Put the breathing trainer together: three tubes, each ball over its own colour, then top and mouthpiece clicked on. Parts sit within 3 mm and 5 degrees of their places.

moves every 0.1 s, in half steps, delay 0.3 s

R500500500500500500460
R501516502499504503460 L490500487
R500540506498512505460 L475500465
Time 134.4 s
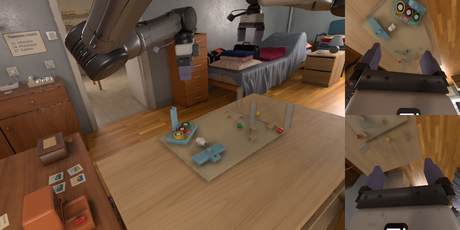C526 R583532483494600500462497592094e657499444 L507546422501600501517499599094e456510357

R497566508495520508460 L459500439
R495584510494528513468 L448500422
R499594513495530515500 L443500415
R499596513497530514500 L443502415
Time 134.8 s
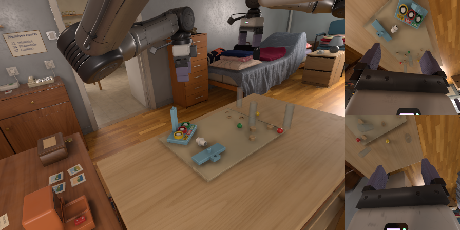C526 R583537484491600500467497594078e657501443 L503546417501600501517499599094e454510354

R500596515498530516500 L443502415e451480407
R497596514498532516500 L441500414
R498594516500532515500 L441500414
R497592514501530514500 L442500413
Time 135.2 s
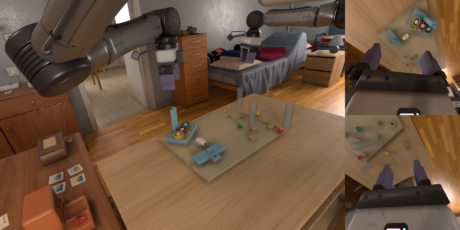C526 R583558487480598499489499599051e657509438 L491546399501600501517499599094e443510336

R500578511501524513500 L443500415
R499558509501518508500 L441500416
R498534507502512506500 L441500416
R499518503501506504500 L444500417
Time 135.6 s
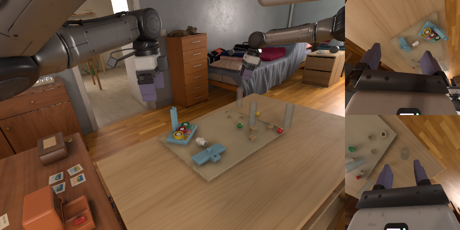C526 R583578490470595504512500599051e654518432 L478546380501600501517499599094e434504314

R501508502 L453500428
R500504500 L464500447
L477500468
L486502482
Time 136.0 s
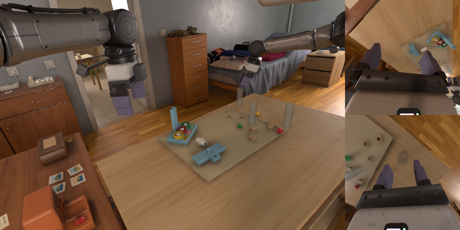C526 R582585491466594507519500598051e651522429 L465546362501600501517499599094e430493291

L494502491
hold
L500500500
hold
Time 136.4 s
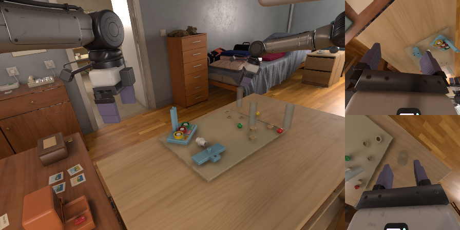C526 R582585491466594507519500598051e651523429 L461546355501600501517499599094e430487281

hold
R498514501e495500504
R493538503500502500500
R490550502
R489550500500500500476
R493536503
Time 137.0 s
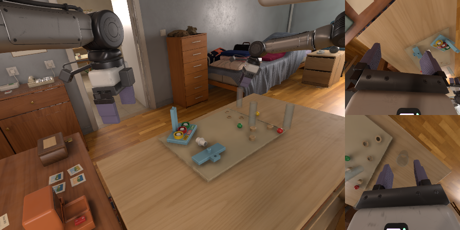C526 R582586491466594507519500598051e651523429 L461546355501600501517499599094e430486280

R497520503
R498510501
L500500500
hold
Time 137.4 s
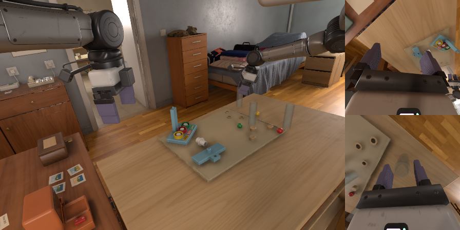C526 R580596491466594507520500598051e645526429 L461546355501600501517499599094e430486280

hold
hold
hold
hold
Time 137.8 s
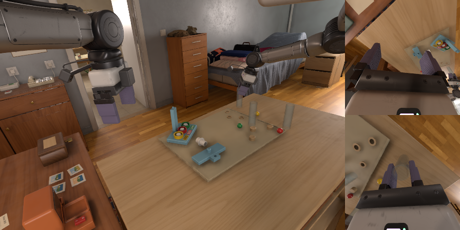C526 R580597491466594507520500598031e644527428 L461546355501600501517499599094e430486280

hold
R497482499
R492456495
R472450479500498500500
R441462454
R417476436500496500500
R409484432500496500500e470518495
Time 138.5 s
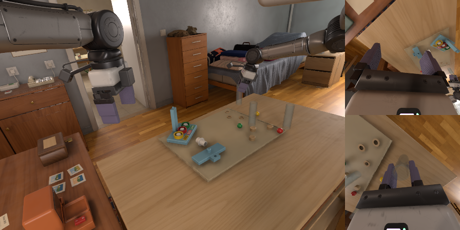C526 R579591491467594507520500598031e646526429 L461546355501600501517499599094e430486280

R413488435498496501500e464518495
R414490435498496501500e458522491
R414492433500496500500e453526488
R412494434501496502500e443536475
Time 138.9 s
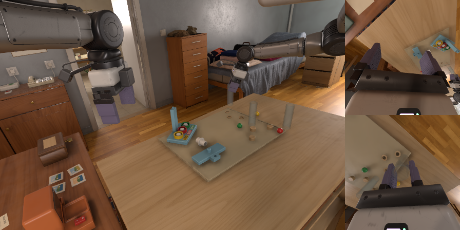C526 R561586477467594506517500599031e643528427 L461546355501600501517499599094e430486280

R413492435501496502500e427550451
R414492433500494500500e416554434
R414494433e409552426
R414494435500496500500e403544422
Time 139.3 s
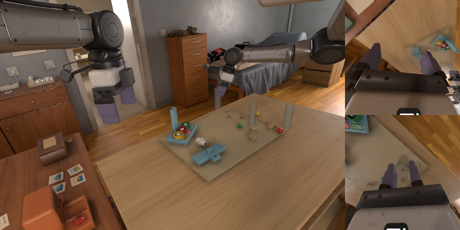C526 R543585464466594505514500599031e632534424 L461546355501600501517499599094e430486280

R414494435500496500500e401534418
R414492435500496500500e399522417
R414494433500496500500e408510431
R414496435e422500449
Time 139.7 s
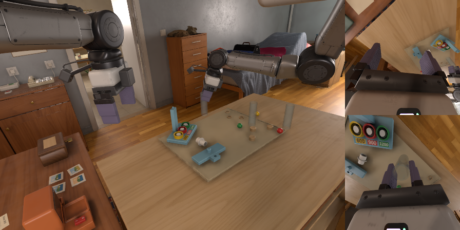C526 R524583449466594503510500599031e613545409 L461546355501600501517499599094e430486280

R427500445502496499500e431496454
R443502458e446494461
R463506471
R481506484
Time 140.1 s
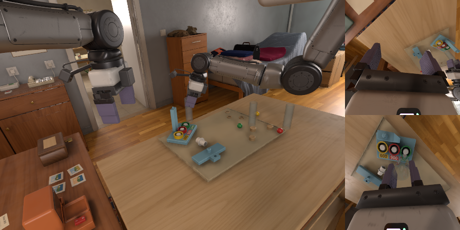C526 R505582435466594503508500600031e593548394 L461546355501600501517499599094e430486280

R493504494
hold
R500500500
hold
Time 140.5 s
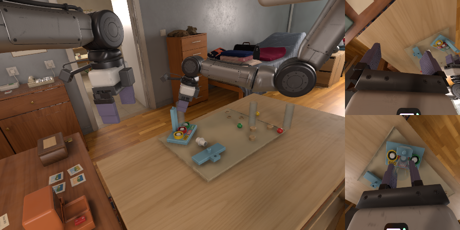C526 R498583430466594503507500600031e585547389 L461546355501600501517499599094e430486280

hold
R498504501500500504500
R494508502500500511500
R494516500500500511500
R497524499
R499524498
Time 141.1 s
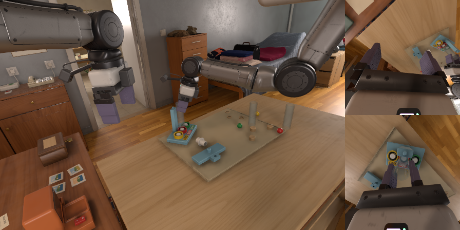C526 R498584430465594503507500600031e585547388 L461546355501600501517499599094e430486280

R500518500
R500516500
R502516499502500499500
R501516497
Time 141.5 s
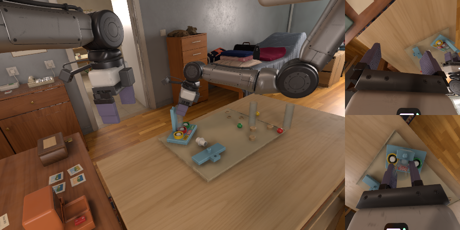C526 R497587430460592502507501600031e586547387 L461546355501600501517499599094e430486280

hold
hold
hold
hold
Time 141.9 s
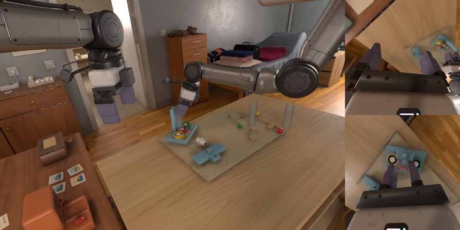C526 R497587430459591502507501600031e586547387 L461547355501600501517499599094e430486280

hold
R501512497
R501496497
R501478497
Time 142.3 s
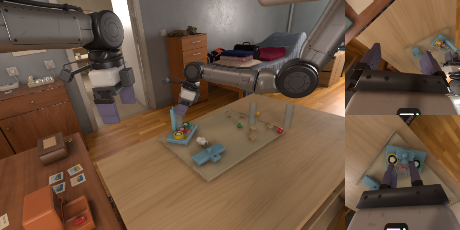C526 R497587430459591502507501600031e586547387 L461547355501600501517499599094e430486280

R500466500
R499470503
hold
R500500500
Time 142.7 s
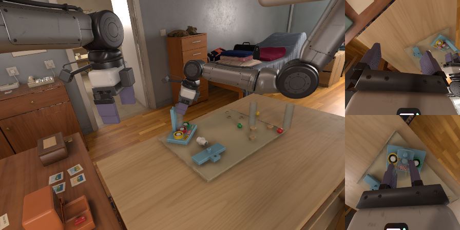C526 R497584430460592503507500600031e585547387 L461546355501600501517499599094e430486280

hold
R500502500
hold
hold
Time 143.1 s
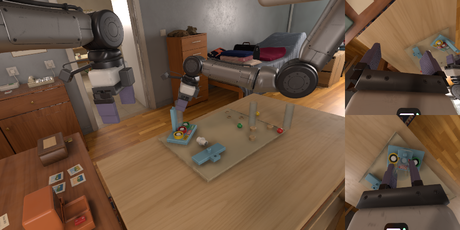C526 R497582430460592503507500600031e585547387 L461546355501600501517499599094e430486280

R500512500500498506500
R500522500501498513500e519506499
R502530499
R500528500500500504500
R497522499
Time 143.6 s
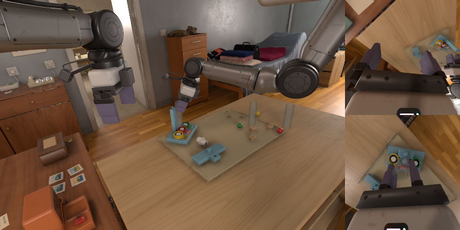C526 R497584430457590502506500600031e586547387 L461546355501600501517499599094e430486280

R502520499
hold
hold
R506504498502500495500
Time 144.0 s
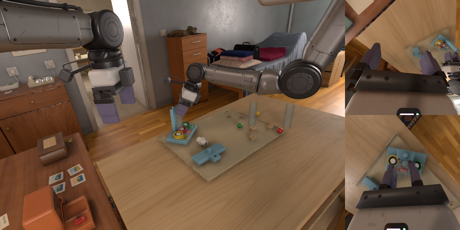C526 R496587430454589502506501600032e588548387 L461546355501600501517499599094e430486280

R507488497502500493500
R506482500500500494500
R503484501500500496500
hold
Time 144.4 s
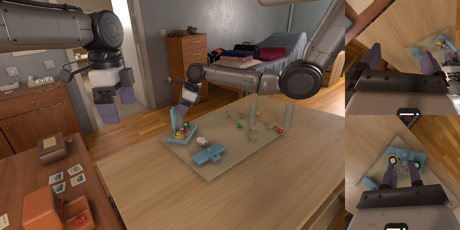C526 R497587430455589503506500600031e588548386 L461547355501600501517499599094e430486280

hold
hold
hold
R500510500
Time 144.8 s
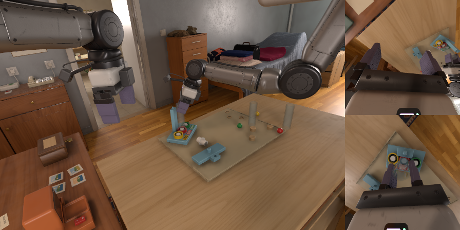C526 R498585430457590503506500600031e587548387 L461546355501600501517499599094e430486280

R500520500499500498500
R500524500
R499520503
R500516500
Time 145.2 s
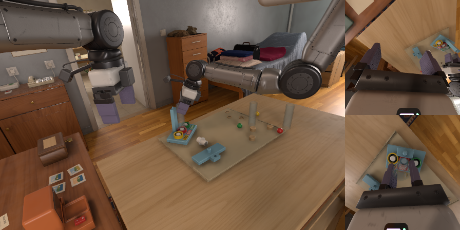C526 R498586430458590503506500600031e587548387 L461546355501600501517499599094e430486280

R500510500
hold
hold
hold
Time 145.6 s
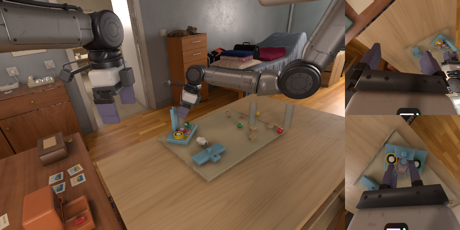C526 R497590430458591502506500600031e587548387 L461546355501600501517499599094e430486280

R500500500500500500511
hold
hold
hold
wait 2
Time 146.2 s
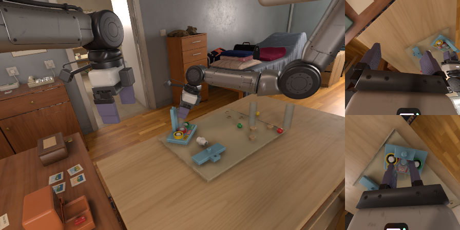C526 R498590430458591502506500600032e587548386 L461546355501600501517499599094e430486280

hold
hold
hold
R500470500e503500507
R506440500500502500508e507502506
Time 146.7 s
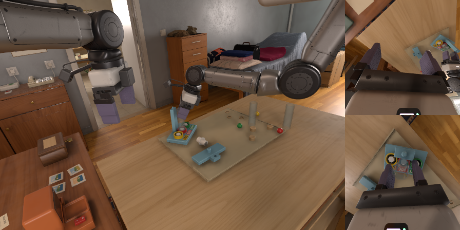C526 R498590430458591502506500600042e587548386 L461546355501600501517499599094e430486280

R537436501499504498500
R572452498499508496500
R600476497499510496500e557520454
R611494498499510496500e565518447
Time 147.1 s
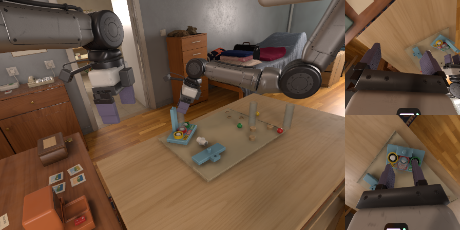C526 R499582430458591503507500600043e588548387 L461546355501600501517499599094e430486280

R613504497500510496500
R613506499500512496500
R615508498498512494500
R613508499498512494500e585502471
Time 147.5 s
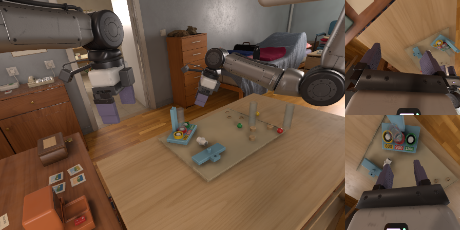C526 R520577429461592505514500599050e599552379 L461546355501600501517499599094e430486280

R613508499500510496500e589498474
R613506499499510496500e585492471
R613506497498512494500e582486468
R611508499498512494500
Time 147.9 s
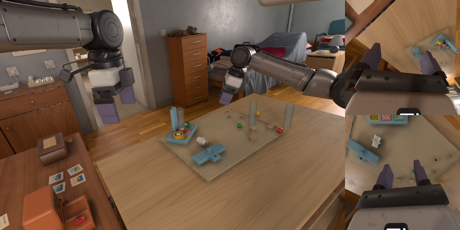C526 R545579429464593508523500597050e617553372 L461546355501600501517499599094e430486280

R611508499499510496500
R613506497499510496500
R613506497500512494500e577470466
R611508498500512494500e576466468
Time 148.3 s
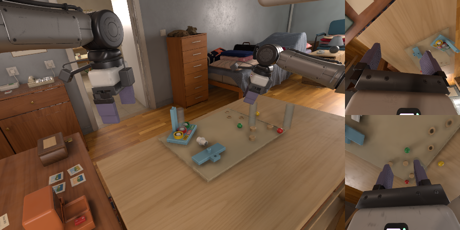C526 R569580428468594510531501595050e636551365 L461546355501600501517499599094e430486280

R611510499499510496500
R607510499499510496500
R589514497499510496500
R564516499
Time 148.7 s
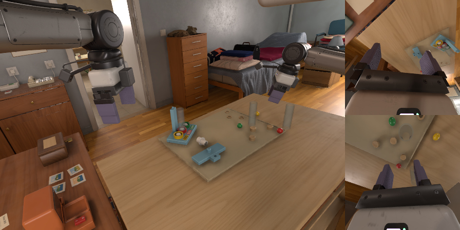C526 R594581427472595511538500592050e652544357 L461546355501600501517499599094e430486280

R539514500499504498500
R519510499
hold
R500502500
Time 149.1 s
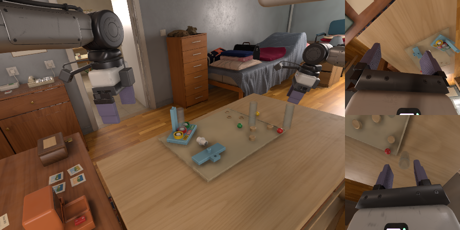C526 R611584427474596512543500590050e662537350 L461546355501600501517499599094e430486280

hold
hold
R494524502
R489546504e488510507
R489552504e486510508
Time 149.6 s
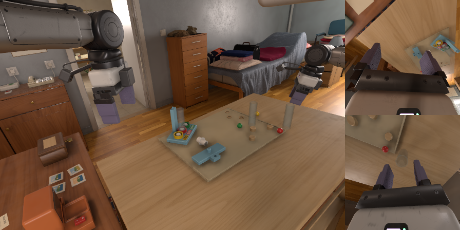C526 R612585427475596512544500590050e663537350 L461546355501600501517499599094e430486280

R493544503500500500477e487508505
R496530501
R498518501
hold
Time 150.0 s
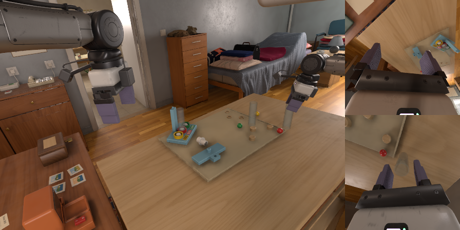C526 R611594428475596512544500590050e661538351 L461546355501600501517499599094e430486280

hold
hold
R500500500
hold
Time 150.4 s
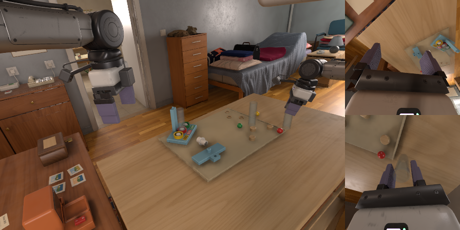C526 R610597428475596512544500590033e659539351 L461546355501600501517499599094e430486280

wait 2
R500494500
R500470500500498500500
R500442500500494500500
R500414500500486500500
R496398501500476500500e544480535
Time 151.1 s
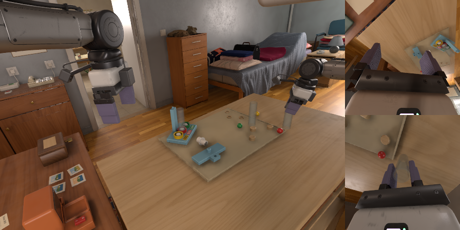C526 R610597428475596512544500590031e659539351 L461546355501600501517499599094e430486280

R486394501500472500500e542482552
R471396503500472500500e527492563
R444412505498472501500e498508578
R420432510498470501500
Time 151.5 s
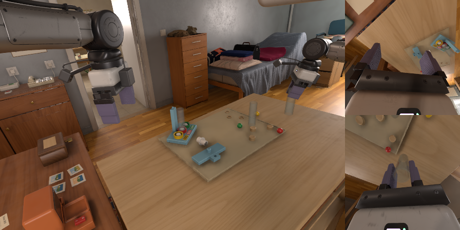C526 R609577428474596509532500595031e665536354 L461546355501600501517499599094e430486280

R404462512500470500500
R395488511500472500500
R392506510500472500500
R390514511500472500500
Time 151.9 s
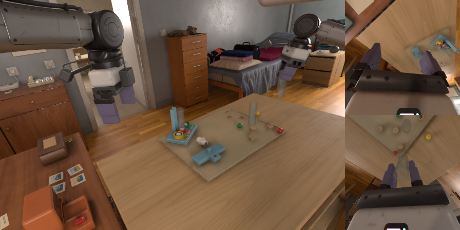C526 R596560429473596503511500599031e666537370 L461546355501600501517499599094e430486280

R393518512499472503500
R393520512499472503500
R392520510500472500500
R392518510500472500500
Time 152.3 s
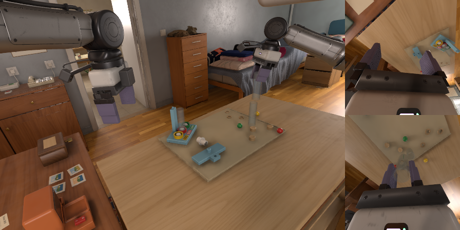C526 R573561432473596497490500599031e650544387 L461546355501600501517499599094e430486280

R393518512501472502500e414500549
R395518511501472502500
R395520511501472502500
R393520512501472502500
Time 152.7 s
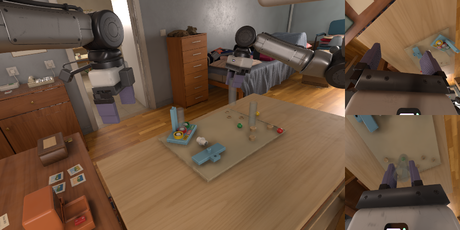C526 R549566434474596491469501595031e630547398 L461546355501600501517499599094e430486280

R395522511500472500500
R397524512500472500500
R399532511501472502500
R405538509501472502500
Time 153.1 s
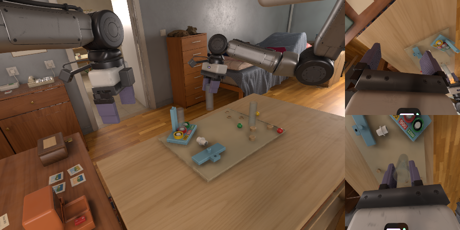C526 R526570437477596486449500586031e611546408 L461546355501600501517499599094e430486280

R429542506501478502500
R457542506501484502500
R482534503500490500500
R494520500
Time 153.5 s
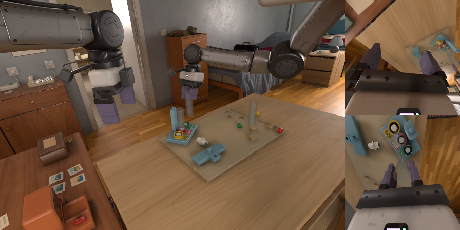C526 R505578439480596481432500573031e590540413 L461546355501600501517499599094e430486280

hold
hold
hold
hold
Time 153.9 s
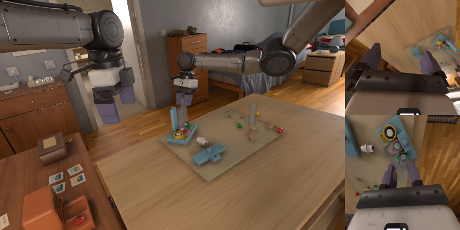C526 R501583440481596480428500569031e583537414 L461546355501600501517499599094e430486280

R502512499
R502524499
R502528499500498500500
R500524500
R500520500500500500500
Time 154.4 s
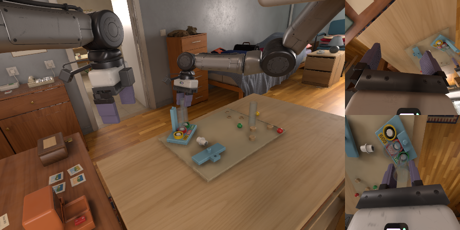C526 R501584440481596480428500569031e584537414 L461546355501600501517499599094e430486280

R500512500
R500506500
hold
R500500500
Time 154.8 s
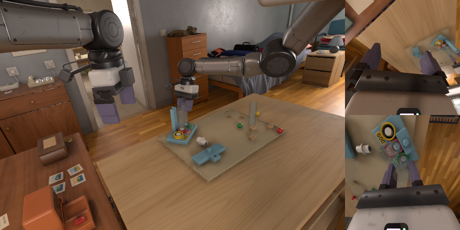C526 R501590440481596480427500569031e583537413 L461546355501600501517499599094e430486280

hold
R500500500500500500511
hold
hold
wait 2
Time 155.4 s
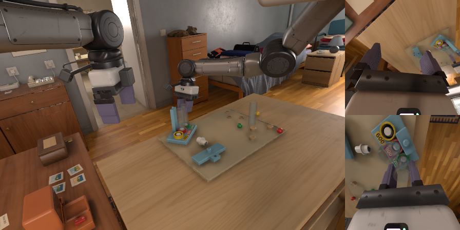C526 R501591440481596480427500569031e583537413 L461546355501600501517499599094e430486280

hold
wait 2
R500470500e508498510
R502442499500498500508e513496516
R509440501500484500500
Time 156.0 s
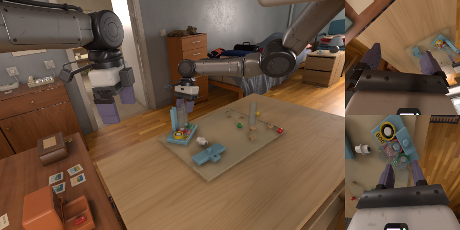C526 R501591440481596480427500569042e583537413 L461546355501600501517499599094e430486280

R519460499500470500500
R526478496498462501500
R528488495498460501500
R529494497500462500500
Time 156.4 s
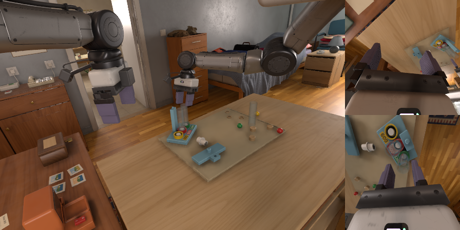C526 R502581440482596479424500565042e585537416 L461546355501600501517499599094e430486280

R529496497500462500500
R531498497500462500500
R531498497500462500500
R532500498499462498500
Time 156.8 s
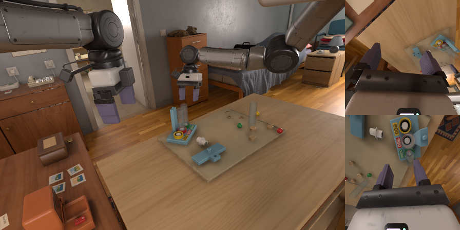C526 R508578439488596475409500541050e589536419 L461546355501600501517499599094e430486280

R532500498498462501500
R532500498498462501500
R531502497500462500500
R531500497499462498500
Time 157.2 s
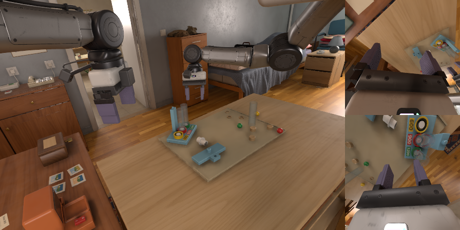C526 R515578438496596472401500513050e593535423 L461546355501600501517499599094e430486280

R531500497499460498500
R530500499500462500500
R530500499500462500500
R532502498500462500500
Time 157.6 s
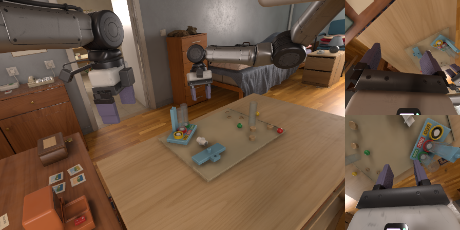C526 R522578437504596472401500484050e597534425 L461546355501600501517499599094e430486280

R530502499500462500500
R532502498499462498500
R530500499499462498500
R530500499500462500500
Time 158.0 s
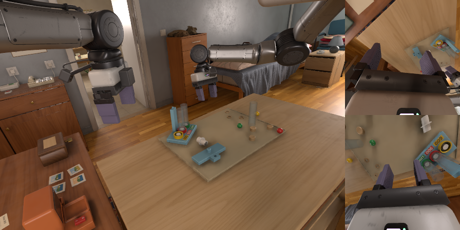C526 R528578437512596474410500456050e602533428 L461546355501600501517499599094e430486280

R530502499498462501500
R532502500498462501500
R530502499499462498500
R530502499501462497500e520484518
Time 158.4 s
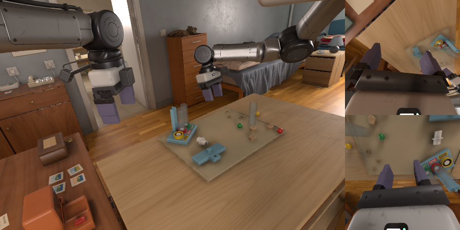C526 R534578437519596478424500435050e606531431 L461546355501600501517499599094e430486280

R530502499500462500500
R530500501500462500500
R530500499500462500500
R528502500500462500500
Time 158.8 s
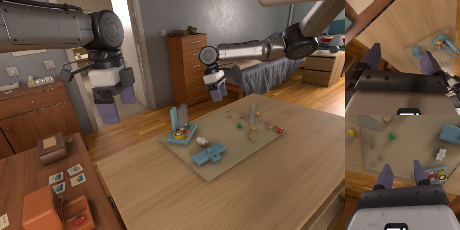C526 R541578437525596485449500414050e611528434 L461546355501600501517499599094e430486280

R529502502500462500500
R530500501499462498500
R530500499499462498500
R528502500500462500500
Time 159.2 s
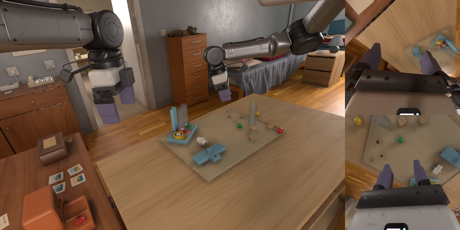C526 R548579436528596493476500403050e616526437 L461546355501600501517499599094e430486280

R528502500500462500500
R528502500500462500500
R528502500500462500500
R528502500500462500500
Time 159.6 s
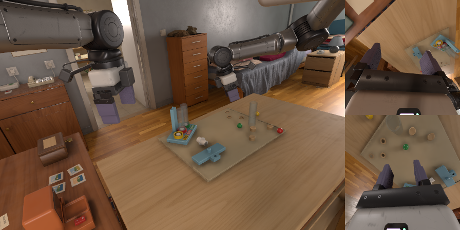C526 R554579437530596501505500400050e621523439 L461546355501600501517499599094e430486280

R528502500499462498500
R528504500501462497500
R528504500500462500500
R528502500500462500500
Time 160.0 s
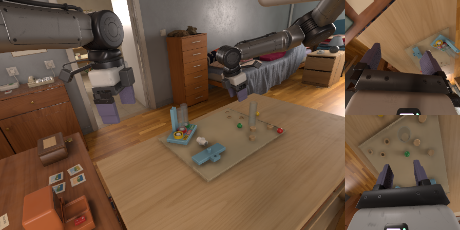C526 R560579436528596510533500406050e627520441 L461546355501600501517499599094e430486280

R528502500500462500500
R528504500500462500500
R526506501500462500500
R525508499500462500500
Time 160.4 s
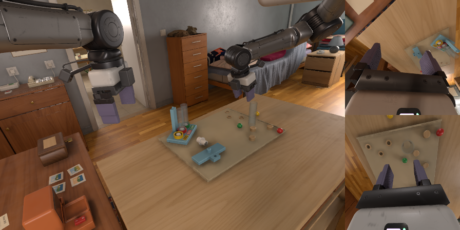C526 R566580436525595518559500419050e633516442 L461546355501600501517499599094e430486280

R523508499500464500500
R519508499500470500500
R513508499500478500500
R508506499500486500500
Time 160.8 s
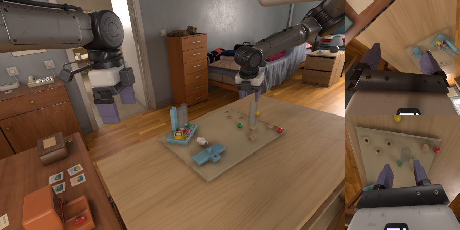C526 R572581436518595524580500439050e639513443 L461546355501600501517499599094e430486280

R504502500500492500500
hold
hold
hold
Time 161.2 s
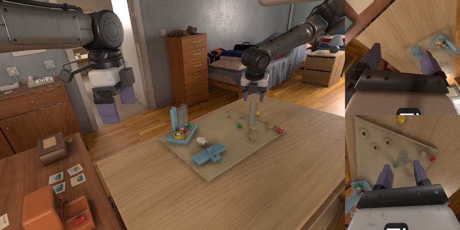C526 R575583436514595527589500455050e643511443 L461546355501600501517499599094e430486280

R500526504
R502550510502500499500
R503554507
R505544507500500500477
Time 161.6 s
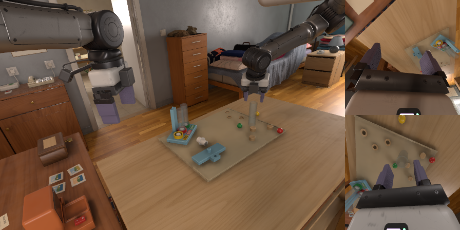C526 R576583436513595527590500456050e643511443 L461546355501600501517499599094e430486280

R502530506
R501516504
R500506500
R500502500
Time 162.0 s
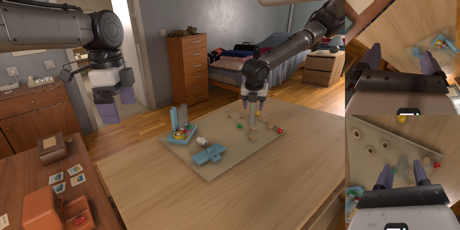C526 R576594438514595528590500456050e642514441 L461546355501600501517499599094e430486280

hold
hold
hold
hold
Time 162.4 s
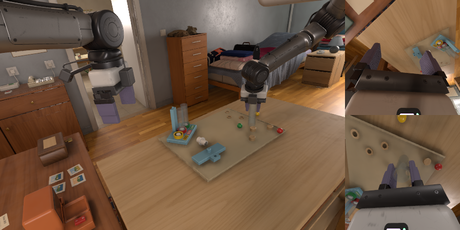C526 R576595438514595527590500456031e641515441 L461546355501600501517499599094e430486280

hold
R500496500
R495472498e500486511
R484450493500496500500
R452450480500492500500
R419464463500488500500
R398474454500488500500
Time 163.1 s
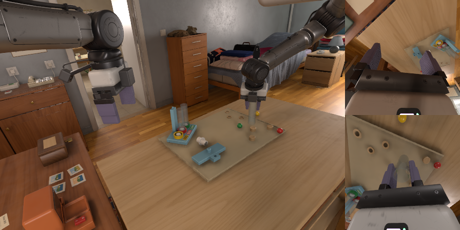C526 R575591438514595528590500456031e641514442 L461546355501600501517499599094e430486280

R398482454500488500500
R401486455500486500500
R401488455500486500500
R398488454501486502500
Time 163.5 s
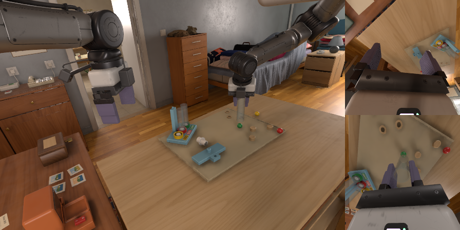C526 R558584430511595529593500464031e629516443 L461546355501600501517499599094e430486280

R398488454501486502500
R400488458500486500500
R400490459500486500500
R396492465500488500500
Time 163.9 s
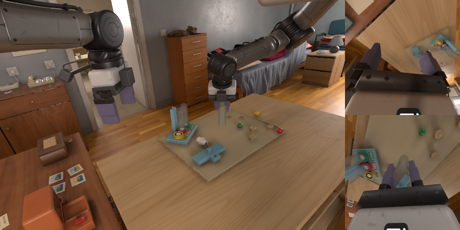C526 R536581420508595530596500474031e608522441 L461546355501600501517499599094e430486280

R394498477500488500500
R394506498501486502500
R400512520501486502500
R425514534499488503500
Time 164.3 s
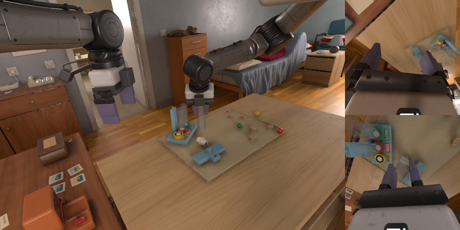C526 R514580413506595531599500483031e587523434 L461546355501600501517499599094e430486280

R452516536499492503500
R477512528500496500500
R489506517500498500500
R497504508
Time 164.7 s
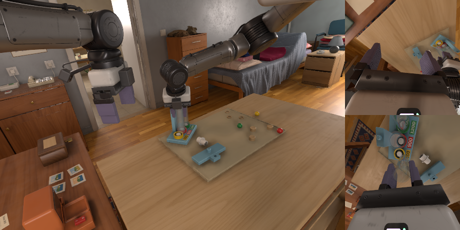C526 R495582417502595531600500492031e570520428 L461546355501600501517499599094e430486280

hold
hold
R500500500
R500502500
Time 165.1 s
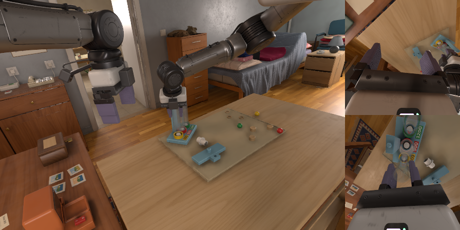C526 R492584420502595531600500494031e568519427 L461546355501600501517499599094e430486280

R500510500
R500522500
R500526500
R500524500
R498518501
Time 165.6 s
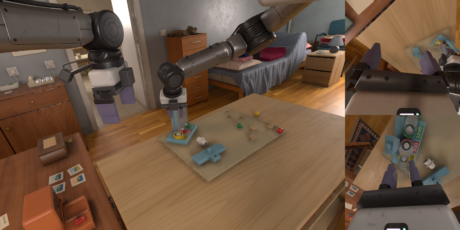C526 R493585420502595531600500494031e568519427 L461546355501600501517499599094e430486280

R498512501
R500506500
hold
hold
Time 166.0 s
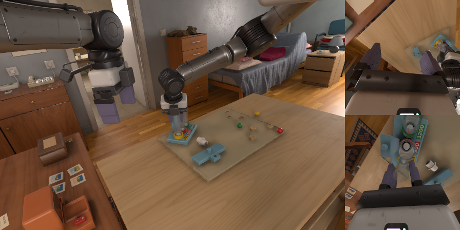C526 R492590420502595531600500494031e567521424 L461546355501600501517499599094e430486280

hold
R500500500502500499511
hold
R500500500500500500500
hold
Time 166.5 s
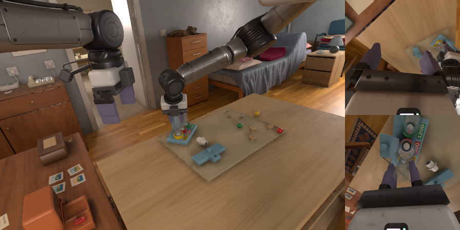C526 R493590420502595531600500494031e567521424 L461546355501600501517499599094e430486280

hold
hold
hold
hold
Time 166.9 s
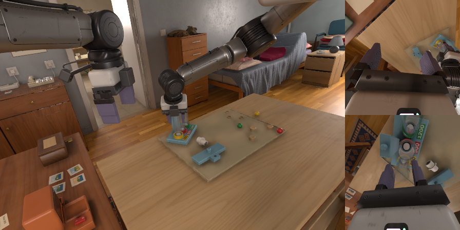C526 R493590420502595531600500494042e567521424 L461546355501600501517499599094e430486280

R500472500e500486517
R502442499500498500497
R506420504500492500500
R519414505499484498500
R547426512499478498500
R575452516497476499500
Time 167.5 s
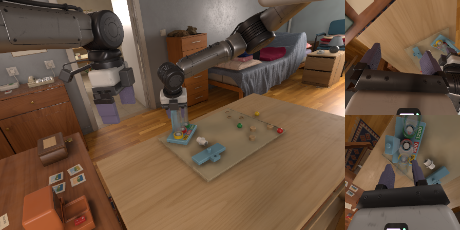C526 R493582420501595531600500495042e568518427 L461546355501600501517499599094e430486280

R593482519497474499500
R599504522500472500500
R599520522500472500500
R598528520497474499500
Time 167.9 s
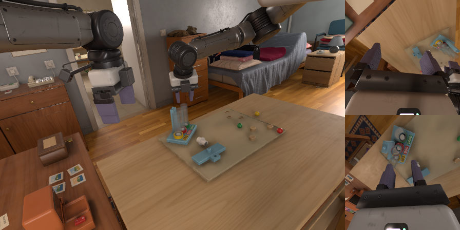C526 R505569423496595530599500511039e578513439 L461546355501600501517499599094e430486280

R596528520497474499500
R596530520499474498500
R595532519499474498500
R593536517497474499500
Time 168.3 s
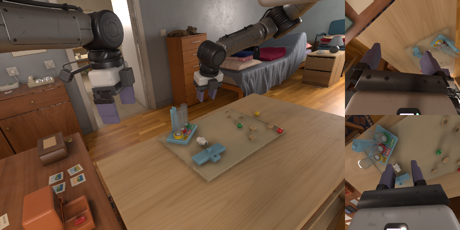C526 R526573427490596528595500531039e600511448 L461546355501600501517499599094e430486280

R589546519497474499500
R583556519500474500500
R568568514500474500500
R553576509499476498500
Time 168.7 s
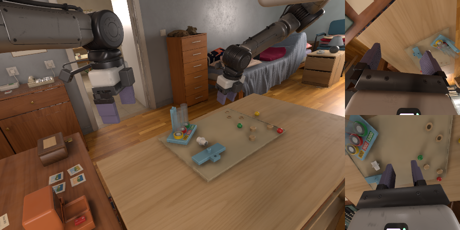C526 R546580431486596525587500550039e620508451 L461546355501600501517499599094e430486280

R530566505499482498500
R514550503500486500500
R503530501500492500500
R500516500500496500500
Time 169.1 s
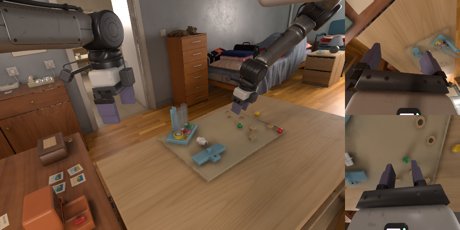C526 R560595434482596522576500565039e633507449 L461546355501600501517499599094e430486280

hold
R500502500
hold
hold
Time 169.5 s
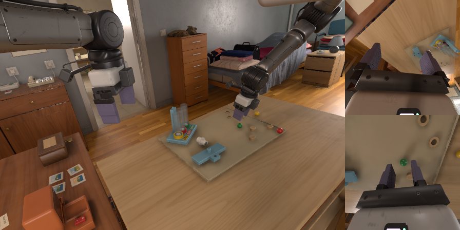C526 R561601434481596520572500569039e633510448 L461546355501600501517499599094e430486280

R497524503
R496548506
R495554504
R495544504498500501481
R498530505
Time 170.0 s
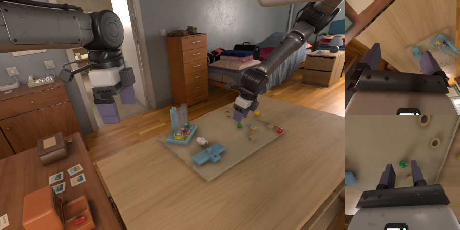C526 R561605435481596520572500569039e632511447 L461546355501600501517499599094e430486280

R497516503
R498508501
hold
hold
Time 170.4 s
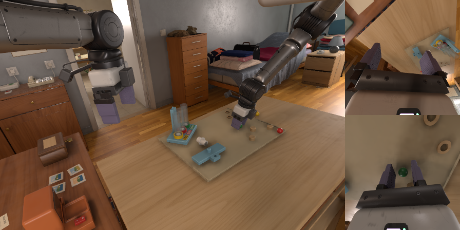C526 R560613435481596519572500569039e628515445 L461546355501600501517499599094e430486280

hold
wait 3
R500494500
R492472501502498499500
R479446502503498501500
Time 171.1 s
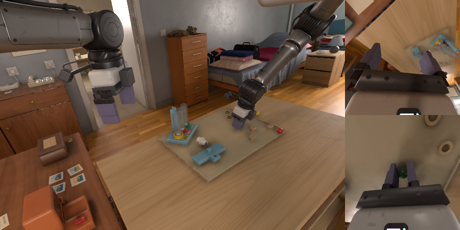C526 R560614435481596520572500569022e628516444 L461546355501600501517499599094e430486280

R455428505503496503500e482468524
R431424504501494504500
R415424503501494504500
R413428504503494503500
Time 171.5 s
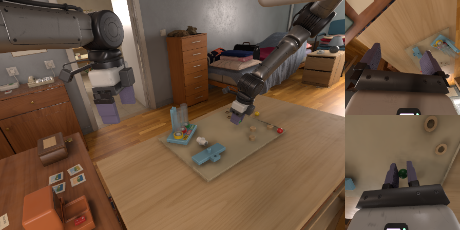C526 R557606436480596521572500570022e628513446 L461546355501600501517499599094e430486280

R412430504503494503500
R408434506503494503500
R404442507503494503500
R400452509503494503500
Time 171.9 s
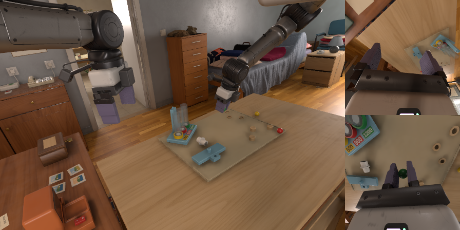C526 R539590437477595522568500573022e618507451 L461546355501600501517499599094e430486280

R397466510503494503500
R397480512503496503500
R413496513501496504500
R435506510501496504500
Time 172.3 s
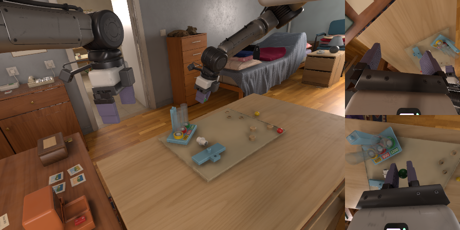C526 R518578439474594523565500576022e603503453 L461546355501600501517499599094e430486280

R464508508
R482506503
hold
hold
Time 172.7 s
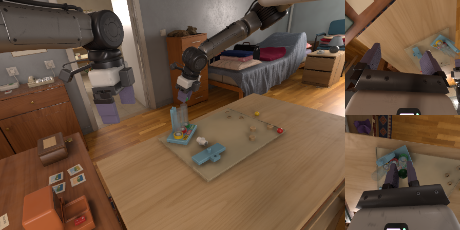C526 R501577441471593523563500578022e588502450 L461546355501600501517499599094e430486280

hold
hold
R500508500
R500516500
R500516500
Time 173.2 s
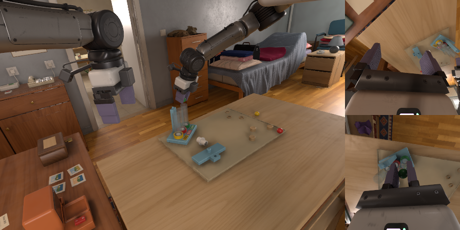C526 R499578441471593523563500578022e586503449 L461546355501600501517499599094e430486280

R498508501501500502511
R498504501
R500502500500500500500
hold
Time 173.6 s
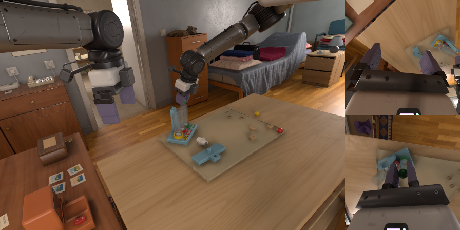C526 R499580441471593523563500578022e585504448 L461546355501600501517499599094e430486280

hold
hold
hold
hold
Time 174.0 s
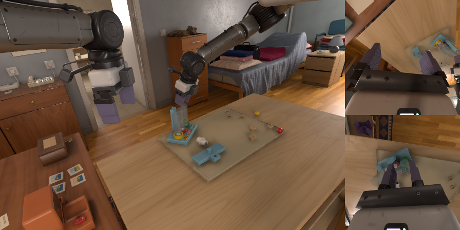C526 R499581441470593523563500578033e585504448 L461546355501600501517499599094e430486280

R521488505500502500507
R547478510499506498500
R578490519499512498500
R597510524499514498500
R606524523499516498500
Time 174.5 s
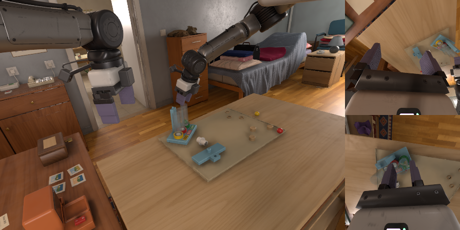C526 R502579442471593524564500577033e587504449 L461546355501600501517499599094e430486280

R606528525497516499500
R606530523497516499500
R606530525499516498500
R606530523499516498500
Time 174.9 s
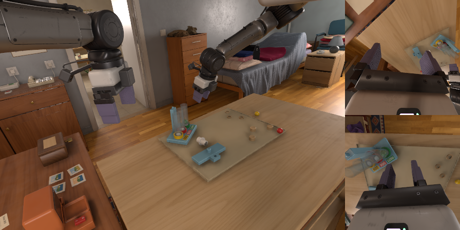C526 R523581446475593526572500570040e604503453 L461546355501600501517499599094e430486280

R604530524497516497500
R604530524497514497500
R604530524497514499500
R606530523497516499500
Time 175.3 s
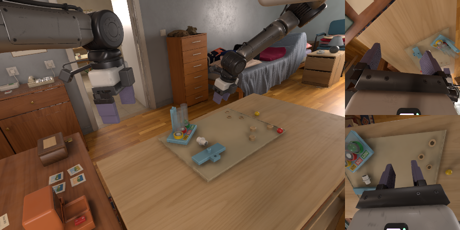C526 R546587452479594528579500561040e623503453 L461546355501600501517499599094e430486280

R606530525499516498500
R602530525499516498500
R599532523497516499500
R580532518497512499500
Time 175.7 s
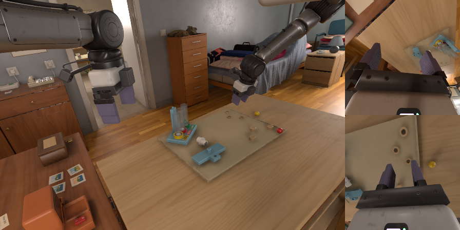C526 R569594457483595528586500551040e640501450 L461546355501600501517499599094e430486280

R556528512500508500500
R531520507500506500500
R515512505
R505504502
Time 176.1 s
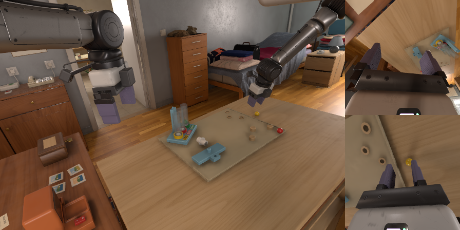C526 R588601461487595528591500542040e652500446 L461546355501600501517499599094e430486280

hold
R499500498
hold
hold
hold
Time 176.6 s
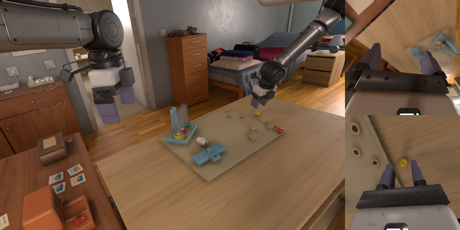C526 R591603462487595528591500541040e654500445 L461546355501600501517499599094e430486280

R498524505
R495548508
R495554508
R496544506500500500480
R498530505
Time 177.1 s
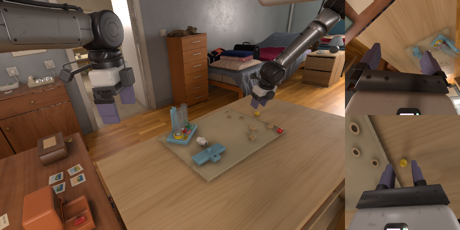C526 R591605462487595528591500541040e652501445 L461546355501600501517499599094e430486280

R499518503
hold
hold
hold
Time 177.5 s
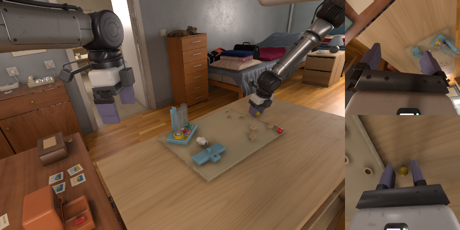C526 R590615464487595528591500541040e647507444 L461546355501600501517499599094e430486280

hold
hold
hold
hold
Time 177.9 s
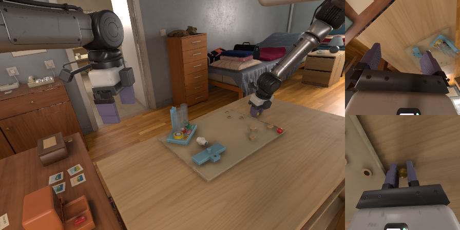C526 R590615464487595528591500541022e647508444 L461546355501600501517499599094e430486280

R500496500
R496472500500498500500e507478512
R488444496500494500500
R463430487500488500500
R437430475500484500500
R414440467501480502500
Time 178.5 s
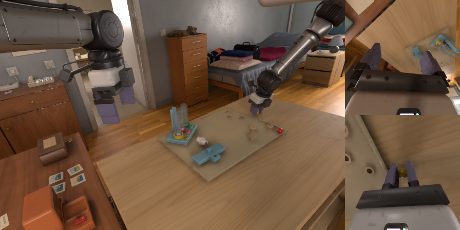C526 R589611463487595528591500542022e647506445 L461547355501600501517499599094e430486280

R406450464501480502500
R406458462500480500500
R404464462500480500500
R402466463500480500500
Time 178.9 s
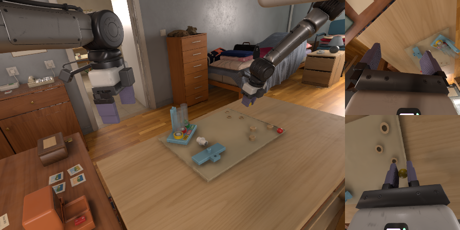C526 R575597458483595527585500553022e646500449 L461546355501600501517499599094e430486280

R404466462501480502500
R404464462501480502500
R403464461502480499500
R401464461500480500500
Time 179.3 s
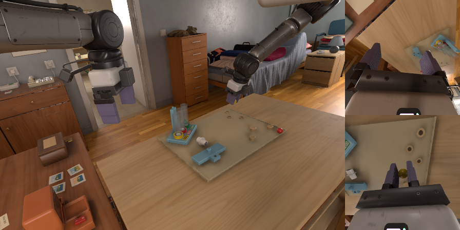C526 R554589450479595524576500565022e633501452 L461546355501600501517499599094e430486280

R401466461501482502500
R404468462501482502500
R402472459501480502500
R402478457500480500500
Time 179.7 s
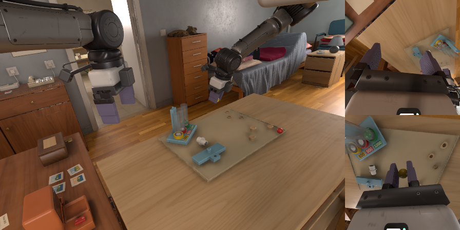C526 R533581442475594521565500576022e616502454 L461546355501600501517499599094e430487280

R400484453500480500500
R401492451501480502500
R408502450501480502500
R428508457501484502500
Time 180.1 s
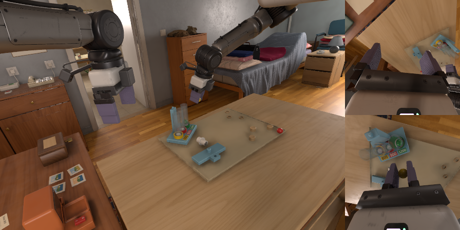C526 R514576434472594518555500583022e597501453 L461546355501600501517499599094e430487280

R449510468500490500500
R471510481500494500500
R485506489
hold
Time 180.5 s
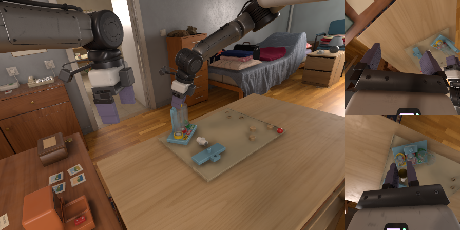C526 R493576423469594515542500591022e579502447 L461546355501600501517499599094e430487280

R500502500
hold
hold
R500508500500498500500
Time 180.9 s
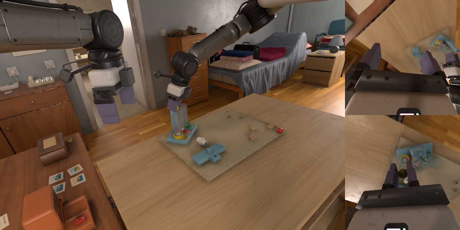C526 R490577421469594514541500591022e575503444 L461546355501600501517499599094e430486280

R500516500
R502514499
R500508500500500500511
hold
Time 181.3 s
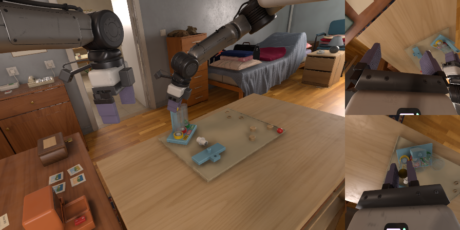C526 R490579421469594514540500592022e575504444 L461546355501600501517499599094e430486280

hold
R499500498
hold
R500500500
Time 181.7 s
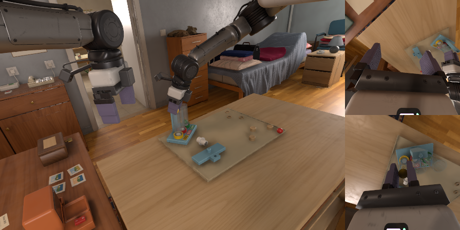C526 R490580421469594514540500592022e574505443 L461546355501600501517499599094e430486280

hold
hold
R522486500500494500500
R547476499500488500500
R579488499499484498500
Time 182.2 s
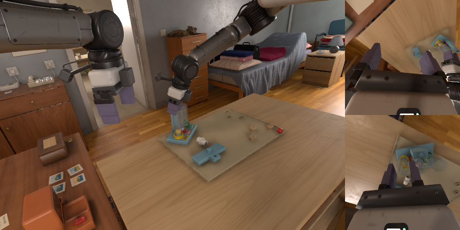C526 R490581421469594514540500592033e574505443 L461546355501600501517499599094e430486280

R599508496499478498500
R607518495499476498500
R610522496499476498500
R608524496499476496500
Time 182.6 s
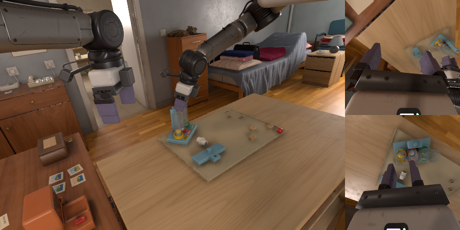C526 R500577421468594511533500594033e582502448 L461546355501600501517499599094e430486280

R608526496499476496500
R608524496499476498500
R608524496499476498500
R608526496499476498500
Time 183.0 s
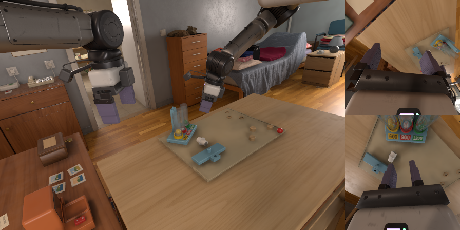C526 R523582420468595505515500599033e601501454 L461546355501600501517499599094e430486280

R608526496501476497500
R610524496500478496500
R608524496499478496500
R606524497499476498500
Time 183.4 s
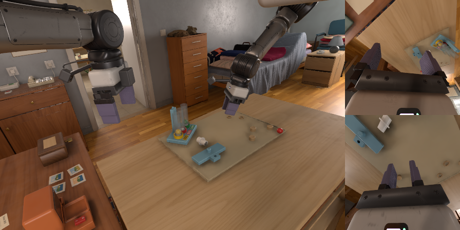C526 R547587419469595499497500600033e619499456 L461546355501600501517499599094e430486280

R608526496501476497500
R608528496501476497500
R602528497499478498500
R583528498499482498500
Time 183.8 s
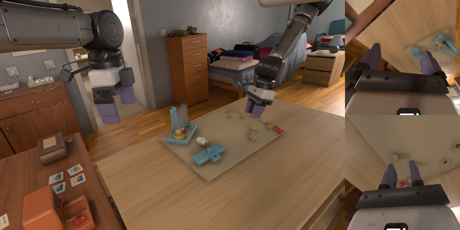C526 R570592418471595494479500598033e635495455 L461546355501600501517499599094e430486280

R559526498501486497500
R533518498502490499500
R515512500
hold
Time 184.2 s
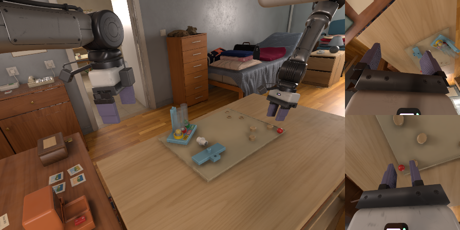C526 R592598417474596490464500593033e647492452 L461546355501600501517499599094e430486280

R500502500
hold
hold
R495524498
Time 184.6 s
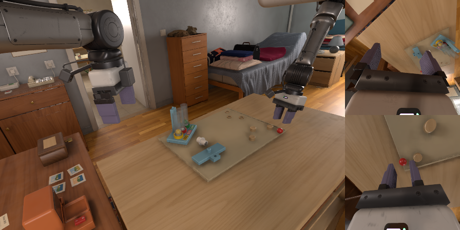C526 R597601417474596489460499592033e649492451 L461546355501600501517499599094e430486280

R492546497
R491552493
R492544497500500500487
R496530500
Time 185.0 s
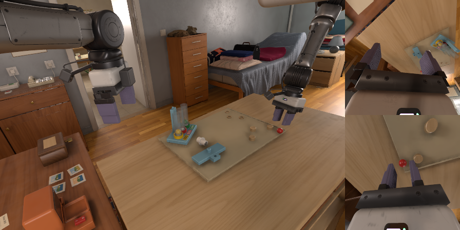C526 R596605416474596489460500592033e648494451 L461546355501600501517499599094e430486280

R497516499
R499508498
hold
hold
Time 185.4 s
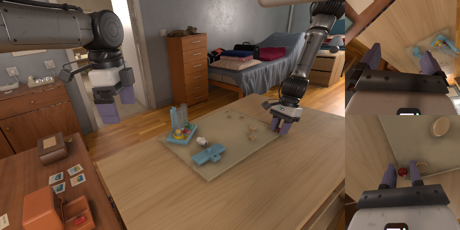C526 R594613416474596489460500592029e644501449 L461546355501600501517499599094e430486280

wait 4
R500496500
R496474501
R488450503500502500500
R464434508498504501500
R441432508498508501500
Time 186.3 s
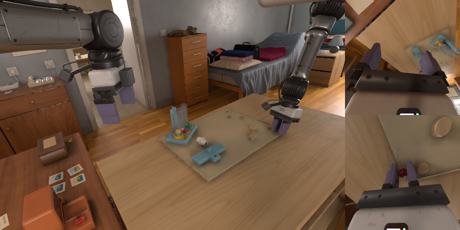C526 R594613415474596489460500592022e643502449 L461546355501600501517499599094e430487280

R417438509499508503500e463476521
R409450510499508503500
R406458511498508501500
R402462513501508502500
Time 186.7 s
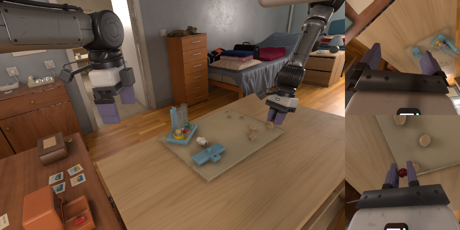C526 R587600417474596489463500593022e642494453 L461546355501600501517499599094e430486280

R401464511501508502500
R403466510499508503500
R402466513499508503500
R402468513499508503500
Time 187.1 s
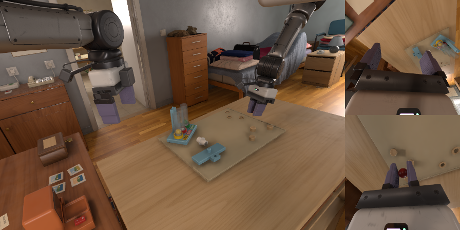C526 R567591419472595491469500595022e629491458 L461546355501600501517499599094e430486280

R401468511501508502500e428488502
R402468513501508502500e428488498
R402470513499508503500e428484496
R400474513499508503500e424486491
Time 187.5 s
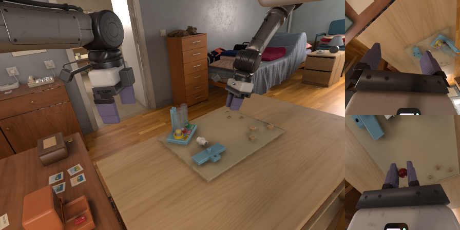C526 R546583422470595492474500597022e612487460 L461546355501600501517499599094e430486280

R400480513501508502500e424490487
R398486514501508502500e424498480
R399496516501508502500e424502476
R403504516499508503500
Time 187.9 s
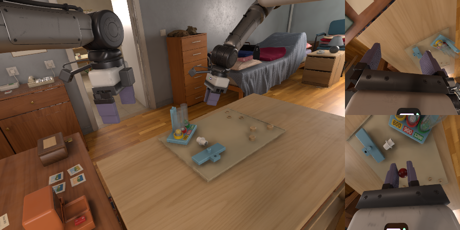C526 R524577425468595493480500598022e596484459 L461546355501600501517499599094e430486280

R425508512
R448510510501504502500
R470510505
R484506502
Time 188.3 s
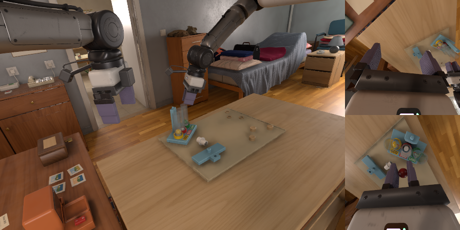C526 R502576428467594495486500599022e580485454 L461546355501600501517499599094e430487280

hold
hold
hold
hold
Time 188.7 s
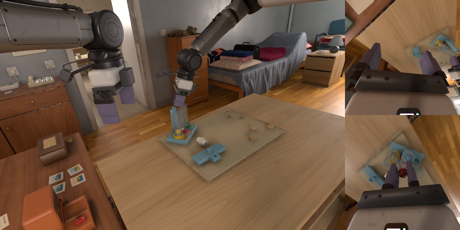C526 R494578429466594496488500599022e573487451 L461546355501600501517499599094e430486280

R500510500
R500518500
R501516497
R500508500500502500511
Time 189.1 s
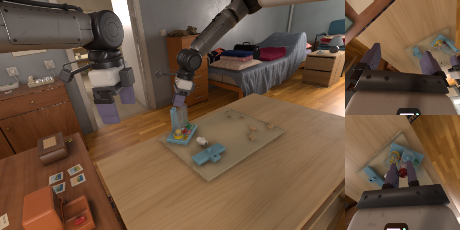C526 R494578430466594496488500599022e573487451 L461546355501600501517499599094e430486280

hold
hold
hold
hold
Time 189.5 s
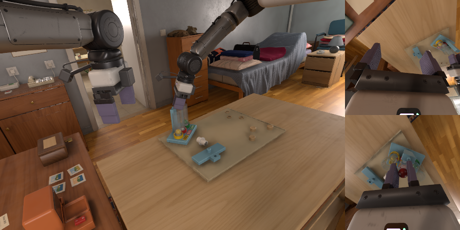C526 R494581429466594496489500599022e573489450 L461546355501600501517499599094e430486280

hold
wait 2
R508476488499494498539
R518458474500488496500
R533474448502482495500
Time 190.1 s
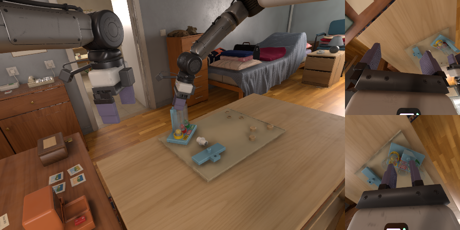C526 R494581429466594496489500599033e573489450 L461546355501600501517499599094e430486280

R550506420502478493500
R558530407501478491500
R558540411503476490500
R555548414503476490500
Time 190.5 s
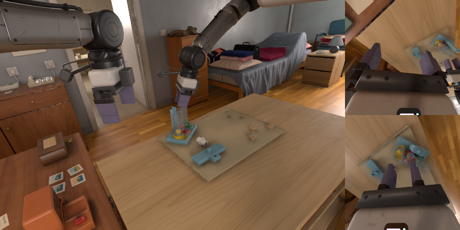C526 R499576421469595494479500598039e574484452 L461546356501600501517499599094e430486280

R553554417503476490500
R552560419503476492500
R547564428503476492500
R534560450503482492500
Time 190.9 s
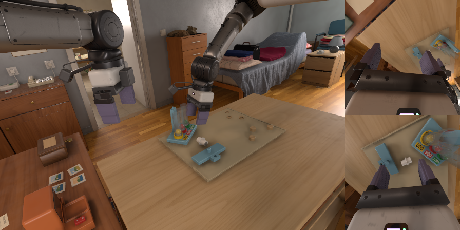C526 R512585402477597491462500592072e573490449 L461546355501600501517499599094e430486280

R519550471502486495500
R508534486501490497500
R505520496
hold
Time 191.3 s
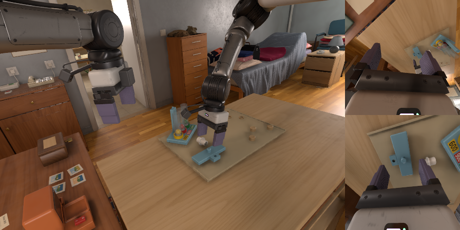C526 R520598388484598490448500585072e569500442 L461546355501600501517499599094e430486280

hold
hold
R497524497
R495548498502500499500
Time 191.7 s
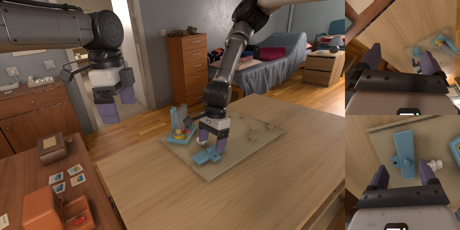C526 R521602387485598490445500584072e568503440 L461546355501600501517499599094e430486280

R496554495
R495544498500500500460
R497530499500500500460
R498518501500500500460
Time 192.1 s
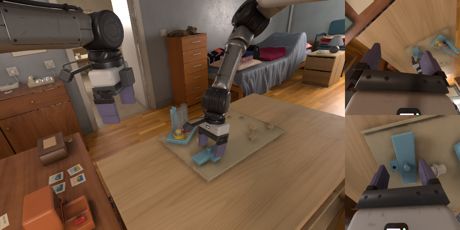C526 R520608387486599491445500584072e567506437 L461546355501600501517499599094e430486280

hold
R500502500500500500460
R500500500500500500490
R500500500500500500490
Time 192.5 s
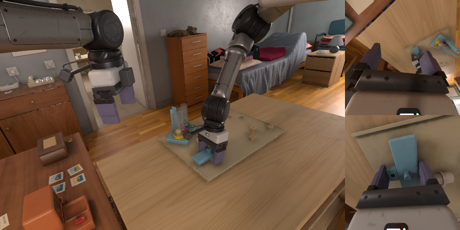C526 R520614387486599490445500584064e566511433 L461546355501600501517499599094e430486280

R500500500500500500490
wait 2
R500496500
R499480503500508500500
R498464505501516502500
R497462508500526500500
R495466508500532500500
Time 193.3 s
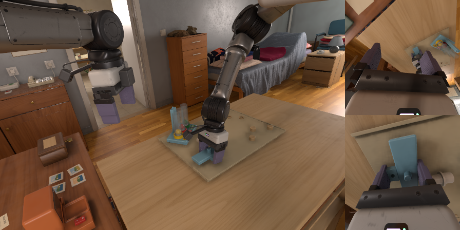C526 R520614386486599490445500584062e566511433 L461546355501600501517499599094e430486280

R494470511500536500500
R492472514500538500500
R492472514500538500500
R492472514500538500500
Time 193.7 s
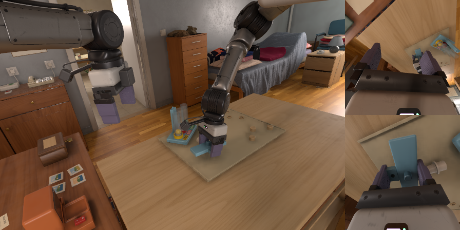C526 R519606388484598493461500592062e569508437 L461546355501600501517499599094e430486280

R493472516500538500500
R493474516500536500500
R491474516500536500500
R491474516500538500500
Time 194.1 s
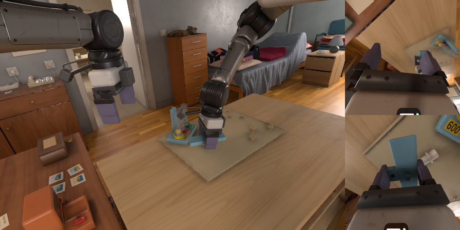C526 R517600391483598498489500599062e573508440 L461546355501600501517499599094e430486280

R491472516500538500500
R491472516500536500500
R491474516500536500500
R493474516500538500500
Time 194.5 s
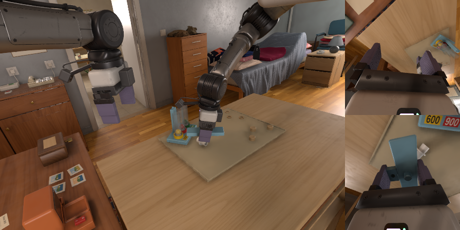C526 R516594395483598503517500599062e576508441 L461546355501600501517499599094e430486280

R493474516500538500500
R491474516500536500500
R489474517502536499500
R490474519502536499500
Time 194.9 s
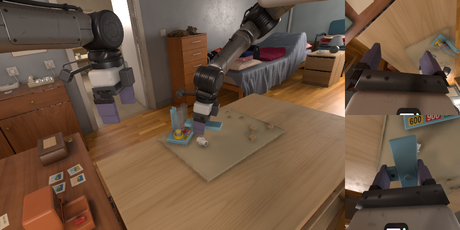C526 R514588398484599507544500590062e578508442 L461546355501600501517499599094e430486280

R490476519500538500500
R493476520500538500500
R491478521500536500500
R488478520500536500500
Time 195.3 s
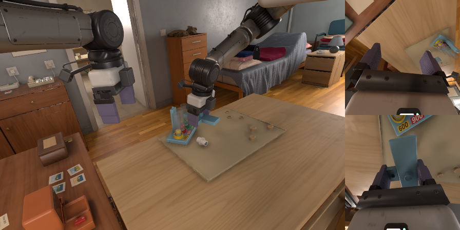C526 R512583402487598512567500574062e579508443 L461546355501600501517499599094e430486280

R487480522500538500500
R487482522500538500500
R488484524500536500500
R486486525500536500500
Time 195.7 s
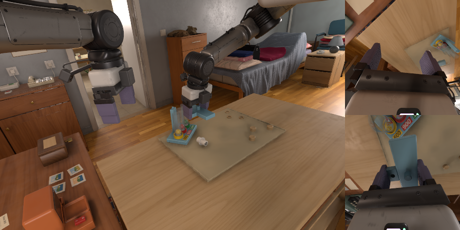C526 R510578406491599515585500553062e579508443 L461546355501600501517499599094e430486280

R486488525502538499500
R486490525503538501500
R484492525501536502500
R482494526500536500500
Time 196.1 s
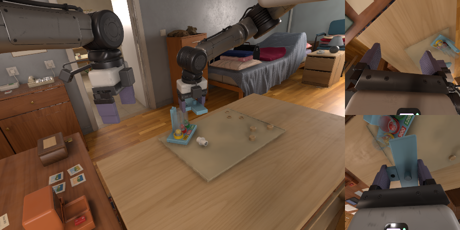C526 R507574412496599516596500527062e579508443 L461546355501600501517499599094e430486280

R482498526500536500500
R484502525500536500500
R487504527500538500500
R486506525500536500500
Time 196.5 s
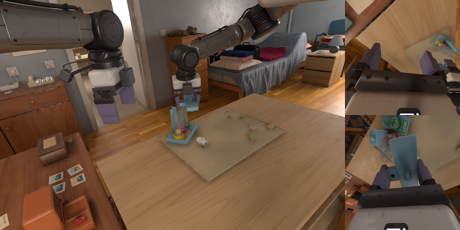C526 R504572417500598518600500499062e577509441 L461546355501600501517499599094e430486280

R486504520500528500500
R489504515500522500500
R493502509501514502500
R497502503501506502500
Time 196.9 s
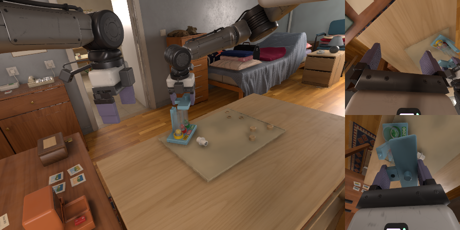C526 R501573423505598517596500471062e575511439 L461546355501600501517499599094e430486280

R501500502500502500500
hold
R500500500
hold
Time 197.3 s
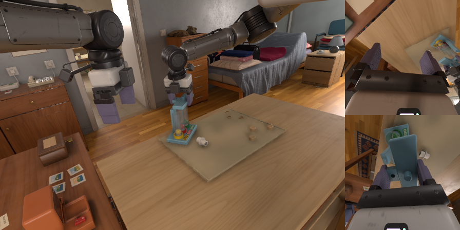C526 R499574425506598516592501461062e574511438 L461546355501600501517499599094e430486280

R498502501
R491512514
R482522526
R479524528
R483518524
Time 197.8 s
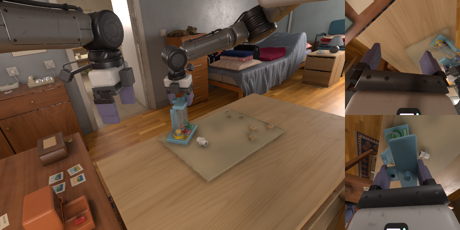C526 R499574425507598516592500460062e574511438 L461546355501600501517499599094e430486280

R489512515
R495508508
R497512503
R501518502
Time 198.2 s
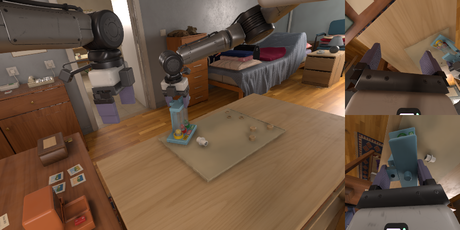C526 R496579431507598516592500460062e570512436 L461546355501600501517499599094e430486280

R502524499
R504524499
R504524499
R507528497
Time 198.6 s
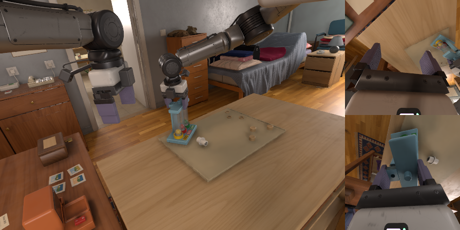C526 R495582432507598516592500460062e569512434 L461546355501600501517499599094e430486280

R509532494
R510536494
hold
hold
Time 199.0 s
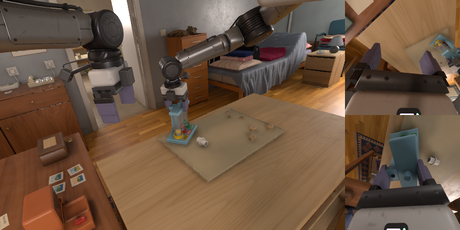C526 R495584432507599515592499460062e569513433 L461546356501600501517499599094e430486280

R507524495
R505514496
R503504497
R500496500
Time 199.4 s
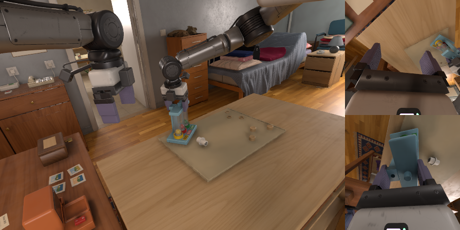C526 R495584432507599515592500460062e569513433 L461547356501600501517499599094e430486280

R500492500
R500490500
R498490501
hold
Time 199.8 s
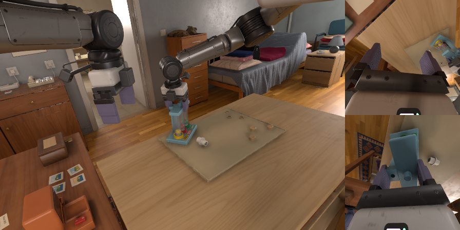C526 R495583432507599516592500460062e569514434 L461546355501600501517499599094e430487280

hold
hold
R498502501
R498506501
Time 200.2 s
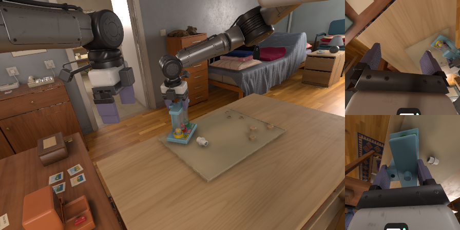C526 R495582432507598516592500460062e569513434 L461546355501600501517499599094e430486280

R500506500
R500504500500500500512
hold
hold
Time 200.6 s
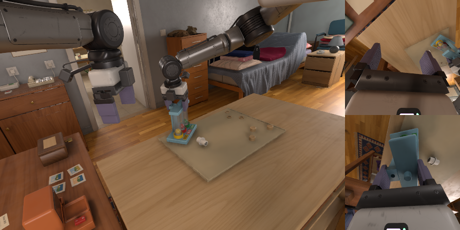C526 R495583432507598516592500460062e569513433 L461546355501600501517499599094e430486280

hold
hold
hold
hold
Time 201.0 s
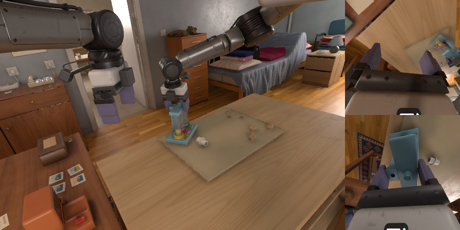C526 R495583432507599516592500460073e569513433 L461546355501600501517499599094e430486280

hold
R502472499 L517516515500506500460e498514522
R507442502 L536532531500514500460
R529428514 L553546548500518500460
R556432523 L563556553500522500500
R583450530 L569560555500524500460
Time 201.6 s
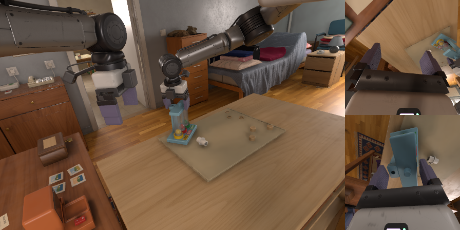C526 R495579431506599516592500461074e570513434 L463549357501600501520499598094e430488282

R596470536e593480552 L567558556501524502460
R603484537 L565558556501524502467
R603490537 L565560556500524500500
R603496537 L567560556500524500500
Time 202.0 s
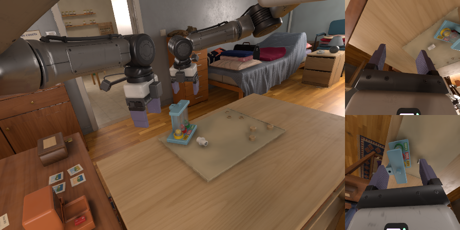C526 R508566437506598516592501460074e581508444 L476561368501600500536499593068e433502297

R603496537 L567558556500524500500e541546576
R603496537 L567558556500524500500e544540575
R597496535 L565558556501524502500e549538571
R580498529 L565558556500522500500e555536569
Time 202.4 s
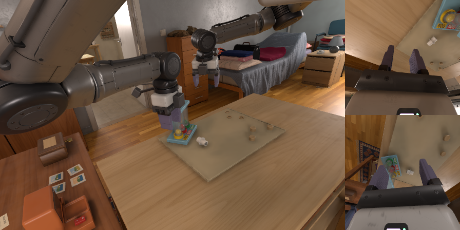C526 R528564444506598516592501460074e603504452 L489572379501600500550500587040e441515314

R557500521 L564558554500522500500e558532565
R533500513 L562560553502524499500e559528563
R517500506 L558560550502524499500
L545550538501518502500
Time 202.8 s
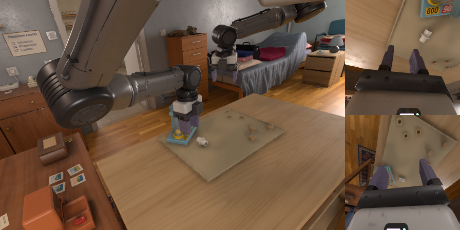C526 R550564451507598516592500460074e624500455 L505587393500600499566500575040e452524330

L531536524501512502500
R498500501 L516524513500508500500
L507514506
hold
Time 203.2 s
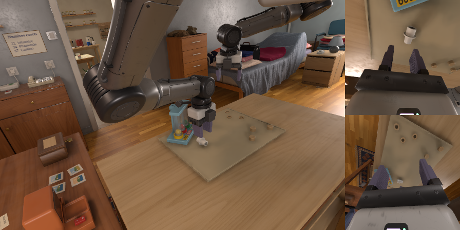C526 R553563453507598516592500460074e629499454 L517598402500600500577500564040e465529342

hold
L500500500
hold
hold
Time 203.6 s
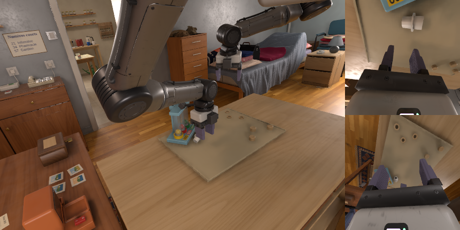C526 R553563453507598516592500460074e629499454 L518601403500600500579500562040e468530344

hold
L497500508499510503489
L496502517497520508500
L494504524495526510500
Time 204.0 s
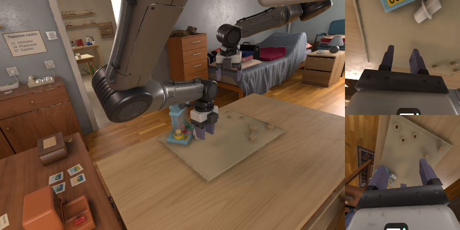C526 R553563453507598516592500460074e629499454 L518601403500600500578500562040e468530344

L496506527494530513500
L494504528494532513500
L494504528495534515500
L492504529497534514500
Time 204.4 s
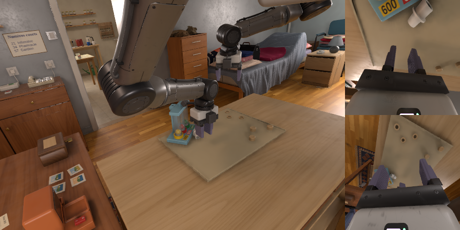C526 R553563453507598516592500460074e629499454 L517602407494600498587506549029e470529348

L494504528497532514500e519482538
L494504524498526511500
L497502519499518509500
L497502510500512504500
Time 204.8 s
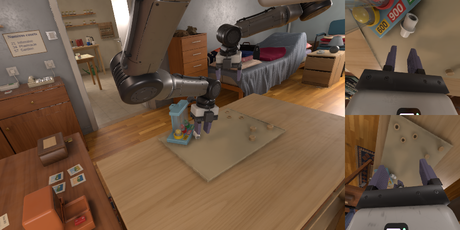C526 R553563453507598516592500460074e629499454 L516603413483598497595517526029e474526357

L500500504501506502500
L499500503501502502500
hold
hold
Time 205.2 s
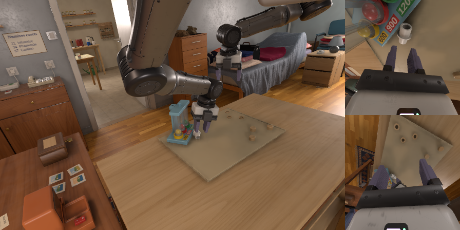C526 R553563453507598516592500460074e629499454 L515603417477597499596523513029e477524361

hold
L496520500
L491540499502498499500
L490544497
L491534499502500499490
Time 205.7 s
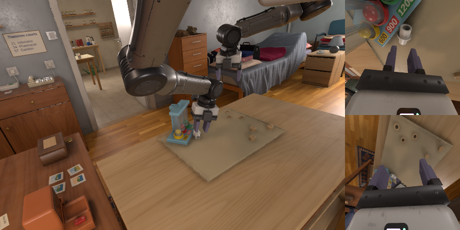C526 R553563453507598516592500460074e629499454 L515603417476597500596524513029e477524362

L494524500
L497514499
L497506499
hold
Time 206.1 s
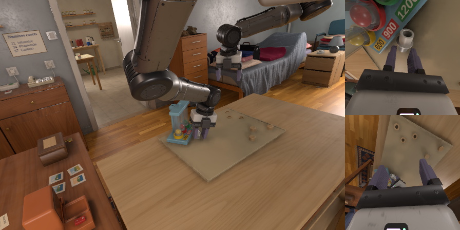C526 R553563453507598516592500460074e629499454 L513612417477597500596523514029e480527360

hold
hold
hold
hold
hold
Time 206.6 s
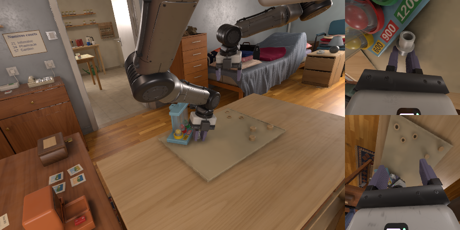C526 R553563453507598516592500460074e629499454 L513613417477597501596523514021e481527360

L502500499
L517494493497494497500
L533488485494488491500
L537490484490480485500
L528494485488474481500e501504497
L525496486488472479500
L523494487488472479500
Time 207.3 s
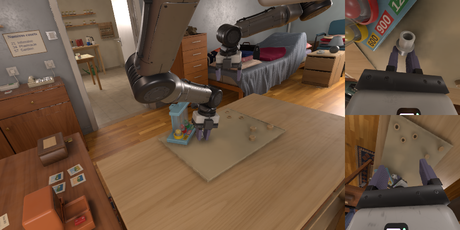C526 R553563453507598516592500460074e629499454 L517612415481598497596519519021e482528360

L526496483486472480500
L525496486488472479500
L520498490489478483500
L512500493491484488500
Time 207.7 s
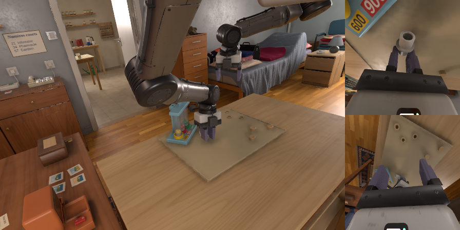C526 R553563453507598516592500460074e629499455 L523611412498599485592507538021e482529358

L509502496495490493500
L506506498499494496519
hold
L500502500
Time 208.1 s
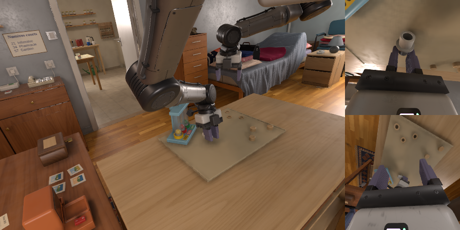C526 R553563453507598516592500460074e629499454 L527610410512597478586501551021e483531356

hold
hold
hold
hold
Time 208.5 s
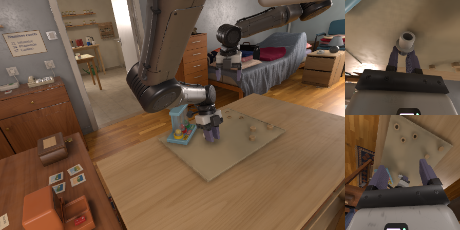C526 R553563453507598516592500460074e629499454 L527611409513597478585500553025e484532356

hold
hold
hold
hold
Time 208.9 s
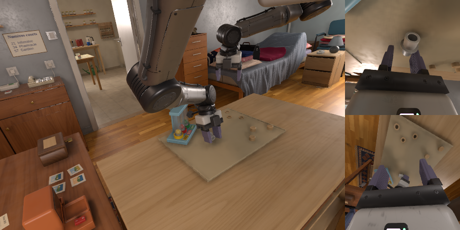C526 R553563453507598516592500460074e629499454 L527611409513597478585500553040e484532356

L501502504508500503500
L503506507514500509500
L503508507520498512500
L504508509523498515500
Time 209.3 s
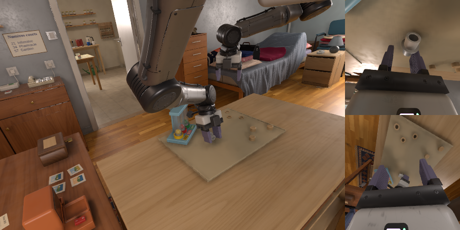C526 R553563453507598516592500460074e629499454 L527611410513597479585500553040e484532356

L501508508520500514500
L503506507514500509460
L502504506508500505500
L501502504505500502500
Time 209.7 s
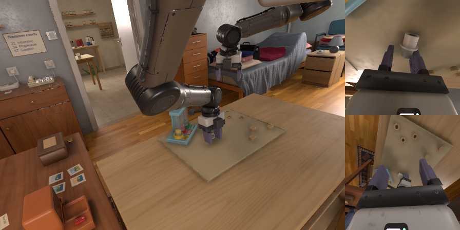C526 R553563453507598516592500460074e629499454 L528613412504600494585500553040e483533354

hold
hold
hold
hold
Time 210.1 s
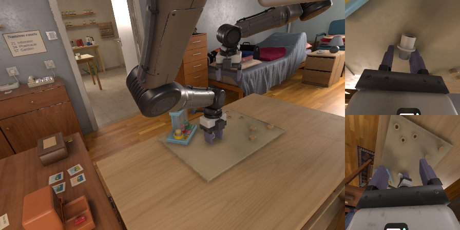C526 R553563453507598516592500460074e629499454 L528614413500600500585500553035e483533353

hold
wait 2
L500496500500498500500
L499480498497494497500e489492504
L499464498492490495500
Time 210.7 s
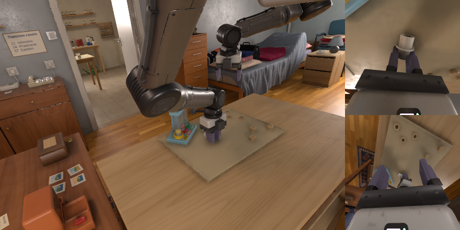C526 R553563453507598516592500460074e629499454 L528614413500600500585500553020e483533353

L499458498486482491500
L499462498482476486500
L497466499480474482500
L497466499480472482500
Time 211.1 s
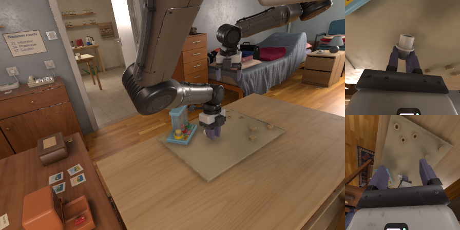C526 R553563453507598516592500460074e629499454 L528610412502600497582500557020e481532353

L497466499482472481500
L500466500484474481500
L498466501486474480500
L498466501485474478500
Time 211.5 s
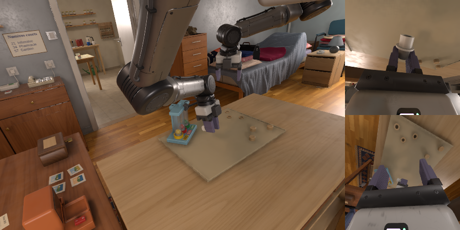C526 R553563453507598516592500460074e629499454 L527601412518597483568500573020e479531353

L498466501485474478500
L498466501487472477500
L499466503489472477500e483502483
L497466503491474476500
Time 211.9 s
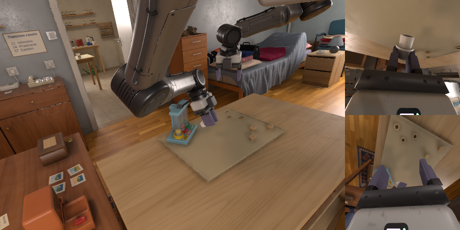C526 R553563453507598516592500460074e629499454 L527593412537590478552500585020e477531351

L498464505491474476500
L497464503492474475500
L497464503494472474500
L495466504494472474500
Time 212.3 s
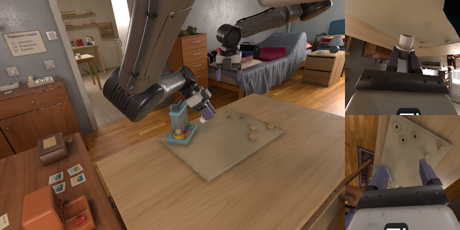C526 R553563453507598516592500460074e629499454 L527585413556580480534500594020e473532347

L494466507496474474500
L492464507499474475500
L490466506499472475500
L488468507499472475500
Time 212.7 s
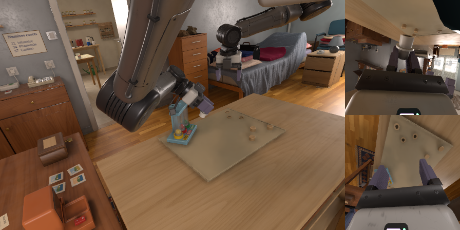C526 R553563453507598516592500460074e629499455 L526578414573567490513500599020e472534341

L486470508502474473500
L482470509502474473500
L478472511505474474500
L475476512505472474500
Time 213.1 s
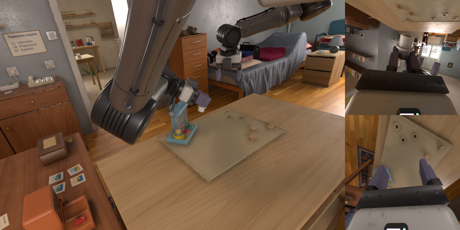C526 R553563453507598516592500460074e629499454 L523570415585552506493500600020e471537333

L472482511507472474500
L470484512508474476500
L468490512510474477500
L468494512510472477500
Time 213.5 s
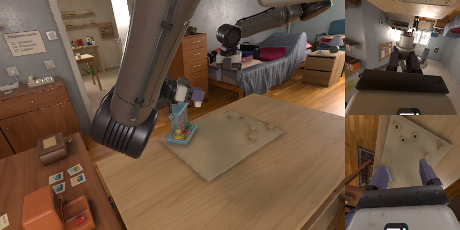C526 R553563453507598516592500460074e629499454 L518564418591534525473500596020e472540326

L468498511510472477500
L469500510513474478500
L473502508511480483500
L481502507508484488500
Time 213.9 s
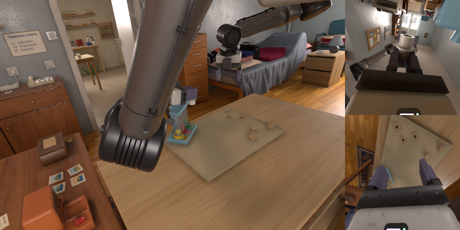C526 R553563453507598516592500460074e629499454 L511563420588515545454500589020e476543319

L487502505506490493500
L494502502502494495500
L498500501
hold
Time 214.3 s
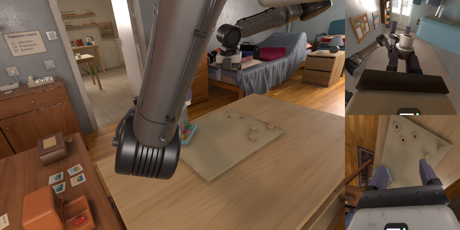C526 R553563453507598516592500460074e629499454 L506563422581501558442500581020e482546316

hold
L494498511495500508500
L488496524489500517500
L480494536483500524500
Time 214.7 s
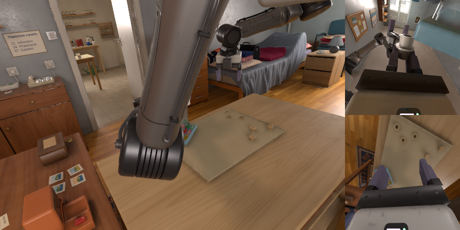C526 R553563453507598516592500460074e629499454 L505563422580500559441501580020e483547316

L477496541480500527500
L481500533483500524500
L488504524489500515500
L494510511493498509500
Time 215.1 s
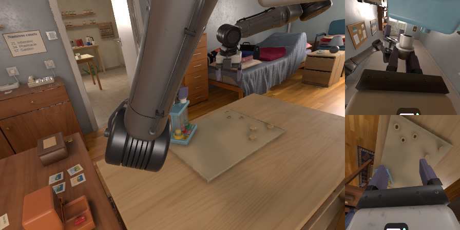C526 R553563453507598516592500460074e629499454 L503562428579516559441500580020e478544319

L497512503
L500516500
L500520500
L500518500
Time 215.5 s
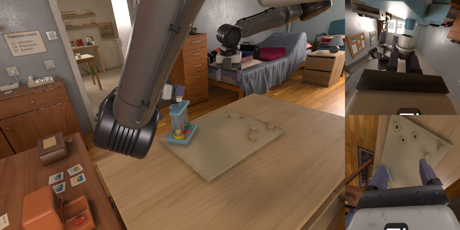C526 R553563453507598516592500460074e629499454 L500563432577529557440500580020e473540325

L500514500
L499512498
hold
hold
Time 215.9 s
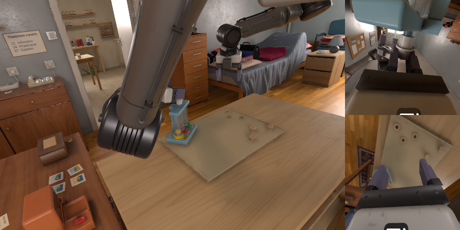C526 R553563453507598516592500460074e629499454 L500566432577528558440500580020e474541325

hold
hold
L501504497
L501502497498500501510
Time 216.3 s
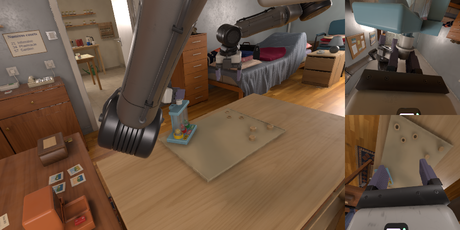C526 R553563453507598516592500460074e629499454 L500567433577528558440499580020e474541326

L499500498498500501509
L498500501500500500500
hold
hold
hold
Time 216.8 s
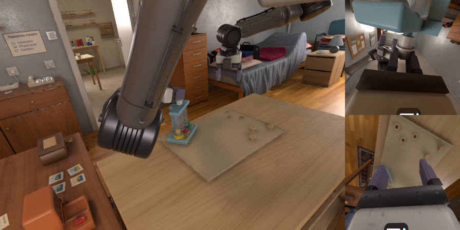C526 R553563453507598516592500460074e629499454 L500567432577529557440500580020e474541326

hold
L499500498506500493500
L497500497511500485500
L499502496515500479500
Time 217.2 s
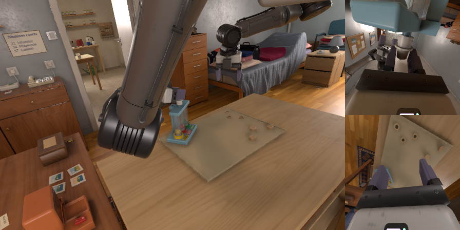C526 R553563453507598516592500460074e629499454 L500567433577528558440500580029e474541326

L497502497518500476500
L497502497517500478500
L497500497511500485471
L497500499507500491500
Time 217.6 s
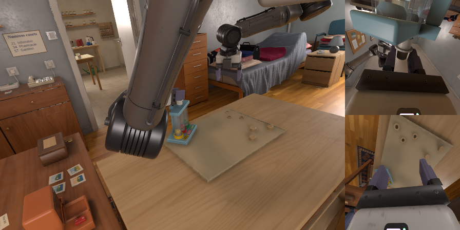C526 R553563453507598516592500460074e629499454 L499567432579517559440500580029e477543326

L498500501504500494500
hold
L502500499
hold
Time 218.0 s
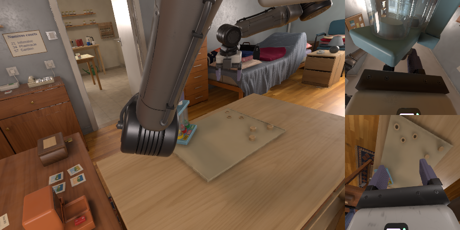C526 R553563453507598516592500460074e629499454 L499567431580501560440499580024e482544328

hold
hold
hold
hold
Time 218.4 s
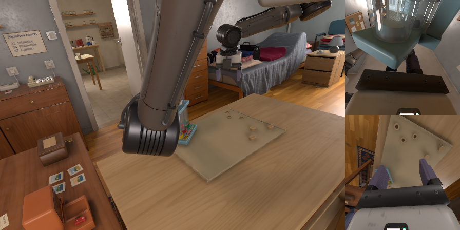C526 R553563453507598516592500460074e629499454 L499567431580500560440500580021e482544328

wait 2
L499512498498500501500
L500524496
L503534492494500502500
L504540488495500504500
L503542486
L504544483
L504544483
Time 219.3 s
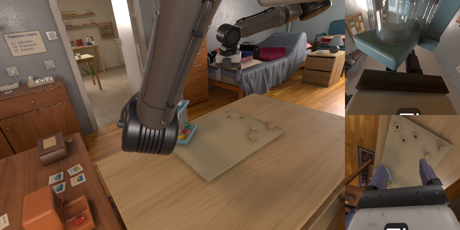C526 R553563453507598516592500460074e629499454 L498568432580502560440501580021e482544328

L504502494500500500500
hold
L501502497
R499498503
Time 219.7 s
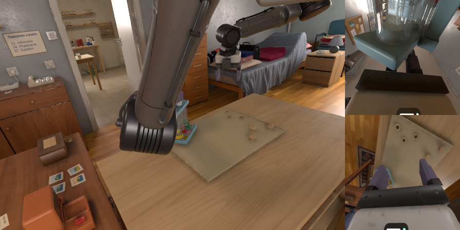C526 R553563453507598516592500460074e629499454 L498568432580505560440501580021e481544328

hold
hold
hold
hold
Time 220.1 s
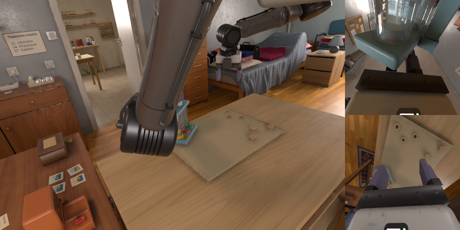C526 R553563453507598516592500460074e629499455 L499568432580505560440501580021e481544328

hold
L502502499500500500510
L502502499500500500509
hold
hold
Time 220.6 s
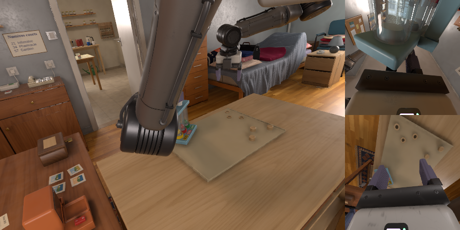C526 R553564453507598516592500460074e629499454 L499568432580505560440501580021e481544328

L499500498501502497500
L501496497505508496500
L500494496507518495500
L501494497507528495500
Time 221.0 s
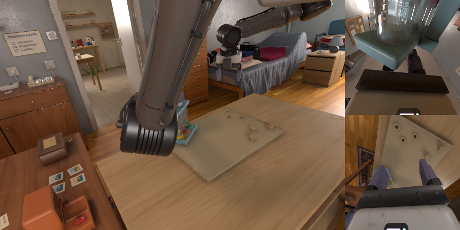C526 R553564453507598516592500460074e629499454 L499568432580505560440501580030e481544328

L501496497503534497500
L501498497501536497500
L501500497500534500500
L501500497500528500500
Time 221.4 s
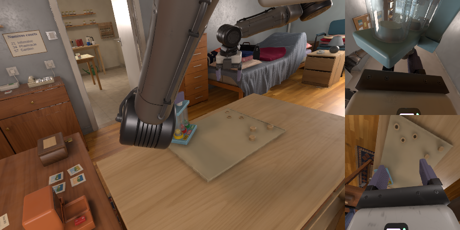C526 R553564453507598516592500460074e629499454 L499567431587501550450500587030e480542333

L501500497500522500500
L501500497500514500500
L500500500500508500500
hold
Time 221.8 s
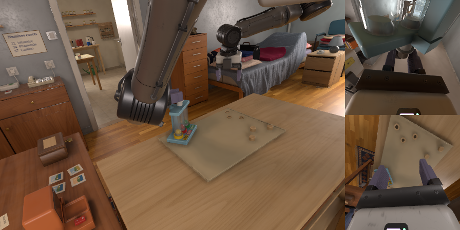C526 R553564453507598516592500460074e629499454 L499567431596499528472500596030e478535346

hold
hold
L502504499496500506500
L503508501494500511470
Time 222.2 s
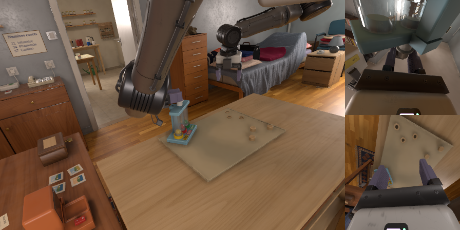C526 R553564453507598516592500460074e629499454 L499567430598499520480500598030e478532351

L503506501495500508500
L503504501496500506500
hold
hold
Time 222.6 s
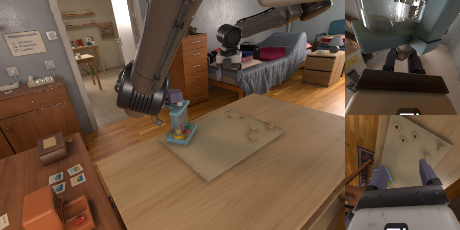C526 R553564453507598516592500460074e629499454 L500568430598504520480502598030e477532350

hold
hold
hold
hold
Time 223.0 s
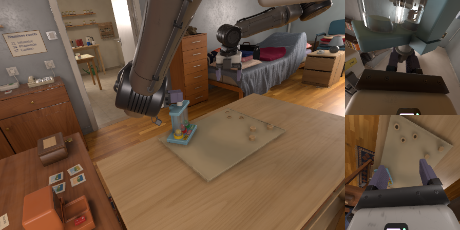C526 R553564453507598516592500460074e629499454 L500568431598507520480503598021e477532350

hold
L499502498504500494500
L497504497507500491500
L499510496505500492500
L502518493
L503528490
L506536487495498504500
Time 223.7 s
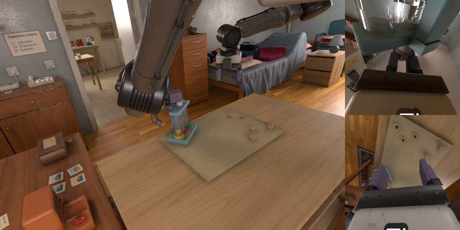C526 R553564453507598516592500460074e629499454 L499568431598501520480500598021e478532351

L505538485
L503534486
hold
L505534485
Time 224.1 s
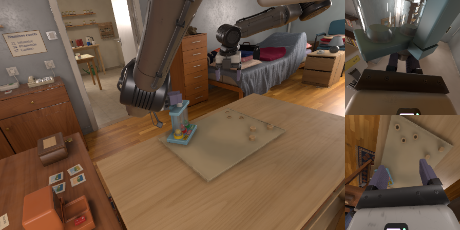C526 R553564453507598516592500460074e629499454 L499569430598499521479500598021e479532353

hold
hold
hold
L505520490498500505500
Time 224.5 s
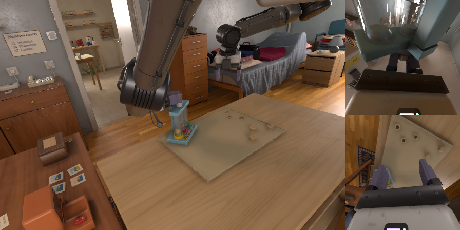C526 R553564453507598516592500460074e629499454 L499569431598499521479500598021e479531353

L504506494501500502500
L503498497
L500492500
L500492500
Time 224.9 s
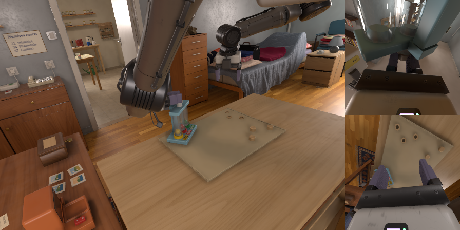C526 R553564453507598516592500460074e629499454 L499569430598499521479500598021e479532353

hold
hold
L498498501
hold
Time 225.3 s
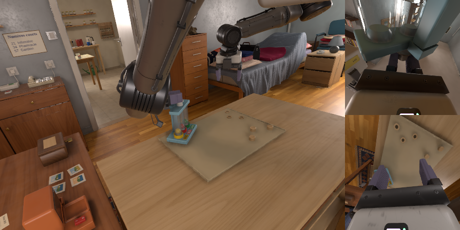C526 R553564453507598516592500460074e629499455 L499568430598500521479500598021e478532352

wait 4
L499502503
L499506503
L500506500
L502504499500500500519
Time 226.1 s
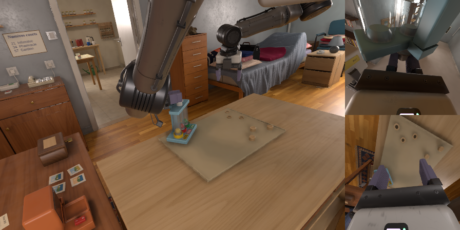C526 R553564453507598516592500460074e629499454 L499568430598500521479500598021e478532352

hold
hold
hold
R500500500 L500502500
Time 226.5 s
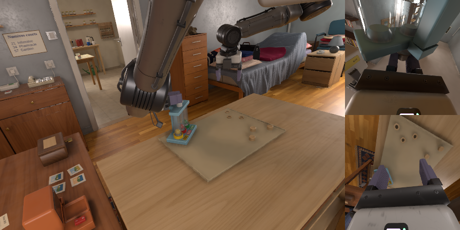C526 R553564453507598516592500460074e629499454 L499569430598500521479500598021e479531353

L500502500
hold
hold
hold
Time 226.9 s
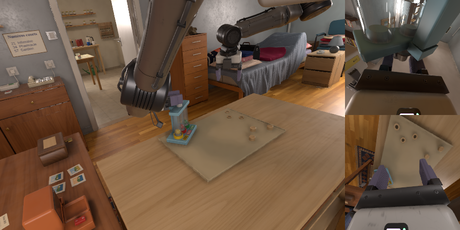C526 R553564453507598516592500460074e629499454 L499569430598500521479500598040e479531353

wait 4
L502502499
hold
hold
hold
L476490494
L451480489500500500540
L430466485
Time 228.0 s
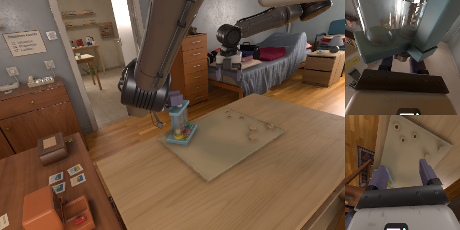C526 R553564453507598516592500460074e629499454 L499570430598500521479500598040e479532353

L423456483e454478486
L423448483e450476483
L428446485
L446456487
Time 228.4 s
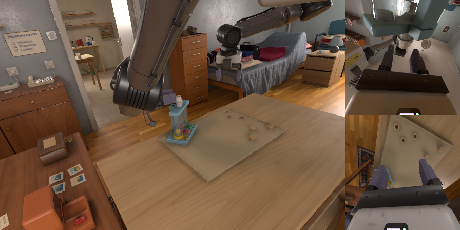C526 R553564453507598516592500460074e629499454 L490566428598500521479500598040e474530351

L465468492
L481482495
L489490498
hold
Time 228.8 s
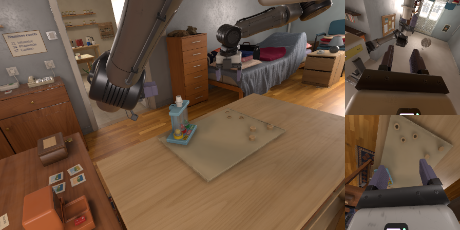C526 R553564453507598516592500460074e629499454 L475555425598500521479500598040e465526348

hold
hold
hold
hold
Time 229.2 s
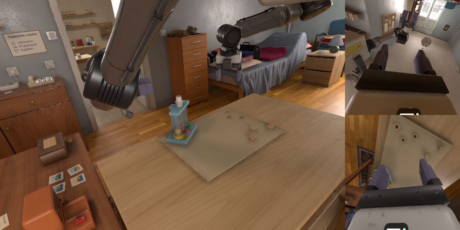C526 R553564453507598516592500460074e629499454 L472552425598500521479500598068e463525347

hold
hold
hold
hold
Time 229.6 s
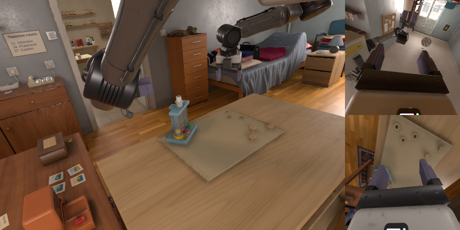C526 R553564453507598516592500460074e629499454 L472552425598500521479500598080e463525347

hold
hold
hold
hold
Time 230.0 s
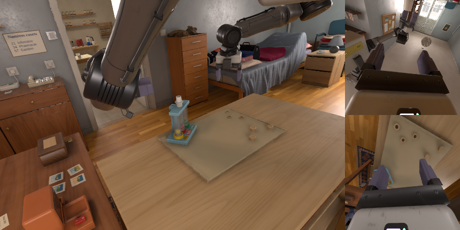C526 R553564453507598516592500460074e629499454 L472552425598500521479500598080e463525347

hold
hold
hold
hold
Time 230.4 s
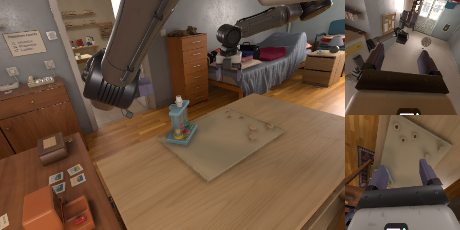C526 R553564453507598516592500460074e629499454 L472552425598500521479500598080e463525347

done
